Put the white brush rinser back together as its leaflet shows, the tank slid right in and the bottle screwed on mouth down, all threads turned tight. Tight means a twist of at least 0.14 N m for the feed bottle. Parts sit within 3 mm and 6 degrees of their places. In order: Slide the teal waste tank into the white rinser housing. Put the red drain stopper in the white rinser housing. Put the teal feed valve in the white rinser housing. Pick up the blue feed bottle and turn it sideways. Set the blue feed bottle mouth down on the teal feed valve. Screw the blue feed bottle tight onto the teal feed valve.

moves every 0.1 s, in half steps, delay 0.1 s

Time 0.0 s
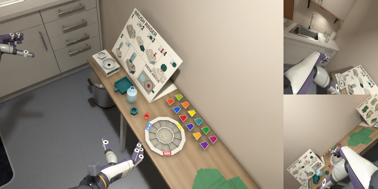C558 R498677317497536593597522495096t515488623i521606624m504606625r487607622l472604602e503685203 L405665403575543550558493419096t515512623i521394624m504394625r487393622l472396602e305661373

hold
B504500499
B515500497
B530499495
B544499492
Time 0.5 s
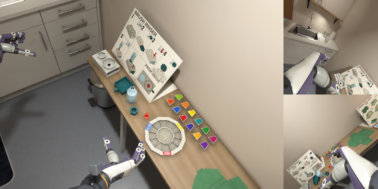C558 R502676319498536593598521494096t515488623i521606624m504606625r487607622l472604602e508685205 L409665405576543549557493418096t515512623i521394624m504394625r487393622l472396602e311661376

B553500490
B557500489
B558500489
B555500490
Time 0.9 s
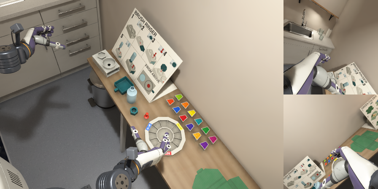C558 R527677329501536593597522491096t515488623i521606624m504606625r487607622l472604602e527685214 L436665419577544546554493416096t515512623i521394624m504394625r487393622l472396602e335661392

B547500491
B537501493
B522501495
B508500498
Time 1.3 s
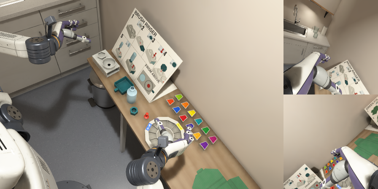C558 R543678336503537593597522488096t515488623i521606624m504606625r487607622l472604602e539685220 L455666427578544545552493415096t515512623i521394624m504394625r487393622l472396602e352661402

hold
hold
hold
hold
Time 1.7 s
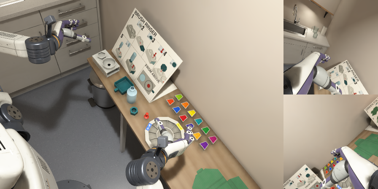C558 R541677334503536593597522488096t515488623i521606624m504606625r487607622l472604602e539685220 L453665426578543545552493415096t515512623i521394624m504394625r487393622l472396602e352661402

hold
hold
hold
hold
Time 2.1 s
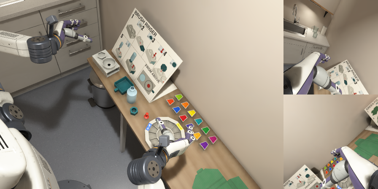C558 R542677335503536593597522488096t515488623i521606624m504606625r487607622l472604602e539685220 L454665426578543545552493415096t515512623i521394624m504394625r487393622l472396602e352661402

hold
hold
hold
L501504498498502500500
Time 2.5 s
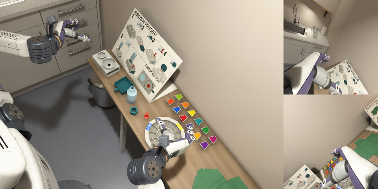C558 R542677335503536593597522488096t515488623i521606624m504606625r487607622l472604602e539685220 L454665427578543545552493415096t515512623i521394624m504394625r487393622l472396602e352661402

L505512497494504499500
L510522498488506501500
L513530495484506502500e503504503
L517538492478510501500e502506501
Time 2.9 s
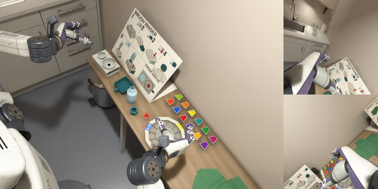C558 R542677335503536593597522488096t515488623i521606624m504606625r487607622l472604602e539685220 L456669426579547539549487414096t515512623i521394624m504394625r487393622l472396602e353663403

L521544485473512500500e501510504
L524548480469514499500e504516507
L527554475465516498500e506520509
L530558470460518497500e504524509
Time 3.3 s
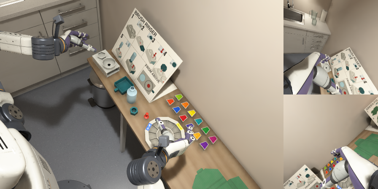C558 R542677335503536593597522488096t515488623i521606624m504606625r487607622l472604602e539685220 L461680421583553520541468414096t515512623i521394624m504394625r487393622l472396602e353666404

L532558462456520496500e507528511
L534554453451522493500e506528509
L538550444446522490500e507530511
L541544437442520489500e511532514
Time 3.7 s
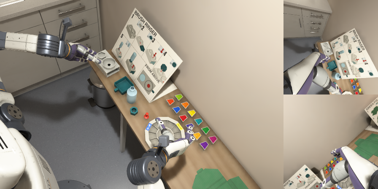C558 R542677335503536593597522488096t515488623i521606624m504606625r487607622l472604602e539685220 L469692408586549485525435428096t515512623i521394624m504394625r487393622l472396602e355672407

L542536433437520486500e513534513
L543526430432520483500e515538513
L543510430429518480500
L543498432427514478500
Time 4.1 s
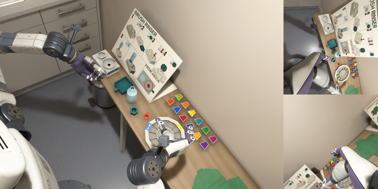C558 R542677335503536593597522488096t515488623i521606624m504606625r487607622l472604602e539685220 L477696395587528459510409460096t515512623i521394624m504394625r487393622l472396602e358679409

L547484437425510477500
L548474450422506475500e524546515
L549466466418500476500e521536511
L550460484414494477500e523534509
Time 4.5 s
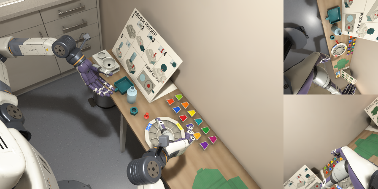C558 R542677335503536593597522488096t515488623i521606624m504606625r487607622l472604602e539685220 L488688383586481453491403521096t515512623i521394624m504394625r487393622l472396602e362688412

L550460503415490479500e527542508
L555466522414484483500e533544509
L557478540413480490500e530544507
L560492554412476494500e534544506
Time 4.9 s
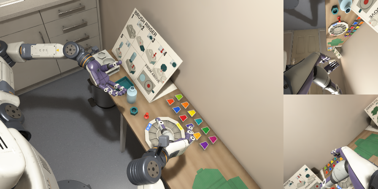C558 R542677335503536593597522488096t515488623i521606624m504606625r487607622l472604602e539685220 L497681388587454480478429567096t515512623i521394624m504394625r487393622l472396602e369697414

L561514566414472502500e536544504
L562540572414470510500e538544503
L562566572416470518500e537544501
L563590565417468524500e541540500
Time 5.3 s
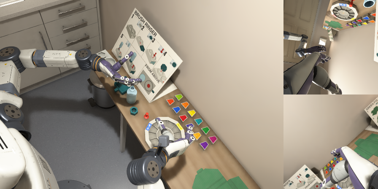C558 R542677335503536593597522488096t515488623i521606624m504606625r487607622l472604602e539685220 L512691406589466531462483591096t515512623i521394624m504394625r487393622l472396602e377706414

L558602554423470529500
L550604539425474532500
L543584525427480530500
L536556512430484525500e540532495
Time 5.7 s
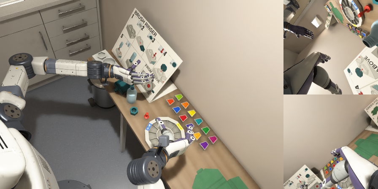C558 R542677335503536593597522488096t515488623i521606624m504606625r487607622l472604602e539685220 L521710414585503553448516584096t515512623i521394624m504394625r487393622l472396602e386714414

L531526503431490521500e539532493
L529508491432496516500e539532491
L525492484433500514500e537528491
L517488477436504515500e535528490
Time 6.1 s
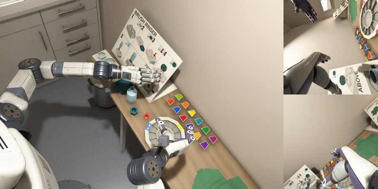C558 R542677335503536593597522488096t515488623i521606624m504606625r487607622l472604602e539685220 L527714413580538546440545566096t515512623i521394624m504394625r487393622l472396602e394720412

L507490476443508520500e531522491
L492498483457510527500e521512495
L475506500475510533500e510500500
L459514516490510537500e499490504
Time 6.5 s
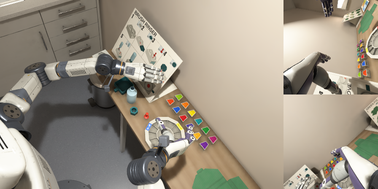C558 R542677335503536593597522488096t515488623i521606624m504606625r487607622l472604602e539685220 L525715409572564525434553554096t515512623i521394624m504394625r487393622l472396602e399722411

L447518527503510538500e492482508
L441516528509510537500e488480509
L439512529510512535500e486480510
L438510525510512533500e488480509
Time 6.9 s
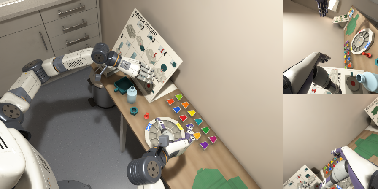C558 R542677335503536593597522488096t515488623i521606624m504606625r487607622l472604602e539685220 L513719414556580524428532561096t515512623i521394624m504394625r487393622l472396602e396719413

L440508523509512531500e487482507
L441502518506512527500e489482507
L444500515506514523500e491484506
L447498512505512521500e493484506
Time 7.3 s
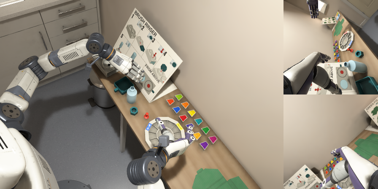C558 R542677335503536593597522488096t515488623i521606624m504606625r487607622l472604602e539685220 L500720418542588524429515569096t515512623i521394624m504394625r487393622l472396602e393715414

L451498512505512519500e493486504
L457496508502510518500e495488503
L461496507502510516500e497492503
L466496506501508512500
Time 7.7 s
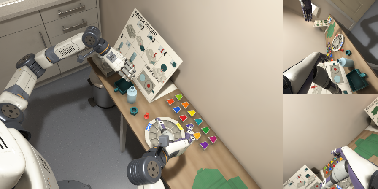C558 R542677335503536593597522488096t515488623i521606624m504606625r487607622l472604602e539685220 L491719420532592523434505575096t515512623i521394624m504394625r487393622l472396602e392713415

L474496504502506510500
L480496503502504508500
L488498501501504506500
L494500501
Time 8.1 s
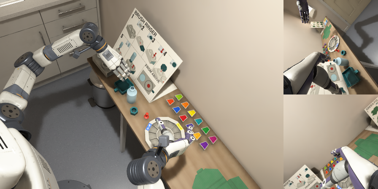C558 R542677335503536593597522488096t515488623i521606624m504606625r487607622l472604602e539685220 L486719421528593523436500577096t515512623i521394624m504394625r487393622l472396602e391711415

hold
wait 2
Li499500500m500504500
Li498500500m500524497r500516501l500505503
Li496500500m501550480r500544493l502529507
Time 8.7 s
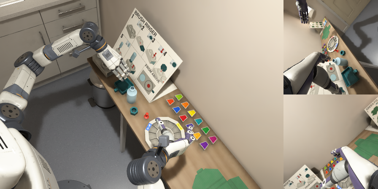C558 R542677335503536593597522488096t515488623i521606624m504606625r487607622l472604602e539685220 L486719421528593523437500577096t515512623i521394624m504397625r487394622l472396602e391711415

Li495500500m502554456r502562465l507558492
Lm502533457r503547448l507558463
Lm501512474r502519458l504533453
Lr501503482l501506468
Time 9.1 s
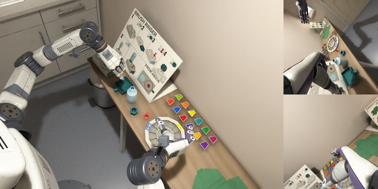C558 R542677335503536593597522488096t515488623i521606624m504606625r487607622l472604602e539685220 L486719421528593523437500577072t515512623i515396624m506455581r490460579l478461582e391711415

Lm500501495l500499490
Rt500503501i500497501m500496500r500497500l500498501 L498502500t500497501i500503501r500500495l500499496
R499500506495492495500t500512501i500488501m500488500r500488500l500491505 L498514499t500488501i500512501
R495502515489484488500m500488500r500488500l500492504 L497530497t500489501i500512501
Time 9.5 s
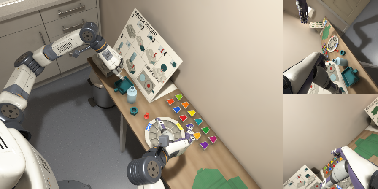C558 R542677335503537593597521489096t515490624i521604625m504604625r487604622l472603603e539685220 L486719421528593523437500577068t515511624i515398625m506456575r490460568l478461561e390711415

R491506525481472480500t500512500i500489500m500488500r500489500l501493503 L495554495t500488500i500511499
R486512534473460473500t500507501i500498500m500498500l501495502 L492572494t500489500i500510500
R478516536470452468500t500503500i500498500m500498500r500498500l500498501 L490588494t500488500i500511500
R470520536471450466500t500509500i500496500m500497500r500498500 L490596494t500487500i500512500
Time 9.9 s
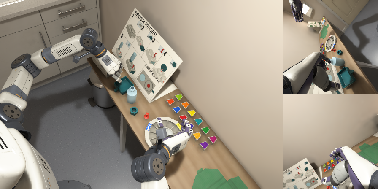C558 R539679340489551585599506509073t515504625i521592626m504592625r488591622l473591608e540682222 L485731420528593523437500577044t515494624i515415626m506456574r490460566l478461560e384715413

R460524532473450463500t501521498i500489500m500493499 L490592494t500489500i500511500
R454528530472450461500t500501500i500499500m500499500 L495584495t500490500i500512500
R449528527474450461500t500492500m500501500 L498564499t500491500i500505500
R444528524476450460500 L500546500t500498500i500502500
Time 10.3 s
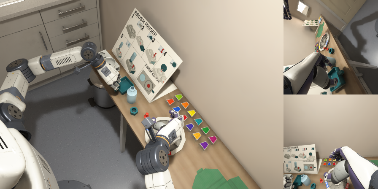C558 R530685346478571567588486545058t515514625i521586626m504588625r488590622l473592608e540680227 L483749419528593523437500577023t515481625i515429626m506456574r490460566l479461560e380720410

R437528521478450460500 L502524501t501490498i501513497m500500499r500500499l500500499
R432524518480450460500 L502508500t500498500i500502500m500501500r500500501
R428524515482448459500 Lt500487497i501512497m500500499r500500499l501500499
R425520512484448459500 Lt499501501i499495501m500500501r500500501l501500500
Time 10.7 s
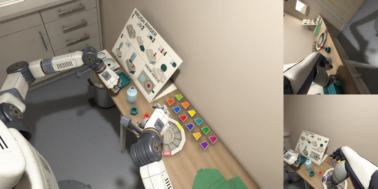C558 R517691349480586547561474575069t515505625i521589626m504589625r488590622l473592608e541676233 L483754419528593523437500577012t516474624i516436625m506457574r490460566l478461559e380721409

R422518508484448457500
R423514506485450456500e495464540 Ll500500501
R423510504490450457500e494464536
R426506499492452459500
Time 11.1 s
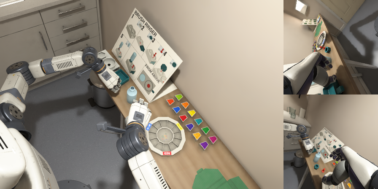C558 R502695351494595532521470593069t515505625i521589626m504589625r488590622l473592608e540670241 L483754419528593523437500577014t515474625i515433625m506456575r490460566l479461560e380721409

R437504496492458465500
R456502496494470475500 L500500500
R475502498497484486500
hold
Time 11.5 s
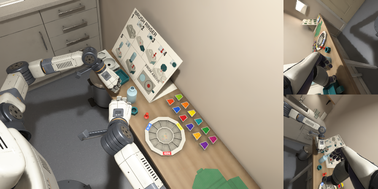C558 R491696350508596527489473596069t515505625i521589626m504589625r488590622l473592608e539665247 L483754419528593523437500577015t515474625i515432625m506456575r490460567l479461560e380721409

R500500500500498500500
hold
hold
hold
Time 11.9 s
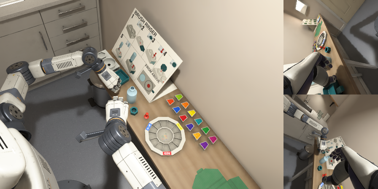C558 R490696350508596527487474596069t515505625i521589626m504589625r488590622l473592608e539665247 L483754419528593523437500577015t515474625i515432625m506456575r490460567l479461560e380721409

L493492512
L485486524498498500500
L477486540498494500500
L471494550498494500500
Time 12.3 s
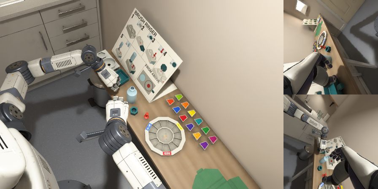C558 R490696350508596527487474596069t515505625i521589626m504589625r488590622l473592608e539665247 L481752422527594523436500577015t515474625i515432625m506456575r490460567l479461560e378719410

L476504547500494500500
L485510532
L495508515
hold
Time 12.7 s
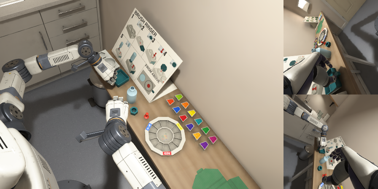C558 R490696350508596527487474596069t515505625i521589626m504589625r488590622l473592608e539665246 L477753431527594523433501575015t515474625i515432625m506456575r490460567l479461560e377718410

hold
hold
hold
L501508504
L503518505
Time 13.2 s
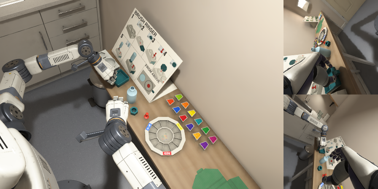C558 R490696350508596527487474596069t515505625i521589626m504589625r488590622l473592608e539665247 L477753431527594523433500575015t515474625i515432625m506456575r490460567l479461560e377718410

L508530506
L510534508502500500500
L508530508
L506522507
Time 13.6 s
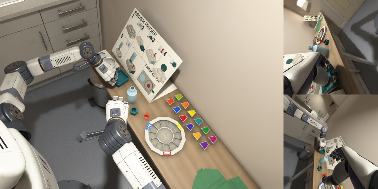C558 R490696350508596527487474596069t515505625i521589626m504589625r488590622l473592608e539665247 L479759432527593524433500575015t515474625i515432625m506456575r490460567l479461560e379721409

hold
hold
hold
L500500500t500494500i500505500
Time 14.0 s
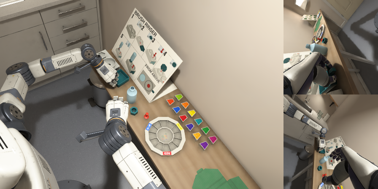C558 R490696350508596527487474596069t515505625i521589626m504589625r488590622l473592608e539665247 L479761433527593524433500575015t515474625i515432625m506456575r490460567l479461560e379722409

hold
Lt500494500i500505500
Lt500495500i500505500
Lt500495500i500505500
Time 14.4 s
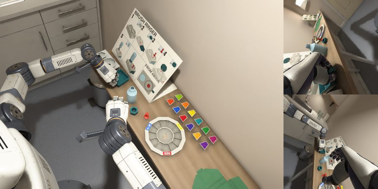C558 R490696350508596527487474596069t515505625i521589626m504589625r488590622l473592608e539665247 L479761433527593524433500574005t515468625i515438626m506456575r490460567l479461560e379722409

Lt500495500i500505500
Lt501495498i501505498r500500499
Lt502483494i503516494m500500497r500500497l500500498
Lt503473488i505526488
Lt504470486i506529486m500500497r500500497l501500497
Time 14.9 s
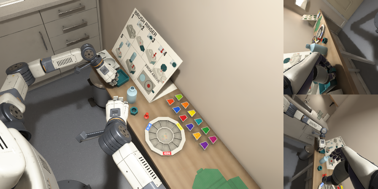C558 R490696350508596527487474596069t515505625i521589626m504589625r488590622l473592608e539665247 L479761433527593524433500574001t515465624i516441625m506456573r490460565l479461559e379722409

Lm500500497r500500497
Lm500500497r500500497l501499497
Lm500500497r500500497
Lm500500497r500500497l500500498
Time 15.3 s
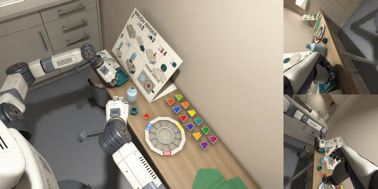C558 R490696350508596527487474596069t515505625i521589626m504589625r488590622l473592608e539665247 L479761433527593524433500575000t515464624i516441625m506456568r490460560l479460554e379722409

Lm500500497r500499497l500500498
L500496500
L502480500500496500500m500500497r500499498l500499498
L504460499500492500500
L510440498498480500500
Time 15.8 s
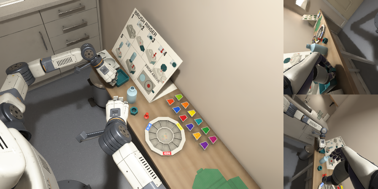C558 R490696350508596527487474596069t515505625i521589626m504589625r488590622l473592608e539665247 L479758433526593524432500573000t515464624i516441625m506456565r490459558l479460552e379721409

L516430496496464501500m500499498r499499499l500499499
L523428494496448499500
L530434495496438499500
L532442495494432499500i506529485r500499499
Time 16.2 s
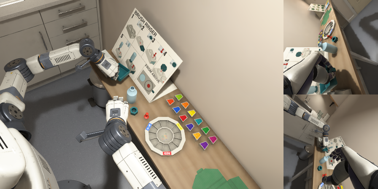C558 R490696350508596527487474596069t515505625i521589626m504589625r488590622l473592608e539665247 L483745432519594529414501551001t515464624i516441625m506455563r490458557l478458551e379716411

L534446494494428499500
L534460494494430501500
L532476495494430501500
L532492495494430499500
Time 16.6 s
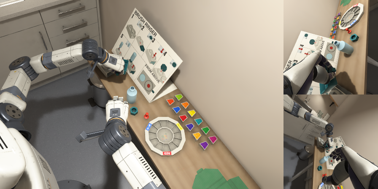C558 R490696350508596527487474596069t515505625i521589626m504589625r488590622l473592608e539665247 L489735431503595530400502504001t515464624i516441625m506455563r490458556l478458551e389718413

L532506495496430499500
L532514496496432501500
L528520497496436501500
L522532497496450501500
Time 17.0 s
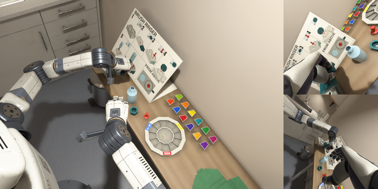C558 R490696350508596527487474596069t515505625i521589626m504589625r488590622l473592608e539665247 L495736430490596524410501457001t515464624i516441625m506455563r490458556l478458551e404723411

L516548498496466501500
L508564500499482502500
L502572500500492502500
L500562498
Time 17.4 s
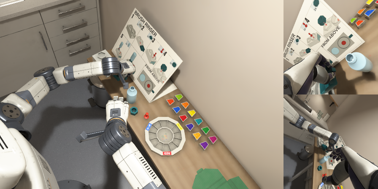C558 R490696350508596527487474596069t515505625i521589626m504589625r488590622l473592608e539665247 L497746430484597520421500438001t515464624i516441625m506455563r490458556l478458551e407728407

L498546499
L498524500
hold
hold
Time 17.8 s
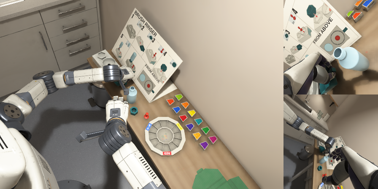C558 R490696350508596527487474596069t515505625i521589626m504589625r488590622l473592608e539665247 L497755430484597520422500438001t515464624i516441625m506455563r490458556l478458551e406730406

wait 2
L498502500501500498500
L494504501
L493504504501502496500
L491504506501502496500
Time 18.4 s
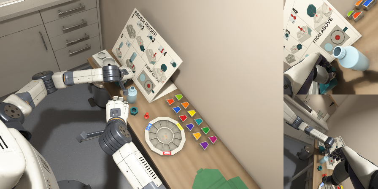C558 R490696350508596527487474596069t515505625i521589626m504589625r488590622l473592608e539665247 L496755430485597520421501438001t515464624i516441625m506455563r490458556l478458551e404731406

L493504506
L495502503
hold
hold
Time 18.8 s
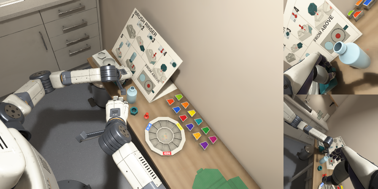C558 R490696350508596527487474596069t515505625i521589626m504589625r488590622l473592608e539665247 L495756431487597521421503439001t515464624i516441625m506455563r490458556l478458551e402731406

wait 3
L499500502
L499500504500500498500
L495500505
L495498505
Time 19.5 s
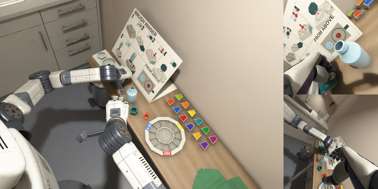C558 R490696350508596527487474596069t515505625i521589626m504589625r488590622l473592608e539665247 L495756432488597521421503439001t515464624i516441625m506455563r490458556l478458551e401731406

L496496507502498500500
L496498507
L495502505505500503500
L495506503508500506500
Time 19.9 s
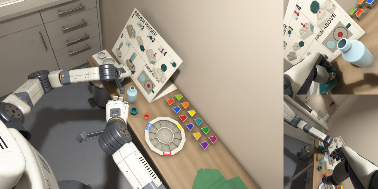C558 R490696350508596527487474596069t515505625i521589626m504589625r488590622l473592608e539665247 L494756433487597522421504438001t515464624i516441625m506455563r490458556l478458551e400730407

L497512503513500509500
L500516502513500511500
L500516500513500511500
L500510500510500508500
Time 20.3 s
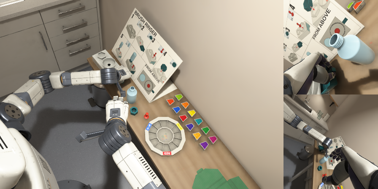C558 R490696350508596527487474596069t515505625i521589626m504589625r488590622l473592608e539665247 L493758434481593530421504438001t515464624i516441625m506455563r490458556l478458551e402731406

L500506500
L500502500502500501500
hold
hold
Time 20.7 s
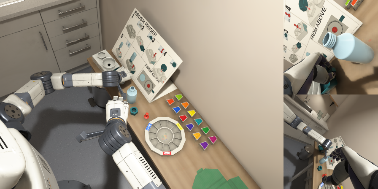C558 R490696350508596527487474596069t515505625i521589626m504589625r488590622l473592608e539665247 L493759434479592533421504439001t515464624i516441625m506455563r490458556l478458551e402731406

hold
L492502508
L484502518
L474502531502500501500
L468502540
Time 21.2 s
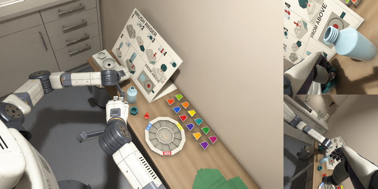C558 R490696350508596527487474596069t515505625i521589626m504589625r488590622l473592608e539665247 L490759437479592533421504439001t515464624i516441625m506455563r490458556l478458551e399730407

L465502543
L467502541
L473500535
L478500528
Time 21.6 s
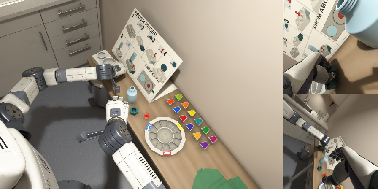C558 R490696350508596527487474596069t515505625i521589626m504589625r488590622l473592608e539665246 L483760446478592534421504439001t515464624i516441625m506455563r490458556l478458551e393727408

L488500517
L492500510
hold
Lt502478491i504523490
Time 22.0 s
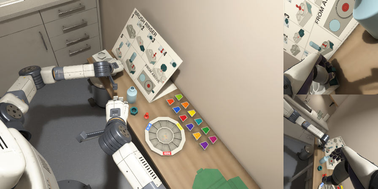C558 R490696350508596527487474596069t515505625i521589626m504589625r488590622l473592608e539665246 L482760448478592534421504439001t515464624i516441625m506455563r490458556l478458551e391726409

Lt500492498i501508498
Lt500501500i499499500
Lt500503500i499497500
Lt500505499i499496499
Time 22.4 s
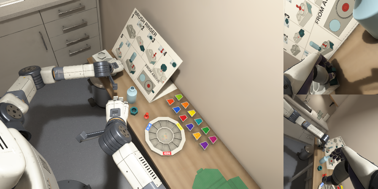C558 R490696350508596527487474596069t515505625i521589626m504589625r488590622l473592608e539665247 L482760448478592534421504439004t515466624i516439626m506455563r490458556l478458551e391726409

Lt500509500i499492500m500502503r500500504l500501501
Li499494500m500501504r500501505l501502505
Lt500504500i500497500m500501507r500502508l500501504
Lt500501500r500501504l500501503
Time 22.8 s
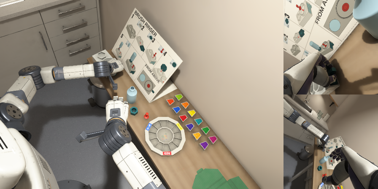C558 R490696350508596527487474596069t515505625i521589626m504589625r488590622l473592608e539665247 L482760448478592534421504439015t515474624i515432625m507456567r490459561l478460555e391726409

Li500501500r500500504l500500502
Lm500500502r500500503
Lm500500502r500500504l501500502
Lm500500502r500501503
Lm500500502l500500502
L503490495t500501500i500499500m500500502
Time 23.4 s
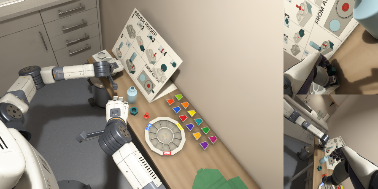C558 R490696350508596527487474596069t515505625i521589626m504589625r488590622l473592608e539665247 L482760448478592534421504439014t515474624i515433625m507457572r490460567l479460558e391726409

L508472490
L513450476500504500500r500500499l501501501
L518430457500512500500
L522426435499524502500
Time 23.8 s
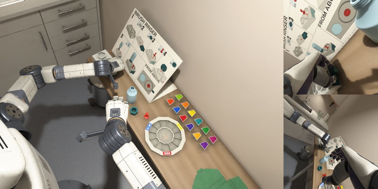C558 R490696350508596527487474596069t515505625i521589626m504589625r488590622l473592608e539665247 L484753445479592534420504440016t515475624i515431625m507457574r490460567l479461560e393725410

L521432417497538503500
L521440407497548503500
L520444401496554501500
L522448400496556501500
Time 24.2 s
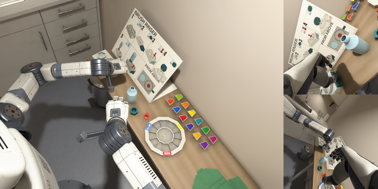C558 R490696350508596527487474596069t515505625i521589626m504589625r488590622l473592608e539665247 L488739428488592538406502465016t515475624i515431625m507457574r490460567l479461560e394721411

L523452400495558503500
L533464404495558503500
L546488415495558503500
L563514427494558501500
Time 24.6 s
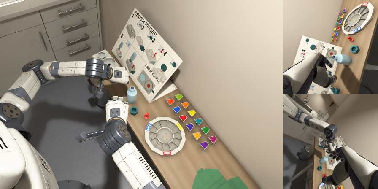C558 R490696350508596527487474596069t515505625i521589626m504589625r488590622l473592608e539665247 L496730406503593537400499510016t515475624i515431625m507457574r490460567l479461560e400721412

L578536438494556501500
L585548443494556501500
L587552444494554501500
L584554447496552501500
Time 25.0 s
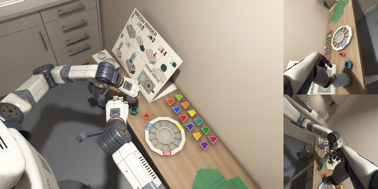C558 R490696350508596527487474596069t515505625i521589626m504589625r488590622l473592608e539665247 L511738395514594531410499543016t515475624i515431625m507457574r490460567l479461560e413725408

L577554453496548501500
L559548463498540500500
L538538477498526499500
L520526487498514499500
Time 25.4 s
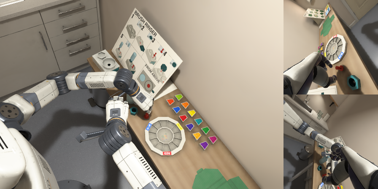C558 R490696350508596527487474596069t515505625i521589626m504589625r488590622l473592608e539665247 L525748385521595524428499569016t515475624i515431625m507457574r490460567l479461560e424728403

hold
L500504500500500500500
hold
L500500500
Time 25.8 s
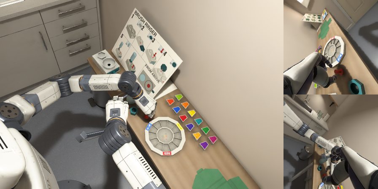C558 R490696350508596527487474596069t515505625i521589626m504589625r488590622l473592608e539665247 L527750384522595522430500572016t515475624i515431625m507457574r490460567l479461560e425729403

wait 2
L500506500
L500514500
L500520502
L500522502
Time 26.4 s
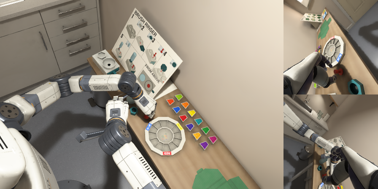C558 R490696350508596527487474596069t515505625i521589626m504589625r488590622l473592608e539665247 L527752384522595522430500572016t515475624i515431625m507457574r490460567l479461560e424730402

L500520500
L500516500
hold
hold
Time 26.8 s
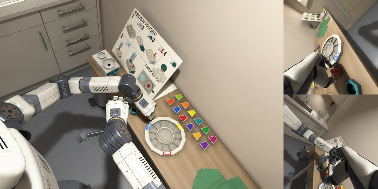C558 R490696350508596527487474596069t515505625i521589626m504589625r488590622l473592608e539665247 L527756384522595522430500572016t515475624i515431625m507457574r490460567l479461560e424731402

hold
Lt500496500i500505500
hold
Lt500496500i500505500
Lt500497500i500505500
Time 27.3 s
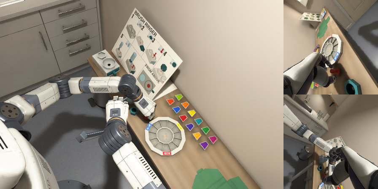C558 R490696350508596527487474596069t515505625i521589626m504589625r488590622l473592608e539665247 L527756384522595522430500572010t515472624i515436626m507457574r490460567l479461560e424731402

Lt500497500i500505500
Lt500497500i501506500
Lt500497500i501506500
Lt499501500i500503500
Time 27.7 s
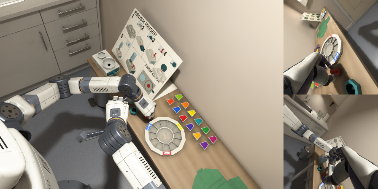C558 R490696350508596527487474596069t515505625i521589626m504589625r488590622l473592608e539665247 L527756384522595522430500572005t515469624i516441626m507457574r490460567l479461560e424731402

Lt500496499i500505498r500499499l500500499
Lt501491497i501508496m500500497r500500497l500500498
Lt502487496i502510496l501500497
Lm500500497r500500497
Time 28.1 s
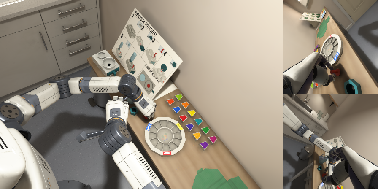C558 R490696350508596527487474596069t515505625i521589626m504589625r488590622l473592608e539665247 L527756384522595522430500572004t515468624i516443625m507457572r490460565l479461558e424731402

Lt501489497m500500497r500500497l501499497
Lm500500497r500500497
Li501511496m500500497r500500497l500500498
Lm500500497r500500497l500500498
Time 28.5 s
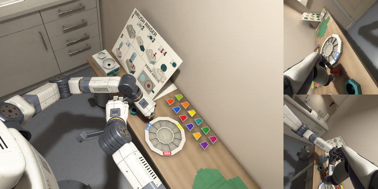C558 R490696350508596527487474596069t515505625i521589626m504589625r488590622l473592608e539665247 L527756384522595522430500572003t515467624i516442625m507456568r490460562l479460555e424731402

hold
L500498500m500500497r500499497l500499498
L500480500
L500458500
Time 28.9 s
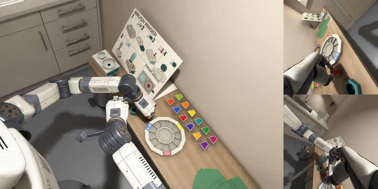C558 R490696350508596527487474596069t515505625i521589626m504589625r488590622l473592608e539665247 L527755384522595522430500572003t515467624i516443625m507456565r490460558l479460552e424730402

L499432504t502490497m500499498r499499499l500499499
L498416511
L491426531500502500500
L484446555r500499499l500499499
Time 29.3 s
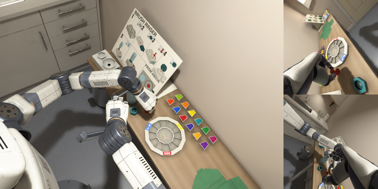C558 R490696350508596527487474596069t515505625i521589626m504589625r488590622l473592608e539665247 L526740387523595522431500572004t515468624i516443625m507455563r490459557l478459551e426724405

L479472583500502500500
L475488603500504500500
L471500612500504500500
L471500610500504500500
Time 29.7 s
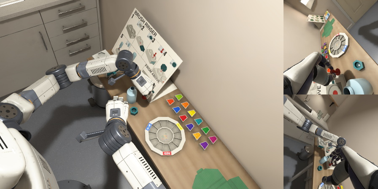C558 R490696350508596527487474596069t515505625i521589626m504589625r488590622l473592608e539665246 L521736407523595521432500574004t516468624i516443625m507455563r490458556l478458551e421720409

L469500610
L466500607500504500500
L454502599
L441502588500504500500
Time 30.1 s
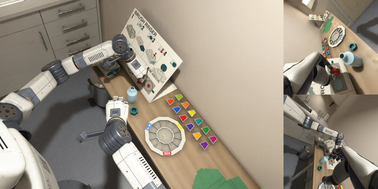C558 R490696350508596527487474596069t515505625i521589626m504589625r488590622l473592608e539665246 L512736431524595520434501575004t516468624i516443625m507455563r490458556l478458551e418716412

L422500578
L411500568502504501500
L406502563
L406500563500504500500e435482511
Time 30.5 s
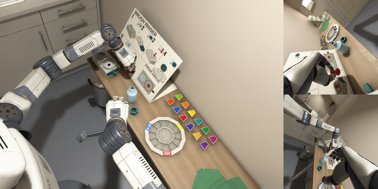C558 R490696350508596527487474596069t515505625i521589626m504589625r488590622l473592608e539665246 L497736443524595521436500577004t516468624i516443625m507455563r490458556l478458551e407714414

L404502564
L408504561500502500500
L422514551500502502500
L441522539500502502500
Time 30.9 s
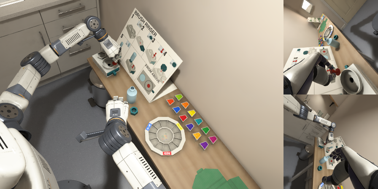C558 R490696350508596527487474596069t515505625i521589626m504589625r488590622l473592608e539665246 L478737456525595520438500578004t516468624i516443625m507455563r490458556l478458551e395710416

L466530522
L486528511
L497518503
L500506500
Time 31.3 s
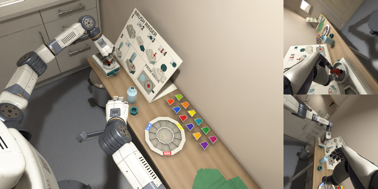C558 R490696350508596527487474596069t515505625i521589626m504589625r488590622l473592608e539665246 L474743459525595520438500578004t516468624i516443625m507455563r490458556l478458551e393711416

L500500500500502500500
hold
hold
L500502500
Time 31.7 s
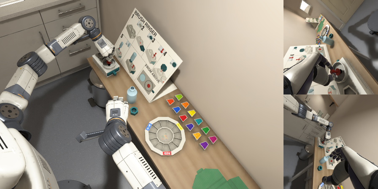C558 R490696350508596527487474596069t515505625i521589626m504589625r488590622l473592608e539665247 L474743459525595520439500579004t516468624i516443625m507455563r490458556l478458551e394711416

L501506498
L501510498
L501512498500498498500
L500514498
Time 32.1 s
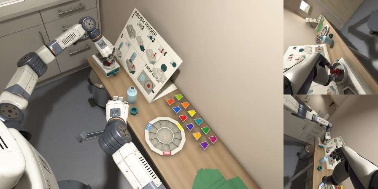C558 R490696350508596527487474596069t515505625i521589626m504589625r488590622l473592608e539665247 L474745458525595520438500579004t516468624i516443625m507455563r490458556l478458551e393712415

L500512498
L500510500
L500508500
hold
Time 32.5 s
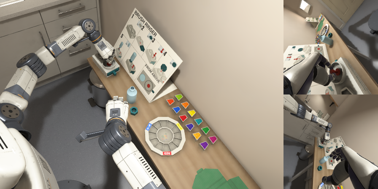C558 R490696350508596527487474596069t515505625i521589626m504589625r488590622l473592608e539665247 L474747458525595520438500578004t516468624i516443625m507455563r490458556l478458551e393713415

Lt501492498i501508498r500499500
L500500500t500497499i500503499
Lt500501500i500499500r500501500
Lt500503500i500497500r500501500
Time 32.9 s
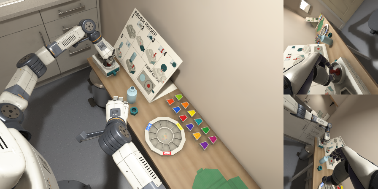C558 R490696350508596527487474596069t515505625i521589626m504589625r488590622l473592608e539665247 L474747458525595520438500578005t515469624i516442625m507455563r490458556l478458551e393713415

Lt500505500i499495500
Lt500508500i499490499m500501505r500500503l500502504
Lt500504501i499492500m500501504r500501504l500501503
Lm499501508r500501507l501502506
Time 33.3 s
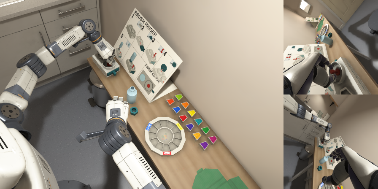C558 R490696350508596527487474596069t515505625i521589626m504589625r488590622l473592608e539665247 L474747458525595520438500578016t515475624i515433625m507456566r490459559l478459553e393713415

Lt500499500l500500503
Lm500499504r500500504l500500503
Li500501500m500500502r500500502l500500502
Lm500500502r500500502
Lm500500502
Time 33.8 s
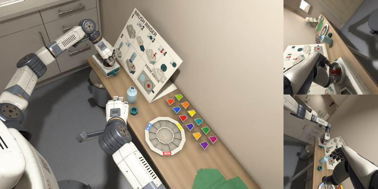C558 R490696350508596527487474596069t515505625i521589626m504589625r488590622l473592608e539665247 L474747458525595520438500578015t515474624i515431626m506457573r490460566l478460558e393713415

Ll500500501
L503494495t500511500i500489500
L508482484m500500501
L518468465l501501501
L532458443500498500500t500504500
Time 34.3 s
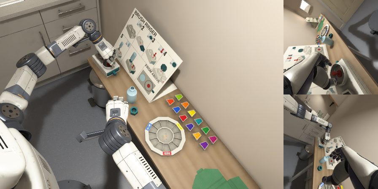C558 R490696350508596527487474596069t515505625i521589626m504589625r488590622l473592608e539665247 L476744455525595520438500578030t515484624i515421626m507457574r490460566l478460559e392713415

L543452422
L549452410500498500500
L550454408500498500500e507496503
L552456407500496500500
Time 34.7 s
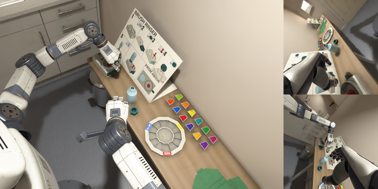C558 R490696350508596527487474596069t515505625i521589626m504589625r488590622l473592608e539665247 L485734438525595521437500577032t515486624i515420626m507457574r490460566l479461560e392713415

L552464406
L553478403498498500500
L553494403498498500500
L555506401
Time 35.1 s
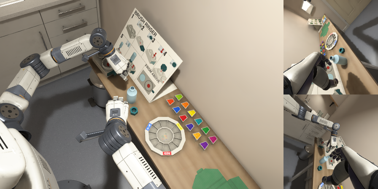C558 R490696350508596527487474596069t515505625i521589626m504589625r488590622l473592608e539665247 L497729415524595521435499576032t515486624i515420626m507457574r490460566l479461560e398714415

L555514401500496500500
L555518401
L550524408
L542534426500498498500
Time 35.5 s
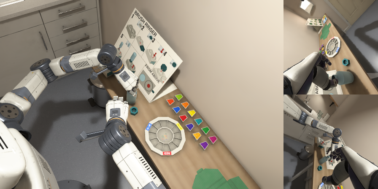C558 R490696350508596527487474596069t515505625i521589626m504589625r488590622l473592608e539665247 L507732398523595522434499575032t515486624i515420626m507457574r490460566l479461560e408719412

L527548450
L512562474
L502572491
L500574498
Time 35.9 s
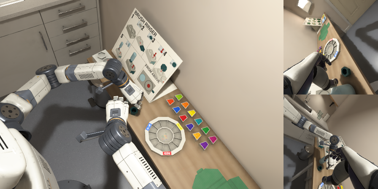C558 R490696350508596527487474596069t515505625i521589626m504589625r488590622l473592608e539665247 L510744391523595522433499574032t515486624i515420626m507457574r490460566l479461560e409725409

L500566502
L502550501
L500532500500500500500
hold
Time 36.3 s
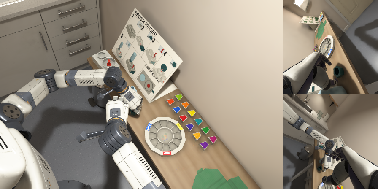C558 R490696350508596527487474596069t515505625i521589626m504589625r488590622l473592608e539665246 L510755391523595521433500574032t515486624i515420626m507457574r490460566l479461560e407729407

hold
hold
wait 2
L502506500
L502512500
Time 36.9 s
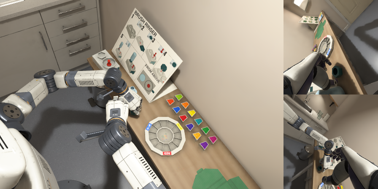C558 R490696350508596527487474596069t515505625i521589626m504589625r488590622l473592608e539665246 L510756391523595521433500574032t515486624i515420626m507457574r490460566l479461560e407729407

L502518500
L502520501
L500518502
L500514500498498500500
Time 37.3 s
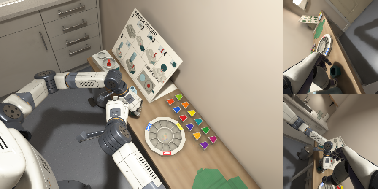C558 R490696350508596527487474596069t515505625i521589626m504589625r488590622l473592608e539665246 L511760391523595521433500574032t515486624i515420626m507457574r490460566l479461560e407731406

L500508500
L500502500500500500500
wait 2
Lt500494500i500505500
hold
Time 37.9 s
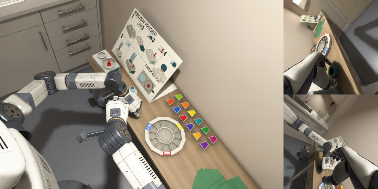C558 R490696350508596527487474596069t515505625i521589626m504589625r488590622l473592608e539665247 L511761391523595521433500574032t515486624i515421626m507457574r490460566l479461560e407731406

Li500506500
Lt500496500i500506500
Lt500497500i500506500
Lt500497500i500506500
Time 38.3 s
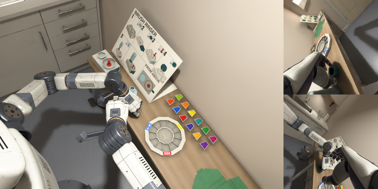C558 R490696350508596527487474596069t515505625i521589626m504589625r488590622l473592608e539665247 L511761391523595521433500574022t515479624i515428626m507457574r490460566l479461560e407731406

Lt500499499i501503499
Lt500494499i501507498m500500498r500500499l500500499
Lt500489498i501510497m500500497r500500497l500500497
Lt501488498i501510498m500500497l501500497
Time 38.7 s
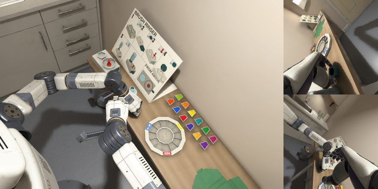C558 R490696350508596527487474596069t515505625i521589626m504589625r488590622l473592608e539665247 L511761391523595521433500574021t515480624i515430625m507457573r490460565l479461559e407731406

Lt501488498i501510498m500500497r500500497
Lm500500497r500500497l501499497
Lm500500497
Lm500500497r500500497l500500498
Lm500500497r500500497l500500498
hold
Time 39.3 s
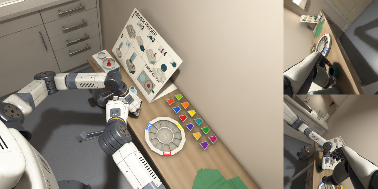C558 R490696350508596527487474596069t515505625i521589626m504589625r488590622l473592608e539665247 L511761391523595521433500574020t515478624i515430625m507457567r490460560l479460554e407731406

R502504508500502500500 L496494501m500500497r500499498l500499498
R506512523502504501500 L489480505500496500500
R511524545503506503500 L472466513500492500500
R518536566505508503500 L449458520500486500500m500499499r499499499l500499499
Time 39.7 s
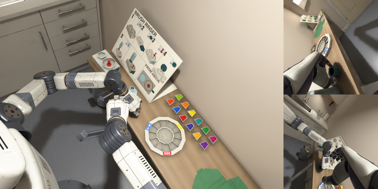C558 R491698353508596528489473596069t515505625i521589626m504589625r488590622l473592608e539667250 L509758392522595522431500573020t515478624i515430625m507457564r491459558l479459552e404729407

R521542581505510503500 L427460530500482500500
R523546587507512504500 L412464535500478500500
R524548591507514504500 L403466540498476500500m500499499r500499499
R526550591507514504500 L403466540498474500500
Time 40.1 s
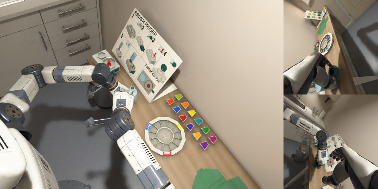C558 R496706370507595531497469595069t515505625i521589626m504590625r488590622l473592608e537675263 L493750398520595525422500562020t515478624i515430625m507456563r490458557l478459551e385720411

R526548591507512504500 L404466539500474500500
R525548589507512504500 L404468539500474500500e385368501
R522544585507512504500 L410470538500476500500e402324495
R521542581507512503500 L419470538500478500500e428292482
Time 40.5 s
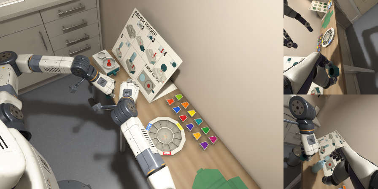C558 R501717391507594534508465593069t515505625i521589626m504590625r488590622l473592608e532683276 L471742408514595528411500545021t515478624i515430625m507455562r490458556l478459551e362694411

R523544579507512503500 L426472542500478502500e451306468
R523546573507512503500 L442478559500476500500
R520544565507510503500 L461486579500474500500
R512538549505506503500 L482496599498474500500
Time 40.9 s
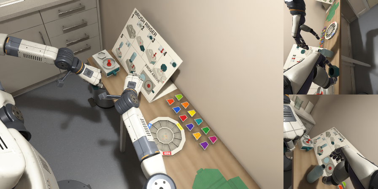C558 R506726405507592537516462591069t515505625i521589626m504590625r488590622l473592608e526690287 L459738419509595530404500529021t515478624i515430625m507455562r490458556l478459551e355665405

R507528529502504501500 L499502609498474500500
R505516513 L510504611500474500500
L512502610502474501500
L510502611502474501500
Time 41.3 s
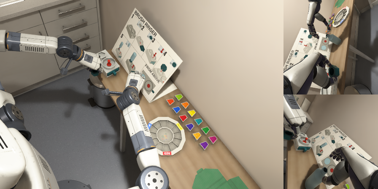C558 R507730409507592538517461591069t515505625i521589626m504590625r488590622l473592608e524693289 L459738439504595530401500514021t515478624i515430625m507455562r490458556l478459551e358676409

L510502613502474500500
L510504613502474500500
R500500500 L508508605500476500500
L508518584500480502500
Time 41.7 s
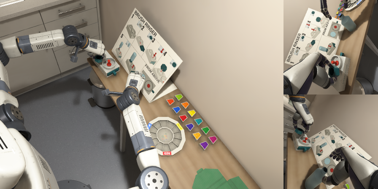C558 R506730409508592538517461591069t515505625i521589626m504590625r488590622l473592608e524693289 L461739462499595530400501496021t515478624i515430625m507455562r490458556l478459551e366699412

L509526564502484501500
L504530536
L502526516502496501500
L499516504
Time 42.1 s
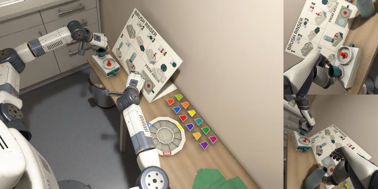C558 R507730409508592538517461590069t515505625i521589626m504590625r488590622l473592608e524693289 L462744473496595530401500486021t515478624i515430625m507455562r490458556l478459551e373706413

hold
L500500500502500500500
hold
hold
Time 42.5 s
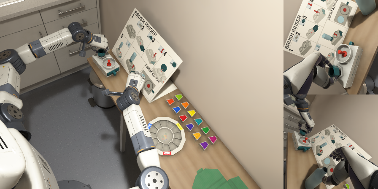C558 R507730409508592538517461590069t515505625i521589626m504590625r488590622l473592608e524693289 L462745474495595531401500486021t515478624i515430625m507455562r490458556l478459551e372706413

L502502500
hold
L502506500
L502508500500498500500
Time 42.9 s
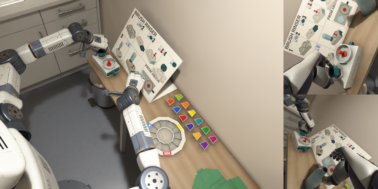C558 R507730409508592538517461590069t515505625i521589626m504590625r488590622l473592608e524693289 L462746474495595531401500486021t515478624i515430625m507455562r490458556l478459551e373707413

L502512500
L502512500
L500512500
L500510500
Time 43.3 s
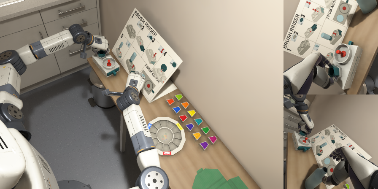C558 R506730409508592538517461590069t515505625i521589626m504590625r488590622l473592608e524693289 L463748473495595531401500485021t515479624i515431625m507455562r490458556l478459551e373707413

L500510500
L500506502
hold
L500500500
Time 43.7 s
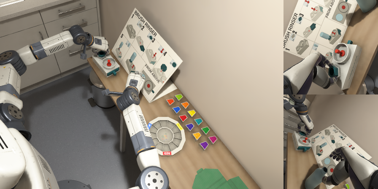C558 R507730409508592538517461590069t515505625i521589626m504590625r488590622l473592608e524693289 L463749474495595531401500485021t515479624i515430625m507455562r490458556l478459551e373708413

Lt502488498r500499499
hold
hold
R500512500 Lt501494499i501505499
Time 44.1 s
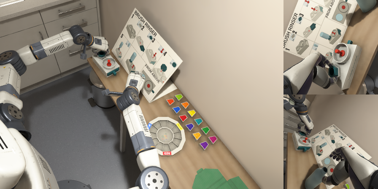C558 R507730409508592538517461590069t515505625i521589626m504590625r488590622l473592608e524693289 L463749474495595531401500485021t516479624i515430625m507455562r490457556l478459551e373708413

R500528500 Lt499500500i500501500r500501500
R500546500 Lt500502500i500498500
R500556500 Lt500504500i500496500
R500562500 Lt500507500i500491500m500501503r500501502l500501501
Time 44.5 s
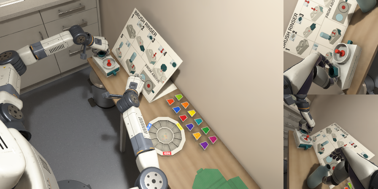C558 R507738409508592538517461591069t515505625i521589626m504590625r488590622l473592608e523698289 L463749474495595531401500485025t516481624i515428625m507455562r490458556l478459551e373708413

R498560500 L500494500m500501506r500501504l501503503
R498546500 L500480500t500503500l500502505
R500530500 L500464500i500499500m500500506r500501506l500501503
R500514500 L501450496496496499500m500500506l500500502
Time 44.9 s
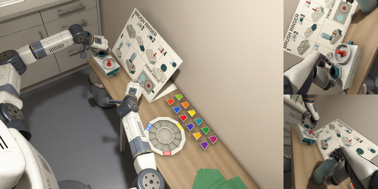C558 R506748409507592538517461591069t515505625i521589626m504590625r488590622l473592608e521704289 L463746474495595531401500485033t515486624i515421625m507456569r490459561l478461555e373707413

R500504500t500504500i500496500m500495500r500495500l500495501 L506446490489492498500r500500504l501500502
L510452483479486497500r500500502
Rt500504500i500496500m500495500r500495500l500495500 L515464476470480493500m500500501r500500502l500500502
Rt500504500i500496500m500495500r500495500l500496500 L518472471463474490500l500500502
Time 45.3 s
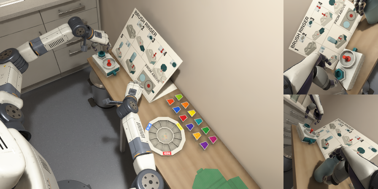C558 R506749409508592538517461590061t515508625i521585626m504585625r488585622l473586609e521704289 L464736470496598517403500476033t515486624i515421625m507456574r490460565l479461557e376706414

Rt500504500i500495500m500495500r500495500l500496500 L519476469459472491500
Rt500504500m500495500r500495500l500495500 L517478469459472491500l500500502
Rt500504500i500495500m500495500r500495500l500495500 L517478469459472491500l500500501
Rt500499500i500495500m500499500r500495500l500496500 L517480469461472491500
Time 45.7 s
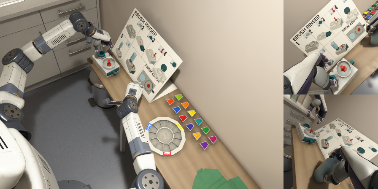C558 R506749409508592538517461590053t515512625i521580626m504580625r488579622l473580609e521704289 L468731462502599488410496457033t515486624i515421625m507456574r490460566l479461560e381707415

Ri500495500m500501500r500495500l500495500 L516480472463474490500
Rt500506500i500498500m500499500l500497500 L513484476470478493500
Rt501515498i500496499m500496499 L510488483478484495500
Rt501520497i500493499m500495499 L506494490487492497500
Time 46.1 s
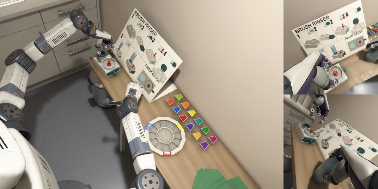C558 R506749409508592538517461590051t515513625i521579626m504579625r488574622l473576609e521704289 L471728456510594468417490445033t515486624i515421625m507456574r490460566l478461560e383708415

Ri500492499 L501498496496498499500
Rt500517498i499488499m500492499r500498500l500498500
R500500500
hold
Rt501518497 Li500499500m500500501
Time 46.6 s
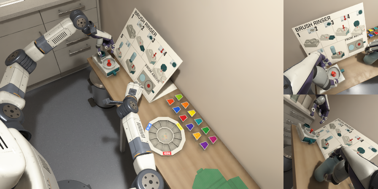C558 R506749409508592538517461590049t515514624i521578626m504578625r488572622l472574609e521704289 L472728456511593466418489444033t515486624i515421625m507456574r490460566l478461560e383708415

Lt499506501i502492501m499500512
Lt499515501i505486501m498487535
Lt500522499i506479499m499456547
Lt500519498i506482498m501442536
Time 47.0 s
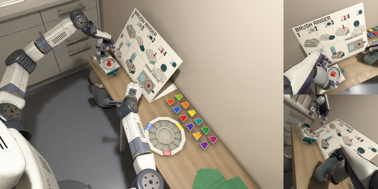C558 R506749409508592538517461590049t515514624i521578626m504578625r488572622l472574609e521704289 L472728456511593466418489444061t515500625i519406626m505442611r490460566l478461560e383708415

Li504489498m502457514
Lt500505499i503495499m501476501
hold
hold
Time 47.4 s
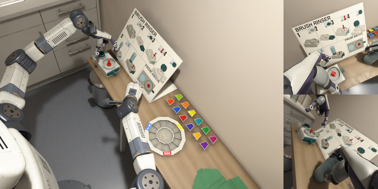C558 R506749409508592538517461590049t515514624i521578626m504578625r488572622l472574609e521704289 L472728456511593466418489444096t515512623i524394624m506395625r490460566l478461560e383708415

R500486500500500502500 L503500493489492498500t500488501i500512501m500513500
R502468500502502508500 L506498484478484495500t500489501m500513500
R504454499502508518500 L512498474463474492500t500486500i500513500m500512500
R504456499503514528500 L514496466455466490500t500495500i500501500m500501500
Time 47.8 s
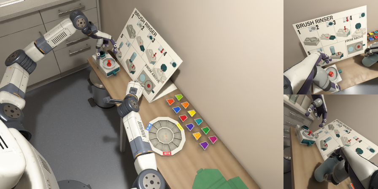C558 R507743409503592539522462590049t515514624i521578626m504578625r488572622l472574609e522702289 L473727453518587455423484438078t515500624i524407625m506407625r490460566l478461560e382709415

R508462498504520542500 L515498461446462488500t500489501i500505501m500505500r500500498l500499498
R512472497504526550500 L515498459443460487500t500498500i500503500m500503500r500500501l501500500
R512478497503528557500 L517498457443460487500r500500501
R509480496503528557500 L516498455444460489500l500500501
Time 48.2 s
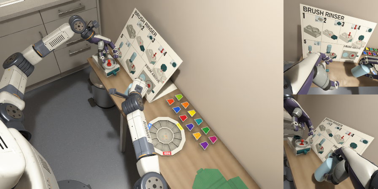C558 R508736409475587543552474582049t515514624i521578626m504578625r488572622l472574609e523704287 L478725442544559432442460429069t515495624i524411625m506411625r490460566l479461559e378712413

R509480496506528558500 L516498453444460489500
R509480496505528556500 L516498453444460489500t500501500
R509482496505528556500 L516498453443460487500
R507482496505526556500 L516500453443460487500
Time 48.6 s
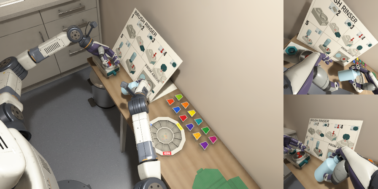C558 R509732408455572552571494570049t515514624i521578626m504578625r488572622l472574609e524709284 L482724433565530430456439433070t515496624i524411625m506411625r490460566l478461560e370716409

R505482497505526556500 L516500455448464490500
R505482497505528556500 L515498459456468490500
R507484494505528556500e489538490 L515498468470478493500
R507484494505528556500e487538491 L513500478481488496500
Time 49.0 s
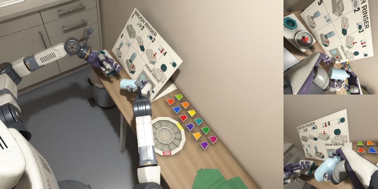C558 R509727408442549565580523555049t515514624i521578626m504578625r488572622l472574609e522716282 L485723425581505441465423446070t515496624i524411625m506411625r490460566l478461560e365720404

R505484495505526554500e488534493 L513500487
R503484497504524550500e486530495 L512502491e503496503
R501488498504520542500 L509502494
R500492498503514530500 L505500497
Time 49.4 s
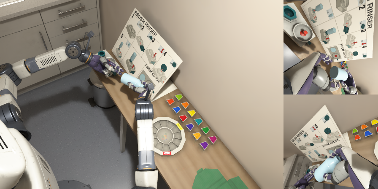C558 R510723408441525576576550542049t515514624i521578626m504578625r488572622l472574609e520722280 L488723423582502443466421448070t515496624i524411625m506411625r490460566l478461560e365720404

R500496500502508516500
R500498500
hold
hold
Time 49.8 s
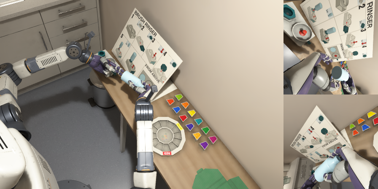C558 R510723408442520579573555540049t515514624i521578626m504578625r488572622l472574609e519724280 L488723423582502443466421448070t515496624i524411625m506411625r490460566l478461560e366720405

hold
L507500496t500496500i500502500m500502500
L517500492500502498500t500491500i500504500m500504500r500500498l500500498
L525502486t500496500i500502500m500501500r499500500l501500500
L530504480498502499500t500502500
L532502478t500504500i500499500r500500501l500500501
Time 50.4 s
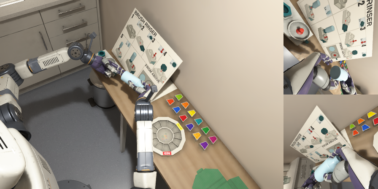C558 R510723408442520579573555540049t515514624i521578626m504578625r488572622l472574609e519724280 L492723421581501442465422449061t515490624i524414625m506413625r490460565l479461559e369722405

L532500480
L525500484
L518500488
hold
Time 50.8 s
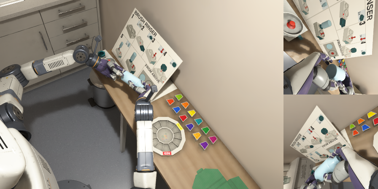C558 R510723408442520579573555540049t515514624i521578626m504578625r488572622l472574609e519724280 L498723417581501441464421450066t515493624i524413625m506412625r490460566l478461560e373724406

hold
hold
Lt500494500i500505500m500505500
hold
Li500505500m500505500
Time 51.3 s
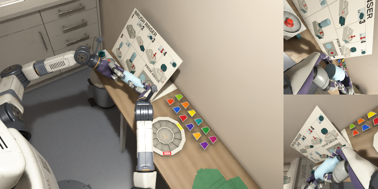C558 R510723408442520579573555540049t515514624i521578626m504578625r488572622l472574609e519724280 L498723417581500442464421450060t515491624i524416625m506415625r490460566l478461560e374724406

Lt500495500i500505500m500505500
Lt500496500i500505500m500505500
Lt500496500i500505500m500505500
Lt500496500i500505500m500505500
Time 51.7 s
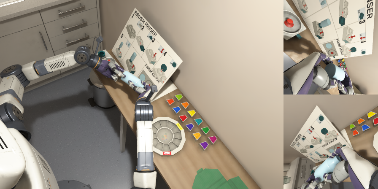C558 R510723408442520579573555540049t515514624i521578626m504578625r488572622l472574609e519724280 L498723417581501442464421450049t515485624i524422625m506421625r490460566l478461560e374724406

Lt500501500i500501500m501500500
Lt500493499i499502499m500502499r500500499l501500499
Lt501486498i499505499m500505498r500500497l501500497
Lt501482497i499508499m500508498
Lr500500497l501500497
Lt501483497i499509499m500509498r500500497l501500498
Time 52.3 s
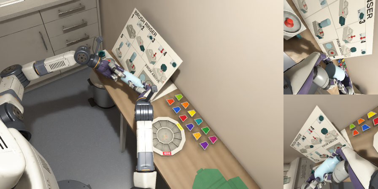C558 R510723408442520579573555540049t515514624i521578626m504578625r488572622l472574609e519724280 L498723417581501442464421450046t515483624i524423625m507422625r490460563l479461556e374724406

Lr500500497l500500498
Lr500500497l500500498
Lr500500497l500500498
hold
Rt500514499i500492499m501495499 Lr500499498l500499498
Rt500505500i500497500m500498500
Rt500499500i500501500m500501500r500501500l500501500
Rt500497500i500503500m500503500r500504500l500504500 Lr499499499l500499499
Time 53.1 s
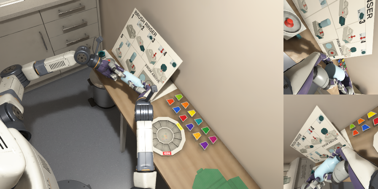C558 R510723408442520579573555540051t515512625i521579626m504579626r488572622l472574609e519724280 L498723417581500442464421450045t515484624i523424625m506423625r491459558l479460552e374724406

Rt500496500i500505500m500505500r500506500l500506500
Rt500489499i500512499m500512499r500515500l500517499
Rt500492500i500510500m500510500r500514500 Li500509499r500499499l500499499
Ri500506500m500506500r500511500
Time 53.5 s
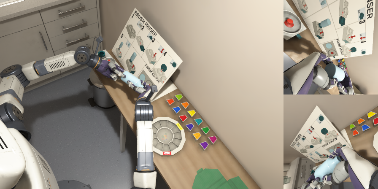C558 R510723408442520579573555540071t515504624i521590625m504589625r488586622l472591609e519724280 L498723417581501442464421450045t515484624i524424625m506423625r490458557l478459551e374724406

R502500500i500501500
R510500491t500501500 L495500503
R524500482 L488500509
R544500467 L479498517502500501500
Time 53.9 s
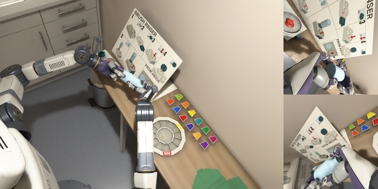C558 R512723406442521579573555540072t515503625i521590625m504591625r488591622l472592608e520724278 L497723418581501442464421450045t515484624i524424625m507423625r490458556l478458551e373723406

R556500458 L473494525505500505500
R563500454 L466484539512500516500
R562500457 L463474550519500528500
R551498463 L459462563528500541500
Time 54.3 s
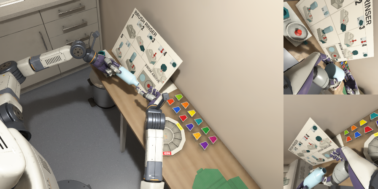C558 R524723397442520579574555540072t515503624i521590625m504591625r488591622l472592608e525723270 L491721425580514442473422443045t515484624i524424625m507423625r490458556l478458551e370715409

R535500475 L459456569534500547500
R520500487 L456452576537498553500
L458456576537498553500
L460464575540498554500
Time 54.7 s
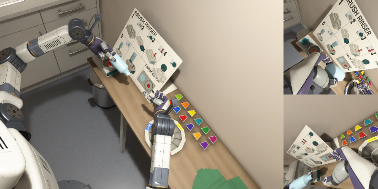C558 R529722394442520579573555540072t515503624i521590625m504591625r488591622l472592608e527723267 L481713440569554451499434425045t515484624i524424625m507423625r490458556l478458551e377703415

L462478573540500554500
L464494572538500555500
L464508572538498555500t503483498r500499500
L466520572540498554500
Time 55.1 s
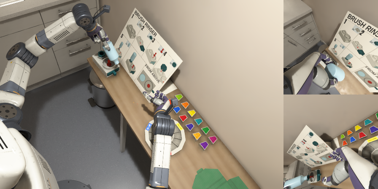C558 R529722394442520579573555540072t515503624i521590625m504591625r488591622l472592608e527723267 L471713458538589474522464409045t516484624i524424625m507423625r490457556l478458551e389699418

L467524569540500554500
L470528563537500551500
L474532555531500544500
L483532539522500532500
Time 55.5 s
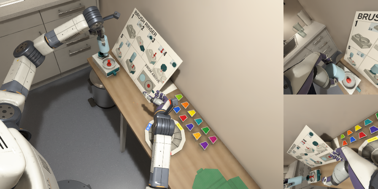C558 R529723394442520579573555540072t515503624i521590625m504591625r488591622l472592608e527723267 L463719472506600496530495405045t516484625i524424625m507423625r490457556l478458550e395698419

L491526523514500517500t500482497m499508499
L498516509508500508500
hold
L502502500
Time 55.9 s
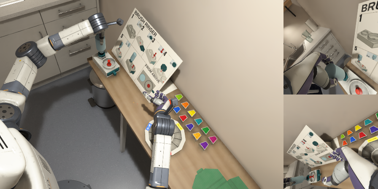C558 R529722394442520579573555540072t515503624i521590625m504591625r488591622l472592608e527723267 L462721474500600501530501405045t516484624i524424625m506423625r490457556l478458550e396699419

hold
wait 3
L500502500
L500506500498500500500
L500508500
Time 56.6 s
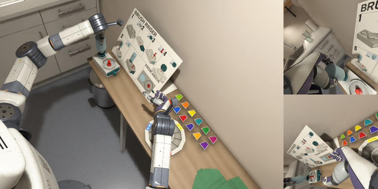C558 R529722394442520579573555540072t515503624i521590625m504591625r488591622l472592608e527723267 L462722474500600501530501405045t515484624i524424625m506423625r490457556l478458550e396699419

L500510500
L500510500
L500510500
L500510500
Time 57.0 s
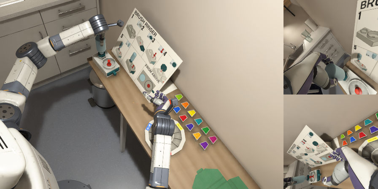C558 R529723394442520579573555540072t515503624i521590625m504591625r488591622l472592608e527723267 L462724474500600500530500405045t515484624i524424625m506423625r490457556l478458550e396700419

L500510500
L500510500
L500508500
L500506500
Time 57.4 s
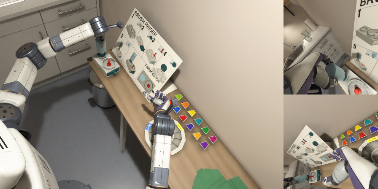C558 R529722394442520579573555540072t515503624i521590625m504591625r488591622l472592608e527723267 L462726474500600500530500405045t515484624i524424625m506423625r490457556l478458550e395700418

L500504500
hold
hold
L500502500499500502500
hold
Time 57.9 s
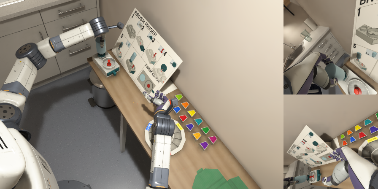C558 R529722394442520579573555540072t515503624i521590625m504591625r488591622l472592608e527723267 L462726474500600500530500405045t515484624i524424625m506423625r490457556l478458550e396700418

L500502500500500500500
hold
hold
hold
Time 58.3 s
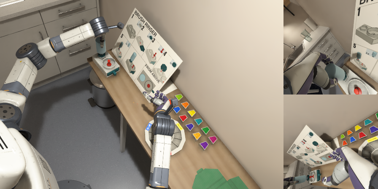C558 R529722394442520579573555540072t515503624i521590625m504591625r488591622l472592608e527723267 L462726474500600500530500405045t515484624i524424625m506423625r490457556l478458550e396700418

L500502500500518500500
L500504500498550500500
L500504500498580500500
R498500500 L498504499500594500500
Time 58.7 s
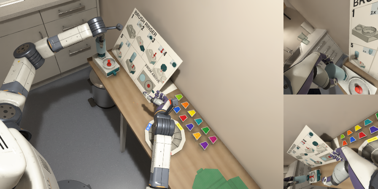C558 R529723394442520579573555540072t515503624i521590625m504591625r488591622l472592608e527723267 L462726474499600500508500400045t515484624i524424625m506423625r490457556l478458550e388699418

L500504498500600498500
L500504498498602499500
L500504500498602499500
L498504500500600498500
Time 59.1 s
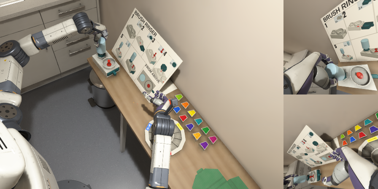C558 R529722394442520579573555540072t515503624i521590625m504591625r488591622l472592608e527723267 L462727473499600500442499419045t516483624i524424625m506423625r490457556l478458550e376695416

L498504500500600498500
L498506500500602500500
L500506502498602500500
L500506502498598500500
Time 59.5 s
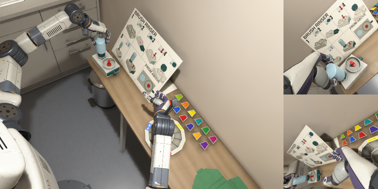C558 R529722394442520579574555540072t515503624i521590625m504591625r488591622l472592608e527723267 L462727474499600501403499476045t516483624i524424625m506423625r490457556l478458550e382698417

L500506500498592500500
L500504498500564500500
L500504498500530500500
hold
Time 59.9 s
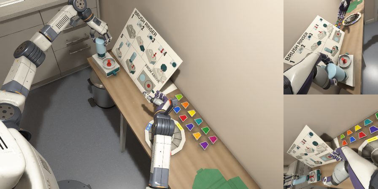C558 R529723394442520579573555540072t515503624i521590625m504591625r488591622l472592608e527723267 L462727474500600500404500529045t516484624i524424625m506423625r490457556l478458550e396697419

hold
hold
L500504500499506502500t500489498i499506499m501506499
L500504500499512502500t500497500i500501500m500501500
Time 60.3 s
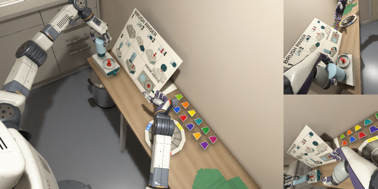C558 R529722394442520579573555540072t515503624i521590625m504591625r488591622l472592608e527723267 L462727473500600500405500530045t516484624i524424625m506423625r490457556l478458550e397697419

Lt500501500i500498500m500498500
L500504502500494500500t500503500i500496500m499496500
L499504502500460502500t500506500i500493500m500493500r500500501l500500501
L499502502500428500500t500507500i500494500m500494500r500503503l500502504
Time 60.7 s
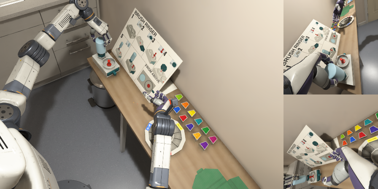C558 R529723394442520579573555540072t515503624i521590625m504591625r488591622l472592608e527723267 L462727474499600500403499524053t515487625i524419625m506419625r490457556l478458551e395698419

L498498499500408500500t500504500m501497500r500502506l501503504
L500498498502400500500r500501504l500501503
L501498498501400498500r500500503l500500502
L503500497501402498500r500500502l500500502
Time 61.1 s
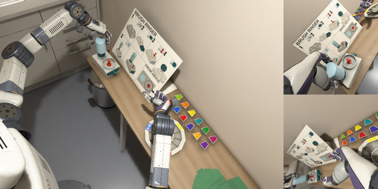C558 R529722394442520579573555540072t515503624i521590625m504591625r488591622l472592608e527723267 L461727474498600500406499466061t515491625i524416625m506415625r490459561l478460555e377697416

L502500500500400498500t500499500r500500502
L502500500500394500500r500500502l500500502
L502500500500392500500r500500502
L502500501502396500500r500500502l501500502
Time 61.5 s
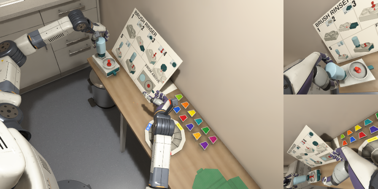C558 R529722394442520579573555540072t515503624i521590625m504591625r488591622l472592608e527723267 L462727473499600499452499412060t515491625i524416625m507415625r490459564l478460557e379698417

L502498501502414500500t500495500i499505500m500505500r500500502l501501502
L500496502500450502500
L500496502i500505500m500505500
L499498502499502502500t499496500i500505500m500505500
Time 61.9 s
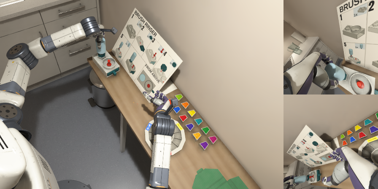C558 R529723394442520579573555540072t515503624i521590625m504591625r488591622l472592608e527723267 L462727474500600501499501400052t516487625i523420625m506420625r490459566l479461559e388701418

L500500500498516500500t499496500i500505500m500505500
L500502500498544500500t500501500i500505500m500505500
L500502500498574500500t500496500i500501500m500502500
L498502500498596499500t500489499i500504500m500504499r500500498l500499498
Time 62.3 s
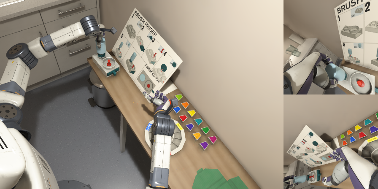C558 R529723394442520579573555540072t515503624i521590625m504591625r488591622l472592608e527723267 L462727474499600500479499402048t516487625i524424626m506424626r490459566l479461559e382699417

L498502499498606499500t500481497i499506499m500506498r500500497l501500497
L498502500500606498500t500482497i499508499m500508498l501500497
L500502502500604498500t500482496i499511498m500510497r500500497l501499498
L500500502498604499500t500482497m500511497r500500497l500500498e532504507
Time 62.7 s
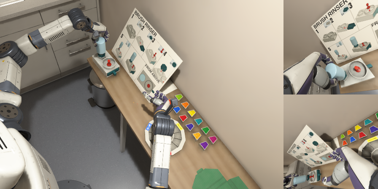C558 R529722394442520579573555540072t515503624i521590625m504591625r488591622l472592608e527723267 L462727474498600500419499441045t516484624i524423626m506423625r490460563l479461556e377698416

L500500500498604499500l500500498
L500500500500598498500r500500497l500500498
L500502500500592498500
L500500500500572500500t500491499i499505499m500505499r500500499
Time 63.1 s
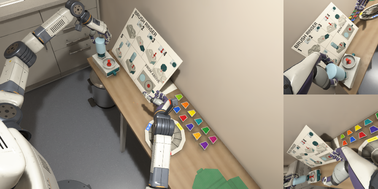C558 R529723394442520579573555540072t515503624i521590625m504591625r488591622l472592608e527723267 L462727474500600500401500515045t515484624i524424625m507424625r490460559l479460554e392698419

L501500498500544500500t501500500i500499500m500500501r500500502l500500501
L500500498500520502500t500502500i500498500m500498500r500500502
L498500500500504502500t500504500i500496500m500496500r500500501
L499502502500478502500t499506500i500493500m500493499r500500501l500500502
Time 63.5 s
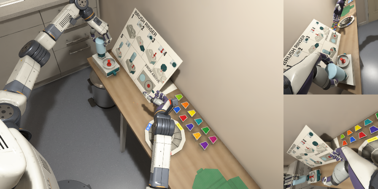C558 R529723394442520579573555540072t515503624i521590625m504591625r488591622l472592608e527723267 L462727474499600500406500535049t516487625i524422625m506422625r491460561l479460554e400696419

L500502502500442500500m500493500r500500502l500501502
L498500500500416500500t499502500m500496500r499500503l501501503
L498496499500402500500r499500503
L500496498502398500500r500500502l500500502
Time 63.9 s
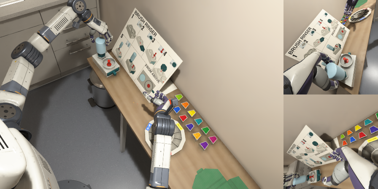C558 R529723394442520579573555540072t515503624i521591625m504591625r488591622l472592608e527723267 L462727474498600499400498493061t515491625i524416625m507415625r490460563l479461557e384699417

L503500497502400500500r500500502
L503500497501402498500l500500501
L502500500502396500500l500500501
L500500502500388500500t500497500i500504500m500504500
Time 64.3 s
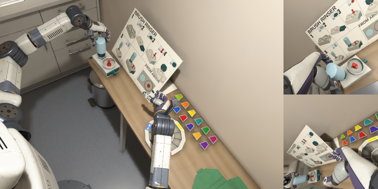C558 R529723394442520579573555540072t515503624i521590625m504591625r488591622l472592608e527723267 L462727474499600499429499429061t515491625i524416625m507415625r490460566l479461559e376697416

L502500501502390500500t500496500i500505500m500505500
L502500500502400500500t500496500i500505500m500505500
L502500500500436502500t500496500i500505500m500505500
L500500500499480502500t500496500i500505500m500505500
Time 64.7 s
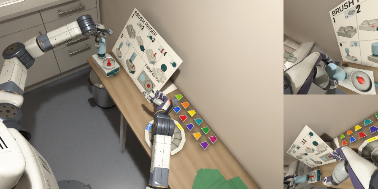C558 R529723394442520579573555540072t515503624i521590625m504591625r488591622l472592608e527723267 L462727474500600500493500400052t515487625i524421625m507420625r490460566l478461559e387701418

L498500500498526500500t500496500i500505500m500505500
L498500500498562500500t500499500i500501500m500501500
L498500499500588500500t500492499i499503499m500503499r500500499l501500499
L500502498500602498500t500485498i499506499m500505498r500500497l501500497
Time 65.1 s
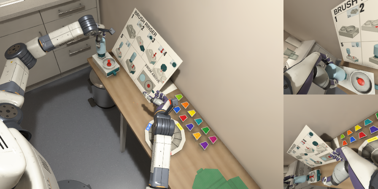C558 R529722394442520579573555540072t515503624i521590625m504591625r488591622l472592608e527723267 L462727474499600499470499405048t516487625i524424625m507423626r490460566l478461559e380699417

L500502500498608499500t500482497i499508499m500508498
L499500502498606499500r500500497l501499497
L500500502500604498500t500482497i499510499m499510498r500500497l501499497
L500500500500604498500t500483497
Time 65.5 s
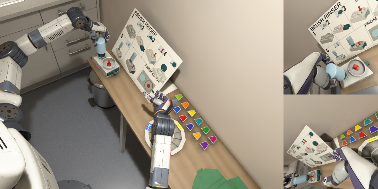C558 R529723394442520579573555540072t515503624i521590625m504591625r488591622l472592608e527723267 L462727474498600499414498449046t516484624i524424625m507423625r490460562l479461556e378698416

L500500500498604499500r500500497l500500498
L500500500498596499500
L502502500500584498500t500488498i500507499m500506499l500500499
L501500498500554500500t500496500i500502500m500502500r500500501l501500500
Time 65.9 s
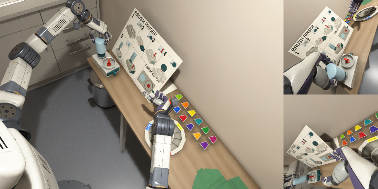C558 R529723394442520579573555540072t515503624i521590625m504591625r488591622l472592608e527723267 L462727474500600499401500516046t516485624i524424625m506424625r490460559l479460553e396699419

L500500498500528502500t500501500i500498500m500499500l501500501
Lt500503500i500496500m500496500
L499500502500492502500t500505500i500494500m500494500r500500501l500500501
L499500502500456502500t499506500i500493500m500493500r500500502l500500502
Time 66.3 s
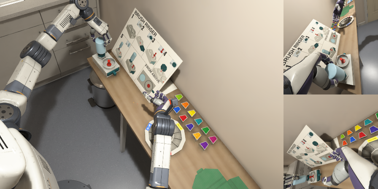C558 R529723394442520579573555540072t515503624i521590625m504591625r488591622l472592608e527723267 L462727474499600499406500534051t516487624i524421626m506421625r490460560l479460554e400698419

L499500502500424500500t499503500i500496500
L498500499502406500500r500500502
L500498498502400500500m501500500r500500502l500500502
L503498497501398498500r500500502e427480488
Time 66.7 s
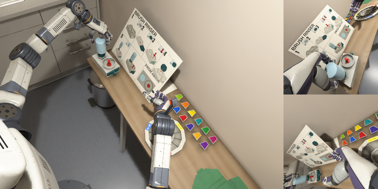C558 R529722394442520579573555540072t515503624i521590625m504591625r488591622l472592608e527723267 L461727474498600499402498482061t515491624i524416626m506415625r490460563l479460556e382700417

L503500497501398498500r500500502l500500502
L501500498502396500500r500500502l500500502e491502498
L502500500500390500500
L502500501500390500500t500495500i500505500m500505500
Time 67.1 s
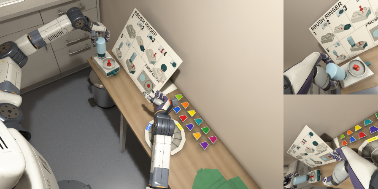C558 R529723394442520579573555540072t515503624i521590625m504591625r488591622l472592608e527723267 L462727474499600499439499421060t515491624i524416626m507416625r490460565l479461559e378700416

L502498501502394500500
L502500500502422501500t500495500i500505500m500505500
L500500500500460502500t500496500i500505500m500505500
Lt500496500i500505500m500505500
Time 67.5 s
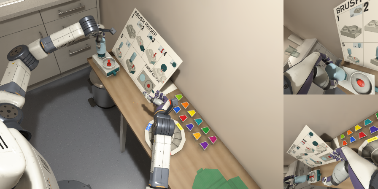C558 R529723394442520579573555540072t515503624i521590625m504591625r488591622l472592608e527723267 L462727474500600500498500400050t515486624i524421626m507421625r490460566l479461559e389704417

L498500500t500501500i500506500m500505500
Lt500496499i500502499m500501499
Lt501488499i499503499m499503499r500499498l500500498
L501500498500504500500t501480497i499505499m499505498r500500497
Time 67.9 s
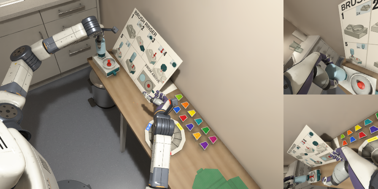C558 R529723394442520579573555540072t515503624i521590625m504591625r488591622l472592608e527723267 L462727474499600500500500400048t515487624i524424625m507424625r490460566l479461559e389704417

L500500498500512500500i499508499m500507498l501500497
L498500500500538500500t501482497i499510499m500509498r500500497
L499500502498566499500m500510498r500500497l501499498
L498502500498592499500r500500497l500499498
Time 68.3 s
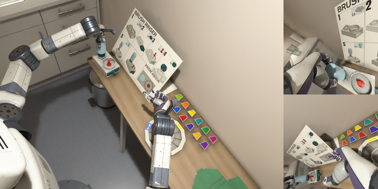C558 R529723394442520579573555540072t515503624i521590625m504591625r488591622l472592608e527723267 L462727474499600499475499403045t515484624i524424625m506424625r491460561l479460556e383702417

L500502500498604499500m500509498r500500497l500500498
L500500500500606498500l500500498
L500500500500606498500t500482497r500499497l500499498
L498500500500604498500
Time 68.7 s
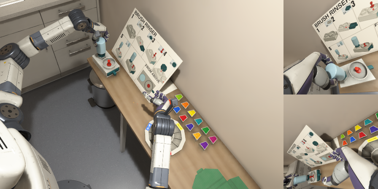C558 R529723394442520579573555540072t515503624i521590625m504591625r488591622l472592608e527723267 L462727474499600500417499445045t516484624i524424625m506424625r491460558l479460553e378700416

L498500500498604499500
L500502500498600499500t499482497r499499499l500499499
L500502500498594500500
L500502500500578500500t499489499i500506499m500505499
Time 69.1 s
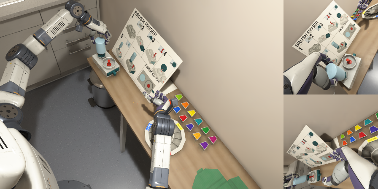C558 R529723394442520579573555540072t515503624i521590625m504591625r488591622l472592608e527723267 L462727474500600499400500505045t515484624i524424625m506424625r490459557l478458552e393701418

L500500498500548500500t500498500i500501500m500501500r501500500l500501500
L500500498500524502500t501502500i500498500m500498500l500501501
L498500500500506502500t501503500i500496500m500496500
L499502502500484502500t500506500i500492500m500492500r500501502l500500501
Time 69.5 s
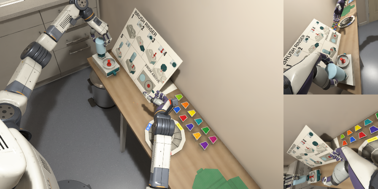C558 R529723394442520579573555540072t515503624i521590625m504591625r488591622l472592608e527723267 L462727474500600499406500535049t516486624i524422626m506422625r491458557l478459552e401698419

L499502502500450502500r500502503l500500502
L498500500502420501500t500503500i500496500m500496500r499501506l501503503e402518493
L500498498502404500500r499500504l501502504
L501498496501400498500i500501500r500501503l500500502
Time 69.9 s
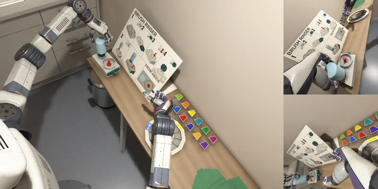C558 R529723394442520579573555540072t515503624i521591625m504591625r488591622l472592608e527723267 L462728474498600500400498496061t515491625i524415626m506416625r490460561l478461555e385701417

L503498497501398498500r500500502l500500502
L504500499502398500500t499499500r500499503l500500502e469504491
L502500500500394500500r500499503l501501503e507526496
L500500500500388500500t500498500i500502500m500502500
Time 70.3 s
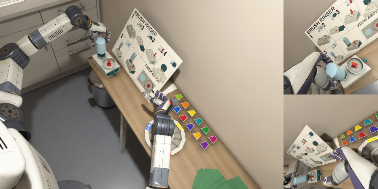C558 R529722394442520579573555540072t515503624i521590625m504591625r488591622l472592608e527723267 L462727474498600500428499431060t515491624i524416626m506416625r490460565l478461558e378702416

L500500502502388500500t500495500i500505500m500505500
L502498501502400500500
L502500500500434500500t500496500i500505500m500505500
L500500500500474502500t500496500i500505500m500505500
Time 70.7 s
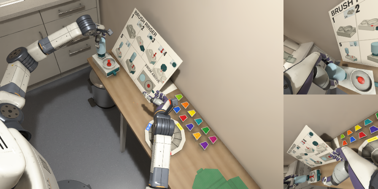C558 R529723394442520579573555540072t515503624i521590625m504591625r488591622l472592608e527723267 L462727474500600500495500400051t515486624i524421626m506421625r490460566l479461559e389707416

L498502500499520502500t500496500i500505500m500505500
L498502499499558502500t500501500i500501500m500505500
L498502500498588500500t500495499i500502499m500501499
L500502500498608499500t500488499i499505499m500504499r500500497l500499498
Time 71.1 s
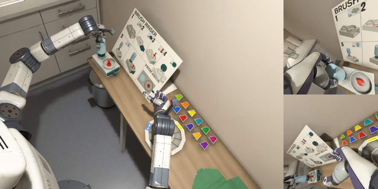C558 R529722394442520579573555540072t515503624i521590625m504591625r488591622l472592608e527723267 L462728474498600499463499407048t516487625i524423625m506425625r490460566l479461559e383705416

L500500500498612499500t500481497i499509499m500506498l501500497
L500500500500606498500i499509499l501500497e490486500
L500500500499606496500t500482497i499511498m500509498r500500497l501500497
L500500500499606496500t500483497
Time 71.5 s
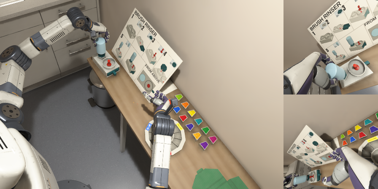C558 R529722394442520579573555540072t515503624i521590625m504591625r488591622l472592608e527723267 L462728474498600500409498458045t516484624i524423625m506424625r491460563l480461556e380703416

L500500500498604499500r499500497l500500498
L502502500498596499500r499500497l500500498
L502500500500582500500t500489498i499507499m500505499r500500499
L501500498500552500500t500497500i500501500m500501500r501500501l500500501
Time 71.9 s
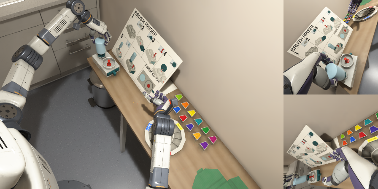C558 R529723394442520579573555540072t515503624i521590625m504591625r488591622l472592608e526723267 L462728474500600499402500518045t515484624i524424625m506425625r490460559l479461554e398701418

L500500498500526500500t500501500i500498500m500498500
Lt500503500i500496500m500496500
L500500502500488502500t500506500i500493500m500493500r500500501e481502498
L500500502500452502500t500506500i500494500m500493500r499500502l500500502
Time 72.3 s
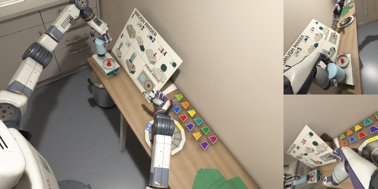C558 R529723394442520579573555540072t515503624i521590625m504591625r488591622l472592608e527723267 L462728474499600499406500534051t515487624i524421625m506421625r491460561l479461555e401699419

L498500500500422502500t500503500l500500503
L498498499502402500500r499500502
L500498498501396498500r500500502l500500502
L501498498501396498500r500500502l500500502
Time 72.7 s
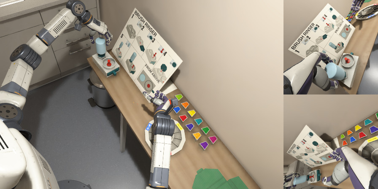C558 R529722394442520579573555540072t515503624i521590625m504591625r488591622l472592608e527723267 L462728474498600499402498478060t515491624i524416625m506415625r490460563l479461558e382702417

L504500499502398500500r500500502e469502491
L502500500502396500500m501500500e507524496
L502502500500388500500t500497500i500503500m501502500
L500500502500390500500t500495500i500505500m500505500
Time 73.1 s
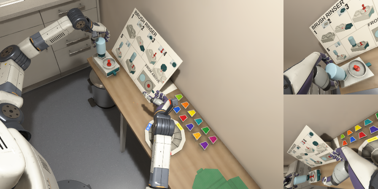C558 R529723394442520579573555540072t515503624i521590625m504591625r488591622l472592608e527723267 L462728474499600499451499413060t515491624i524416625m506416625r490460566l479461559e381705416

L500498502502400501500t500495500i500505500
L500500500502432501500t500495500i500505500m500505500
L502500500500474502500t500496500i500505500m500505500
L500500500498522500500t500496500i500505500m500505500
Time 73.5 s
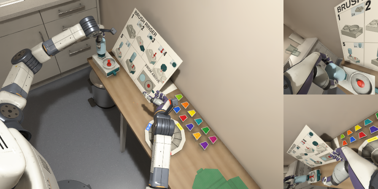C558 R529723394442520579573555540072t515503624i521590625m504591625r488591622l472592608e527723267 L462728474500600500498500400049t515486624i524422625m506421625r490460566l479461559e390708416

L498502500498558500500t500501500i499500500m500505500
L496502499498586500500t500495500i499502500m500501500
L500502498498606500500t500488498i499505499m500503499r500499498l500500498
L500500500498612499500t500481497i500508499m500506498r500500497l501500497
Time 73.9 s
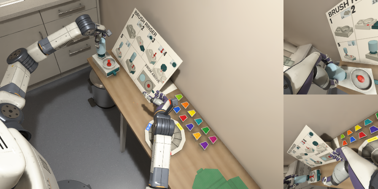C558 R529722394442520579573555540072t515503624i521590625m504591625r488591622l472592608e527723267 L462728474499600499455499411047t516486625i523423625m506424625r490460565l479461559e381705415

L500500500500608498500i500509499m500507498r500500497e490484502
L500500502500604498500t500483497i499511499m500509498r500500497l501499497
L500500502498606499500t500483497r500500497
L500500500497604497500r500500497l500500498
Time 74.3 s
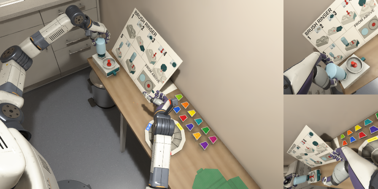C558 R529722394442520579574555540072t515503624i521590625m504591625r488591622l472592608e527723267 L462728474498600500403498476045t516484624i524423626m506424625r490460561l479460555e384704416

L500500500498598499500i499510498r500500497l500500498
L500500500500580500500t500488498i500506499m500506499r500500499
L501500498500552500500t500497500i500501500m500501500r500500501l500500501
L500500498500526500500t500501500i500498500m500498500
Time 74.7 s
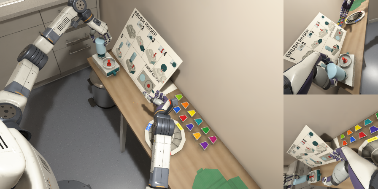C558 R529723394442520579573555540072t515503624i521590625m504591625r488591622l472592608e527723267 L462728474499600499405500531046t515484624i524423626m506424625r490460559l479460553e401700419

L498500499500508500500t500503500i500496500m500496500
L498500500500488500500t500506500i500493500m500494500r500500501
L499500502500452502500t500507500i500494500m500493500r500500502l500500502e437520496
L500500502502422501500t500504500m500496500r500499503l500500503
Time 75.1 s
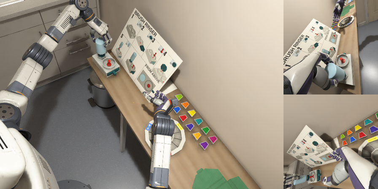C558 R529723394442520579573555540072t515503624i521590625m504591625r488591622l472592608e527723267 L462728474499600499404500528056t516489624i524418626m506418625r490460561l479460555e397701418

L500500498502404500500r500499503
L500498498502396500500r500500502
L501498498500396500500t500499500r500500502l500500502
L503500497501398498500e471512490
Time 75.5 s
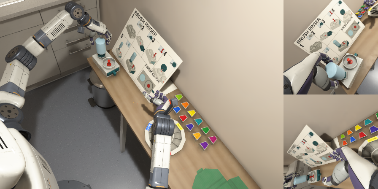C558 R529722394442520579573555540072t515503624i521590625m504591625r488591622l472592608e527723267 L461728474498600499408498461061t515491624i524415626m506416625r490460564l478460558e380702416

L504502499501392498500r500500502e507530494
L502502500502386500500t500498500i500502500m500502500
L500498502500390500500t500495500i500504500m500505500
L500498500500398502500i500504500l501501500
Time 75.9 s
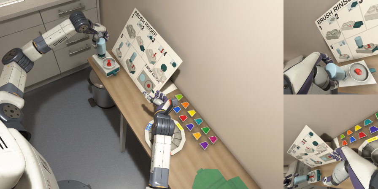C558 R529723394442520579573555540072t515503624i521590625m504591625r488591622l472592608e527723267 L462728474499600499460499408058t516490624i524416626m506417625r490460566l478460559e384708415

L502498500500432502500t499495500i500505500m500505500
L502500500500472502500t499496500i500505500m500505500
Lt500496500i500505500m500505500
Lt500501500i500506500m501500500
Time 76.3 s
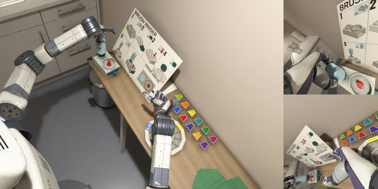C558 R529723394442520579573555540072t515503624i521590625m504591625r488591622l472592608e527723267 L462728474500600500499500400048t515486624i524422626m506422625r490460566l479461559e391710416

Lt500499500i500501500m500501500
Lt500491499i499503499m500504499r500500498l500499499
Lt501483498i499506499m500507499r500500497l500500498
L500502500500506500500t501481497i499508499m500508498l501500497
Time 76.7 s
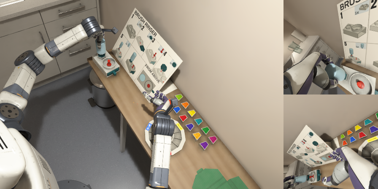C558 R529723394442520579573555540072t515503624i521590625m504591625r488591622l472592608e527723267 L462728474499600499498499400047t515485624i524424625m506423625r491460565l479461559e392710416

L498504500500524500500r500500497l501500497
L498508500500546500500t501482497i499510499m500510498r500500497
L498512500498568500500i499510498l500500498
L500514500498580500500r499500497l500500498
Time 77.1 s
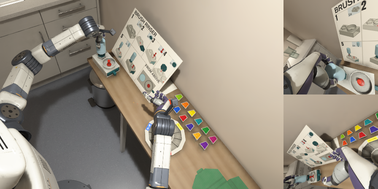C558 R529722393442520579573555540072t515503624i521590625m504591625r488591622l472592608e527723267 L462728474499600500476500403045t515484624i524424626m506424625r491460562l479461555e385708415

L500512500498586499500
L500512502498588499500r500500497l500499498
L499512502498588500500
L499512502498584500500
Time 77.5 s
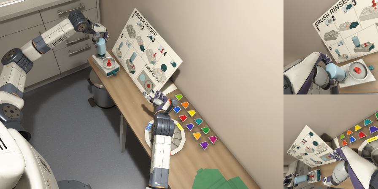C558 R529722393442520579573555540072t515503624i521590625m504591625r488591622l472592608e527723267 L462728474499600500425499434045t515484624i524424625m506424625r490460559l479460553e380706415

L500514500498570499500r500499499l500499499
L500514500498560499500
L500514500498556500500t496482497m500508498r499499499l500499499
L500514500499554502500
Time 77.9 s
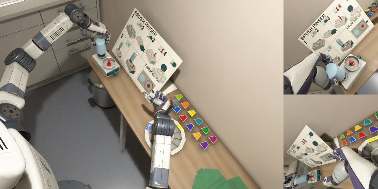C558 R529722393442520579573555540072t515503624i521590625m504591625r488591622l472592608e527723267 L462728474500600500403500475045t519484624i524424625m506425625r490459557l478459552e386707416

L500514500499544502500
L500512500498534500500t491482497r500499499
L500514500498520500500
Lt489482496i500510499r500498499
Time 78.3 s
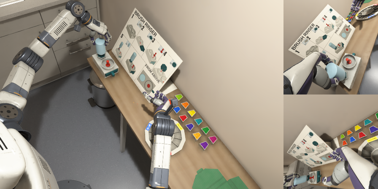C558 R529722393442520579573555540072t515503624i521590625m504591625r488591622l472592608e527723267 L462728474500600500400500501045t521484624i523424625m505425625r490458557l478459551e392706417

hold
Lt487481496
hold
hold
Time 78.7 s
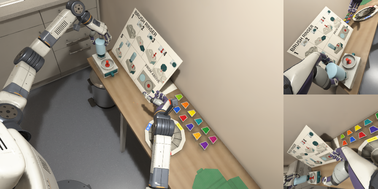C558 R529722393442520579573555540072t515503624i521590625m504591625r488591622l472592608e527723267 L462729474500600499400500502045t517484624i523423625m505426625r490457556l478459551e392706417

L500512500500492502500t494488498i500507499m501504499
L500512500500480502500t499497500i500502500m500501500
L500508500500482502500t501501500i500498500m500499500
L500504500499490502500t502503500i500496500m500497500
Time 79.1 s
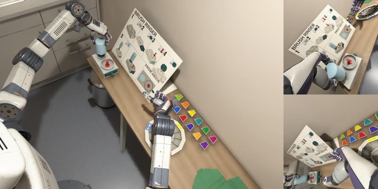C558 R529722393442520579573555540072t515503624i521590625m504591625r488591622l472592608e527723267 L462729474500600500400500492047t515486624i524423625m505424625r490457556l478459551e389707417

L500498500499496502500t502506500i500493500m500493500r500501501l500500501
L500490500t500513500i500488500m500484500r500503503
L500480500t499510500m501488501r500502506l501502505
L500472498t499505500r500501506l500501503
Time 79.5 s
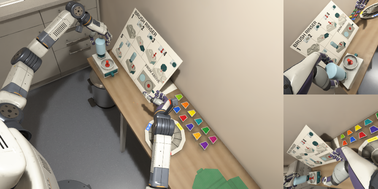C558 R529723394442520579573555540072t515503624i521590625m504591625r488591622l472592608e527723267 L462728474499600499400499490067t517495625i524413626m505413625r490459558l478459552e389706417

L499458496503500497500t499500500i500499500l501503504
L497444495507500496500r500500502l501502503
L492428485515500492500r500500502l501501503
L488422476522500491500r500500502
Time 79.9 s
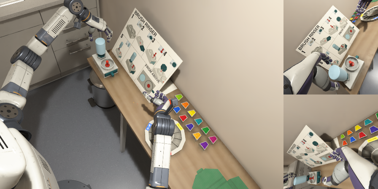C558 R529723394442520579573555540072t515503624i521590625m504591625r488591622l472592608e527723267 L462718473501600503400501490072t516497624i524410625m506409626r490460563l479462557e387703417

L488430474524500490500r500500502
L491446478518500490500l500499501
L495472487511500493500
hold
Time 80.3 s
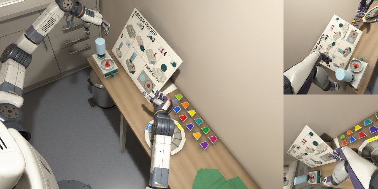C558 R529722394442520579573555540072t515503624i521590625m504591625r488591622l472592608e527723267 L460705469508598518401510491072t515497624i524410625m506409626r490460566l479461559e378700416

hold
hold
hold
hold
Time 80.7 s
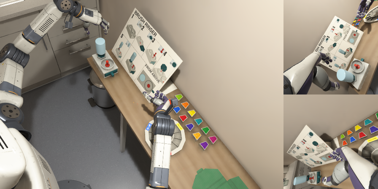C558 R529723394442520579573555540072t515503624i521590625m504591625r488591622l472592608e527723267 L460705469508598519401510491072t515497624i524410625m506409626r490460566l479461559e377700416

hold
hold
hold
hold
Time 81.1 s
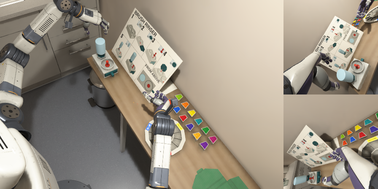C558 R529723394442520579573555540072t515503624i521590625m504591625r488591622l472592608e527723267 L460705469508598519401510491072t515497624i524410625m506409626r490460566l479461559e377700416

hold
hold
hold
hold
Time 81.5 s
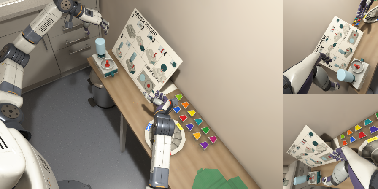C558 R529723394442520579573555540072t515503624i521590625m504591625r488591622l472592608e527723267 L460705469508598519401510491072t515497624i524410625m506409626r490460566l479461559e377700416

done
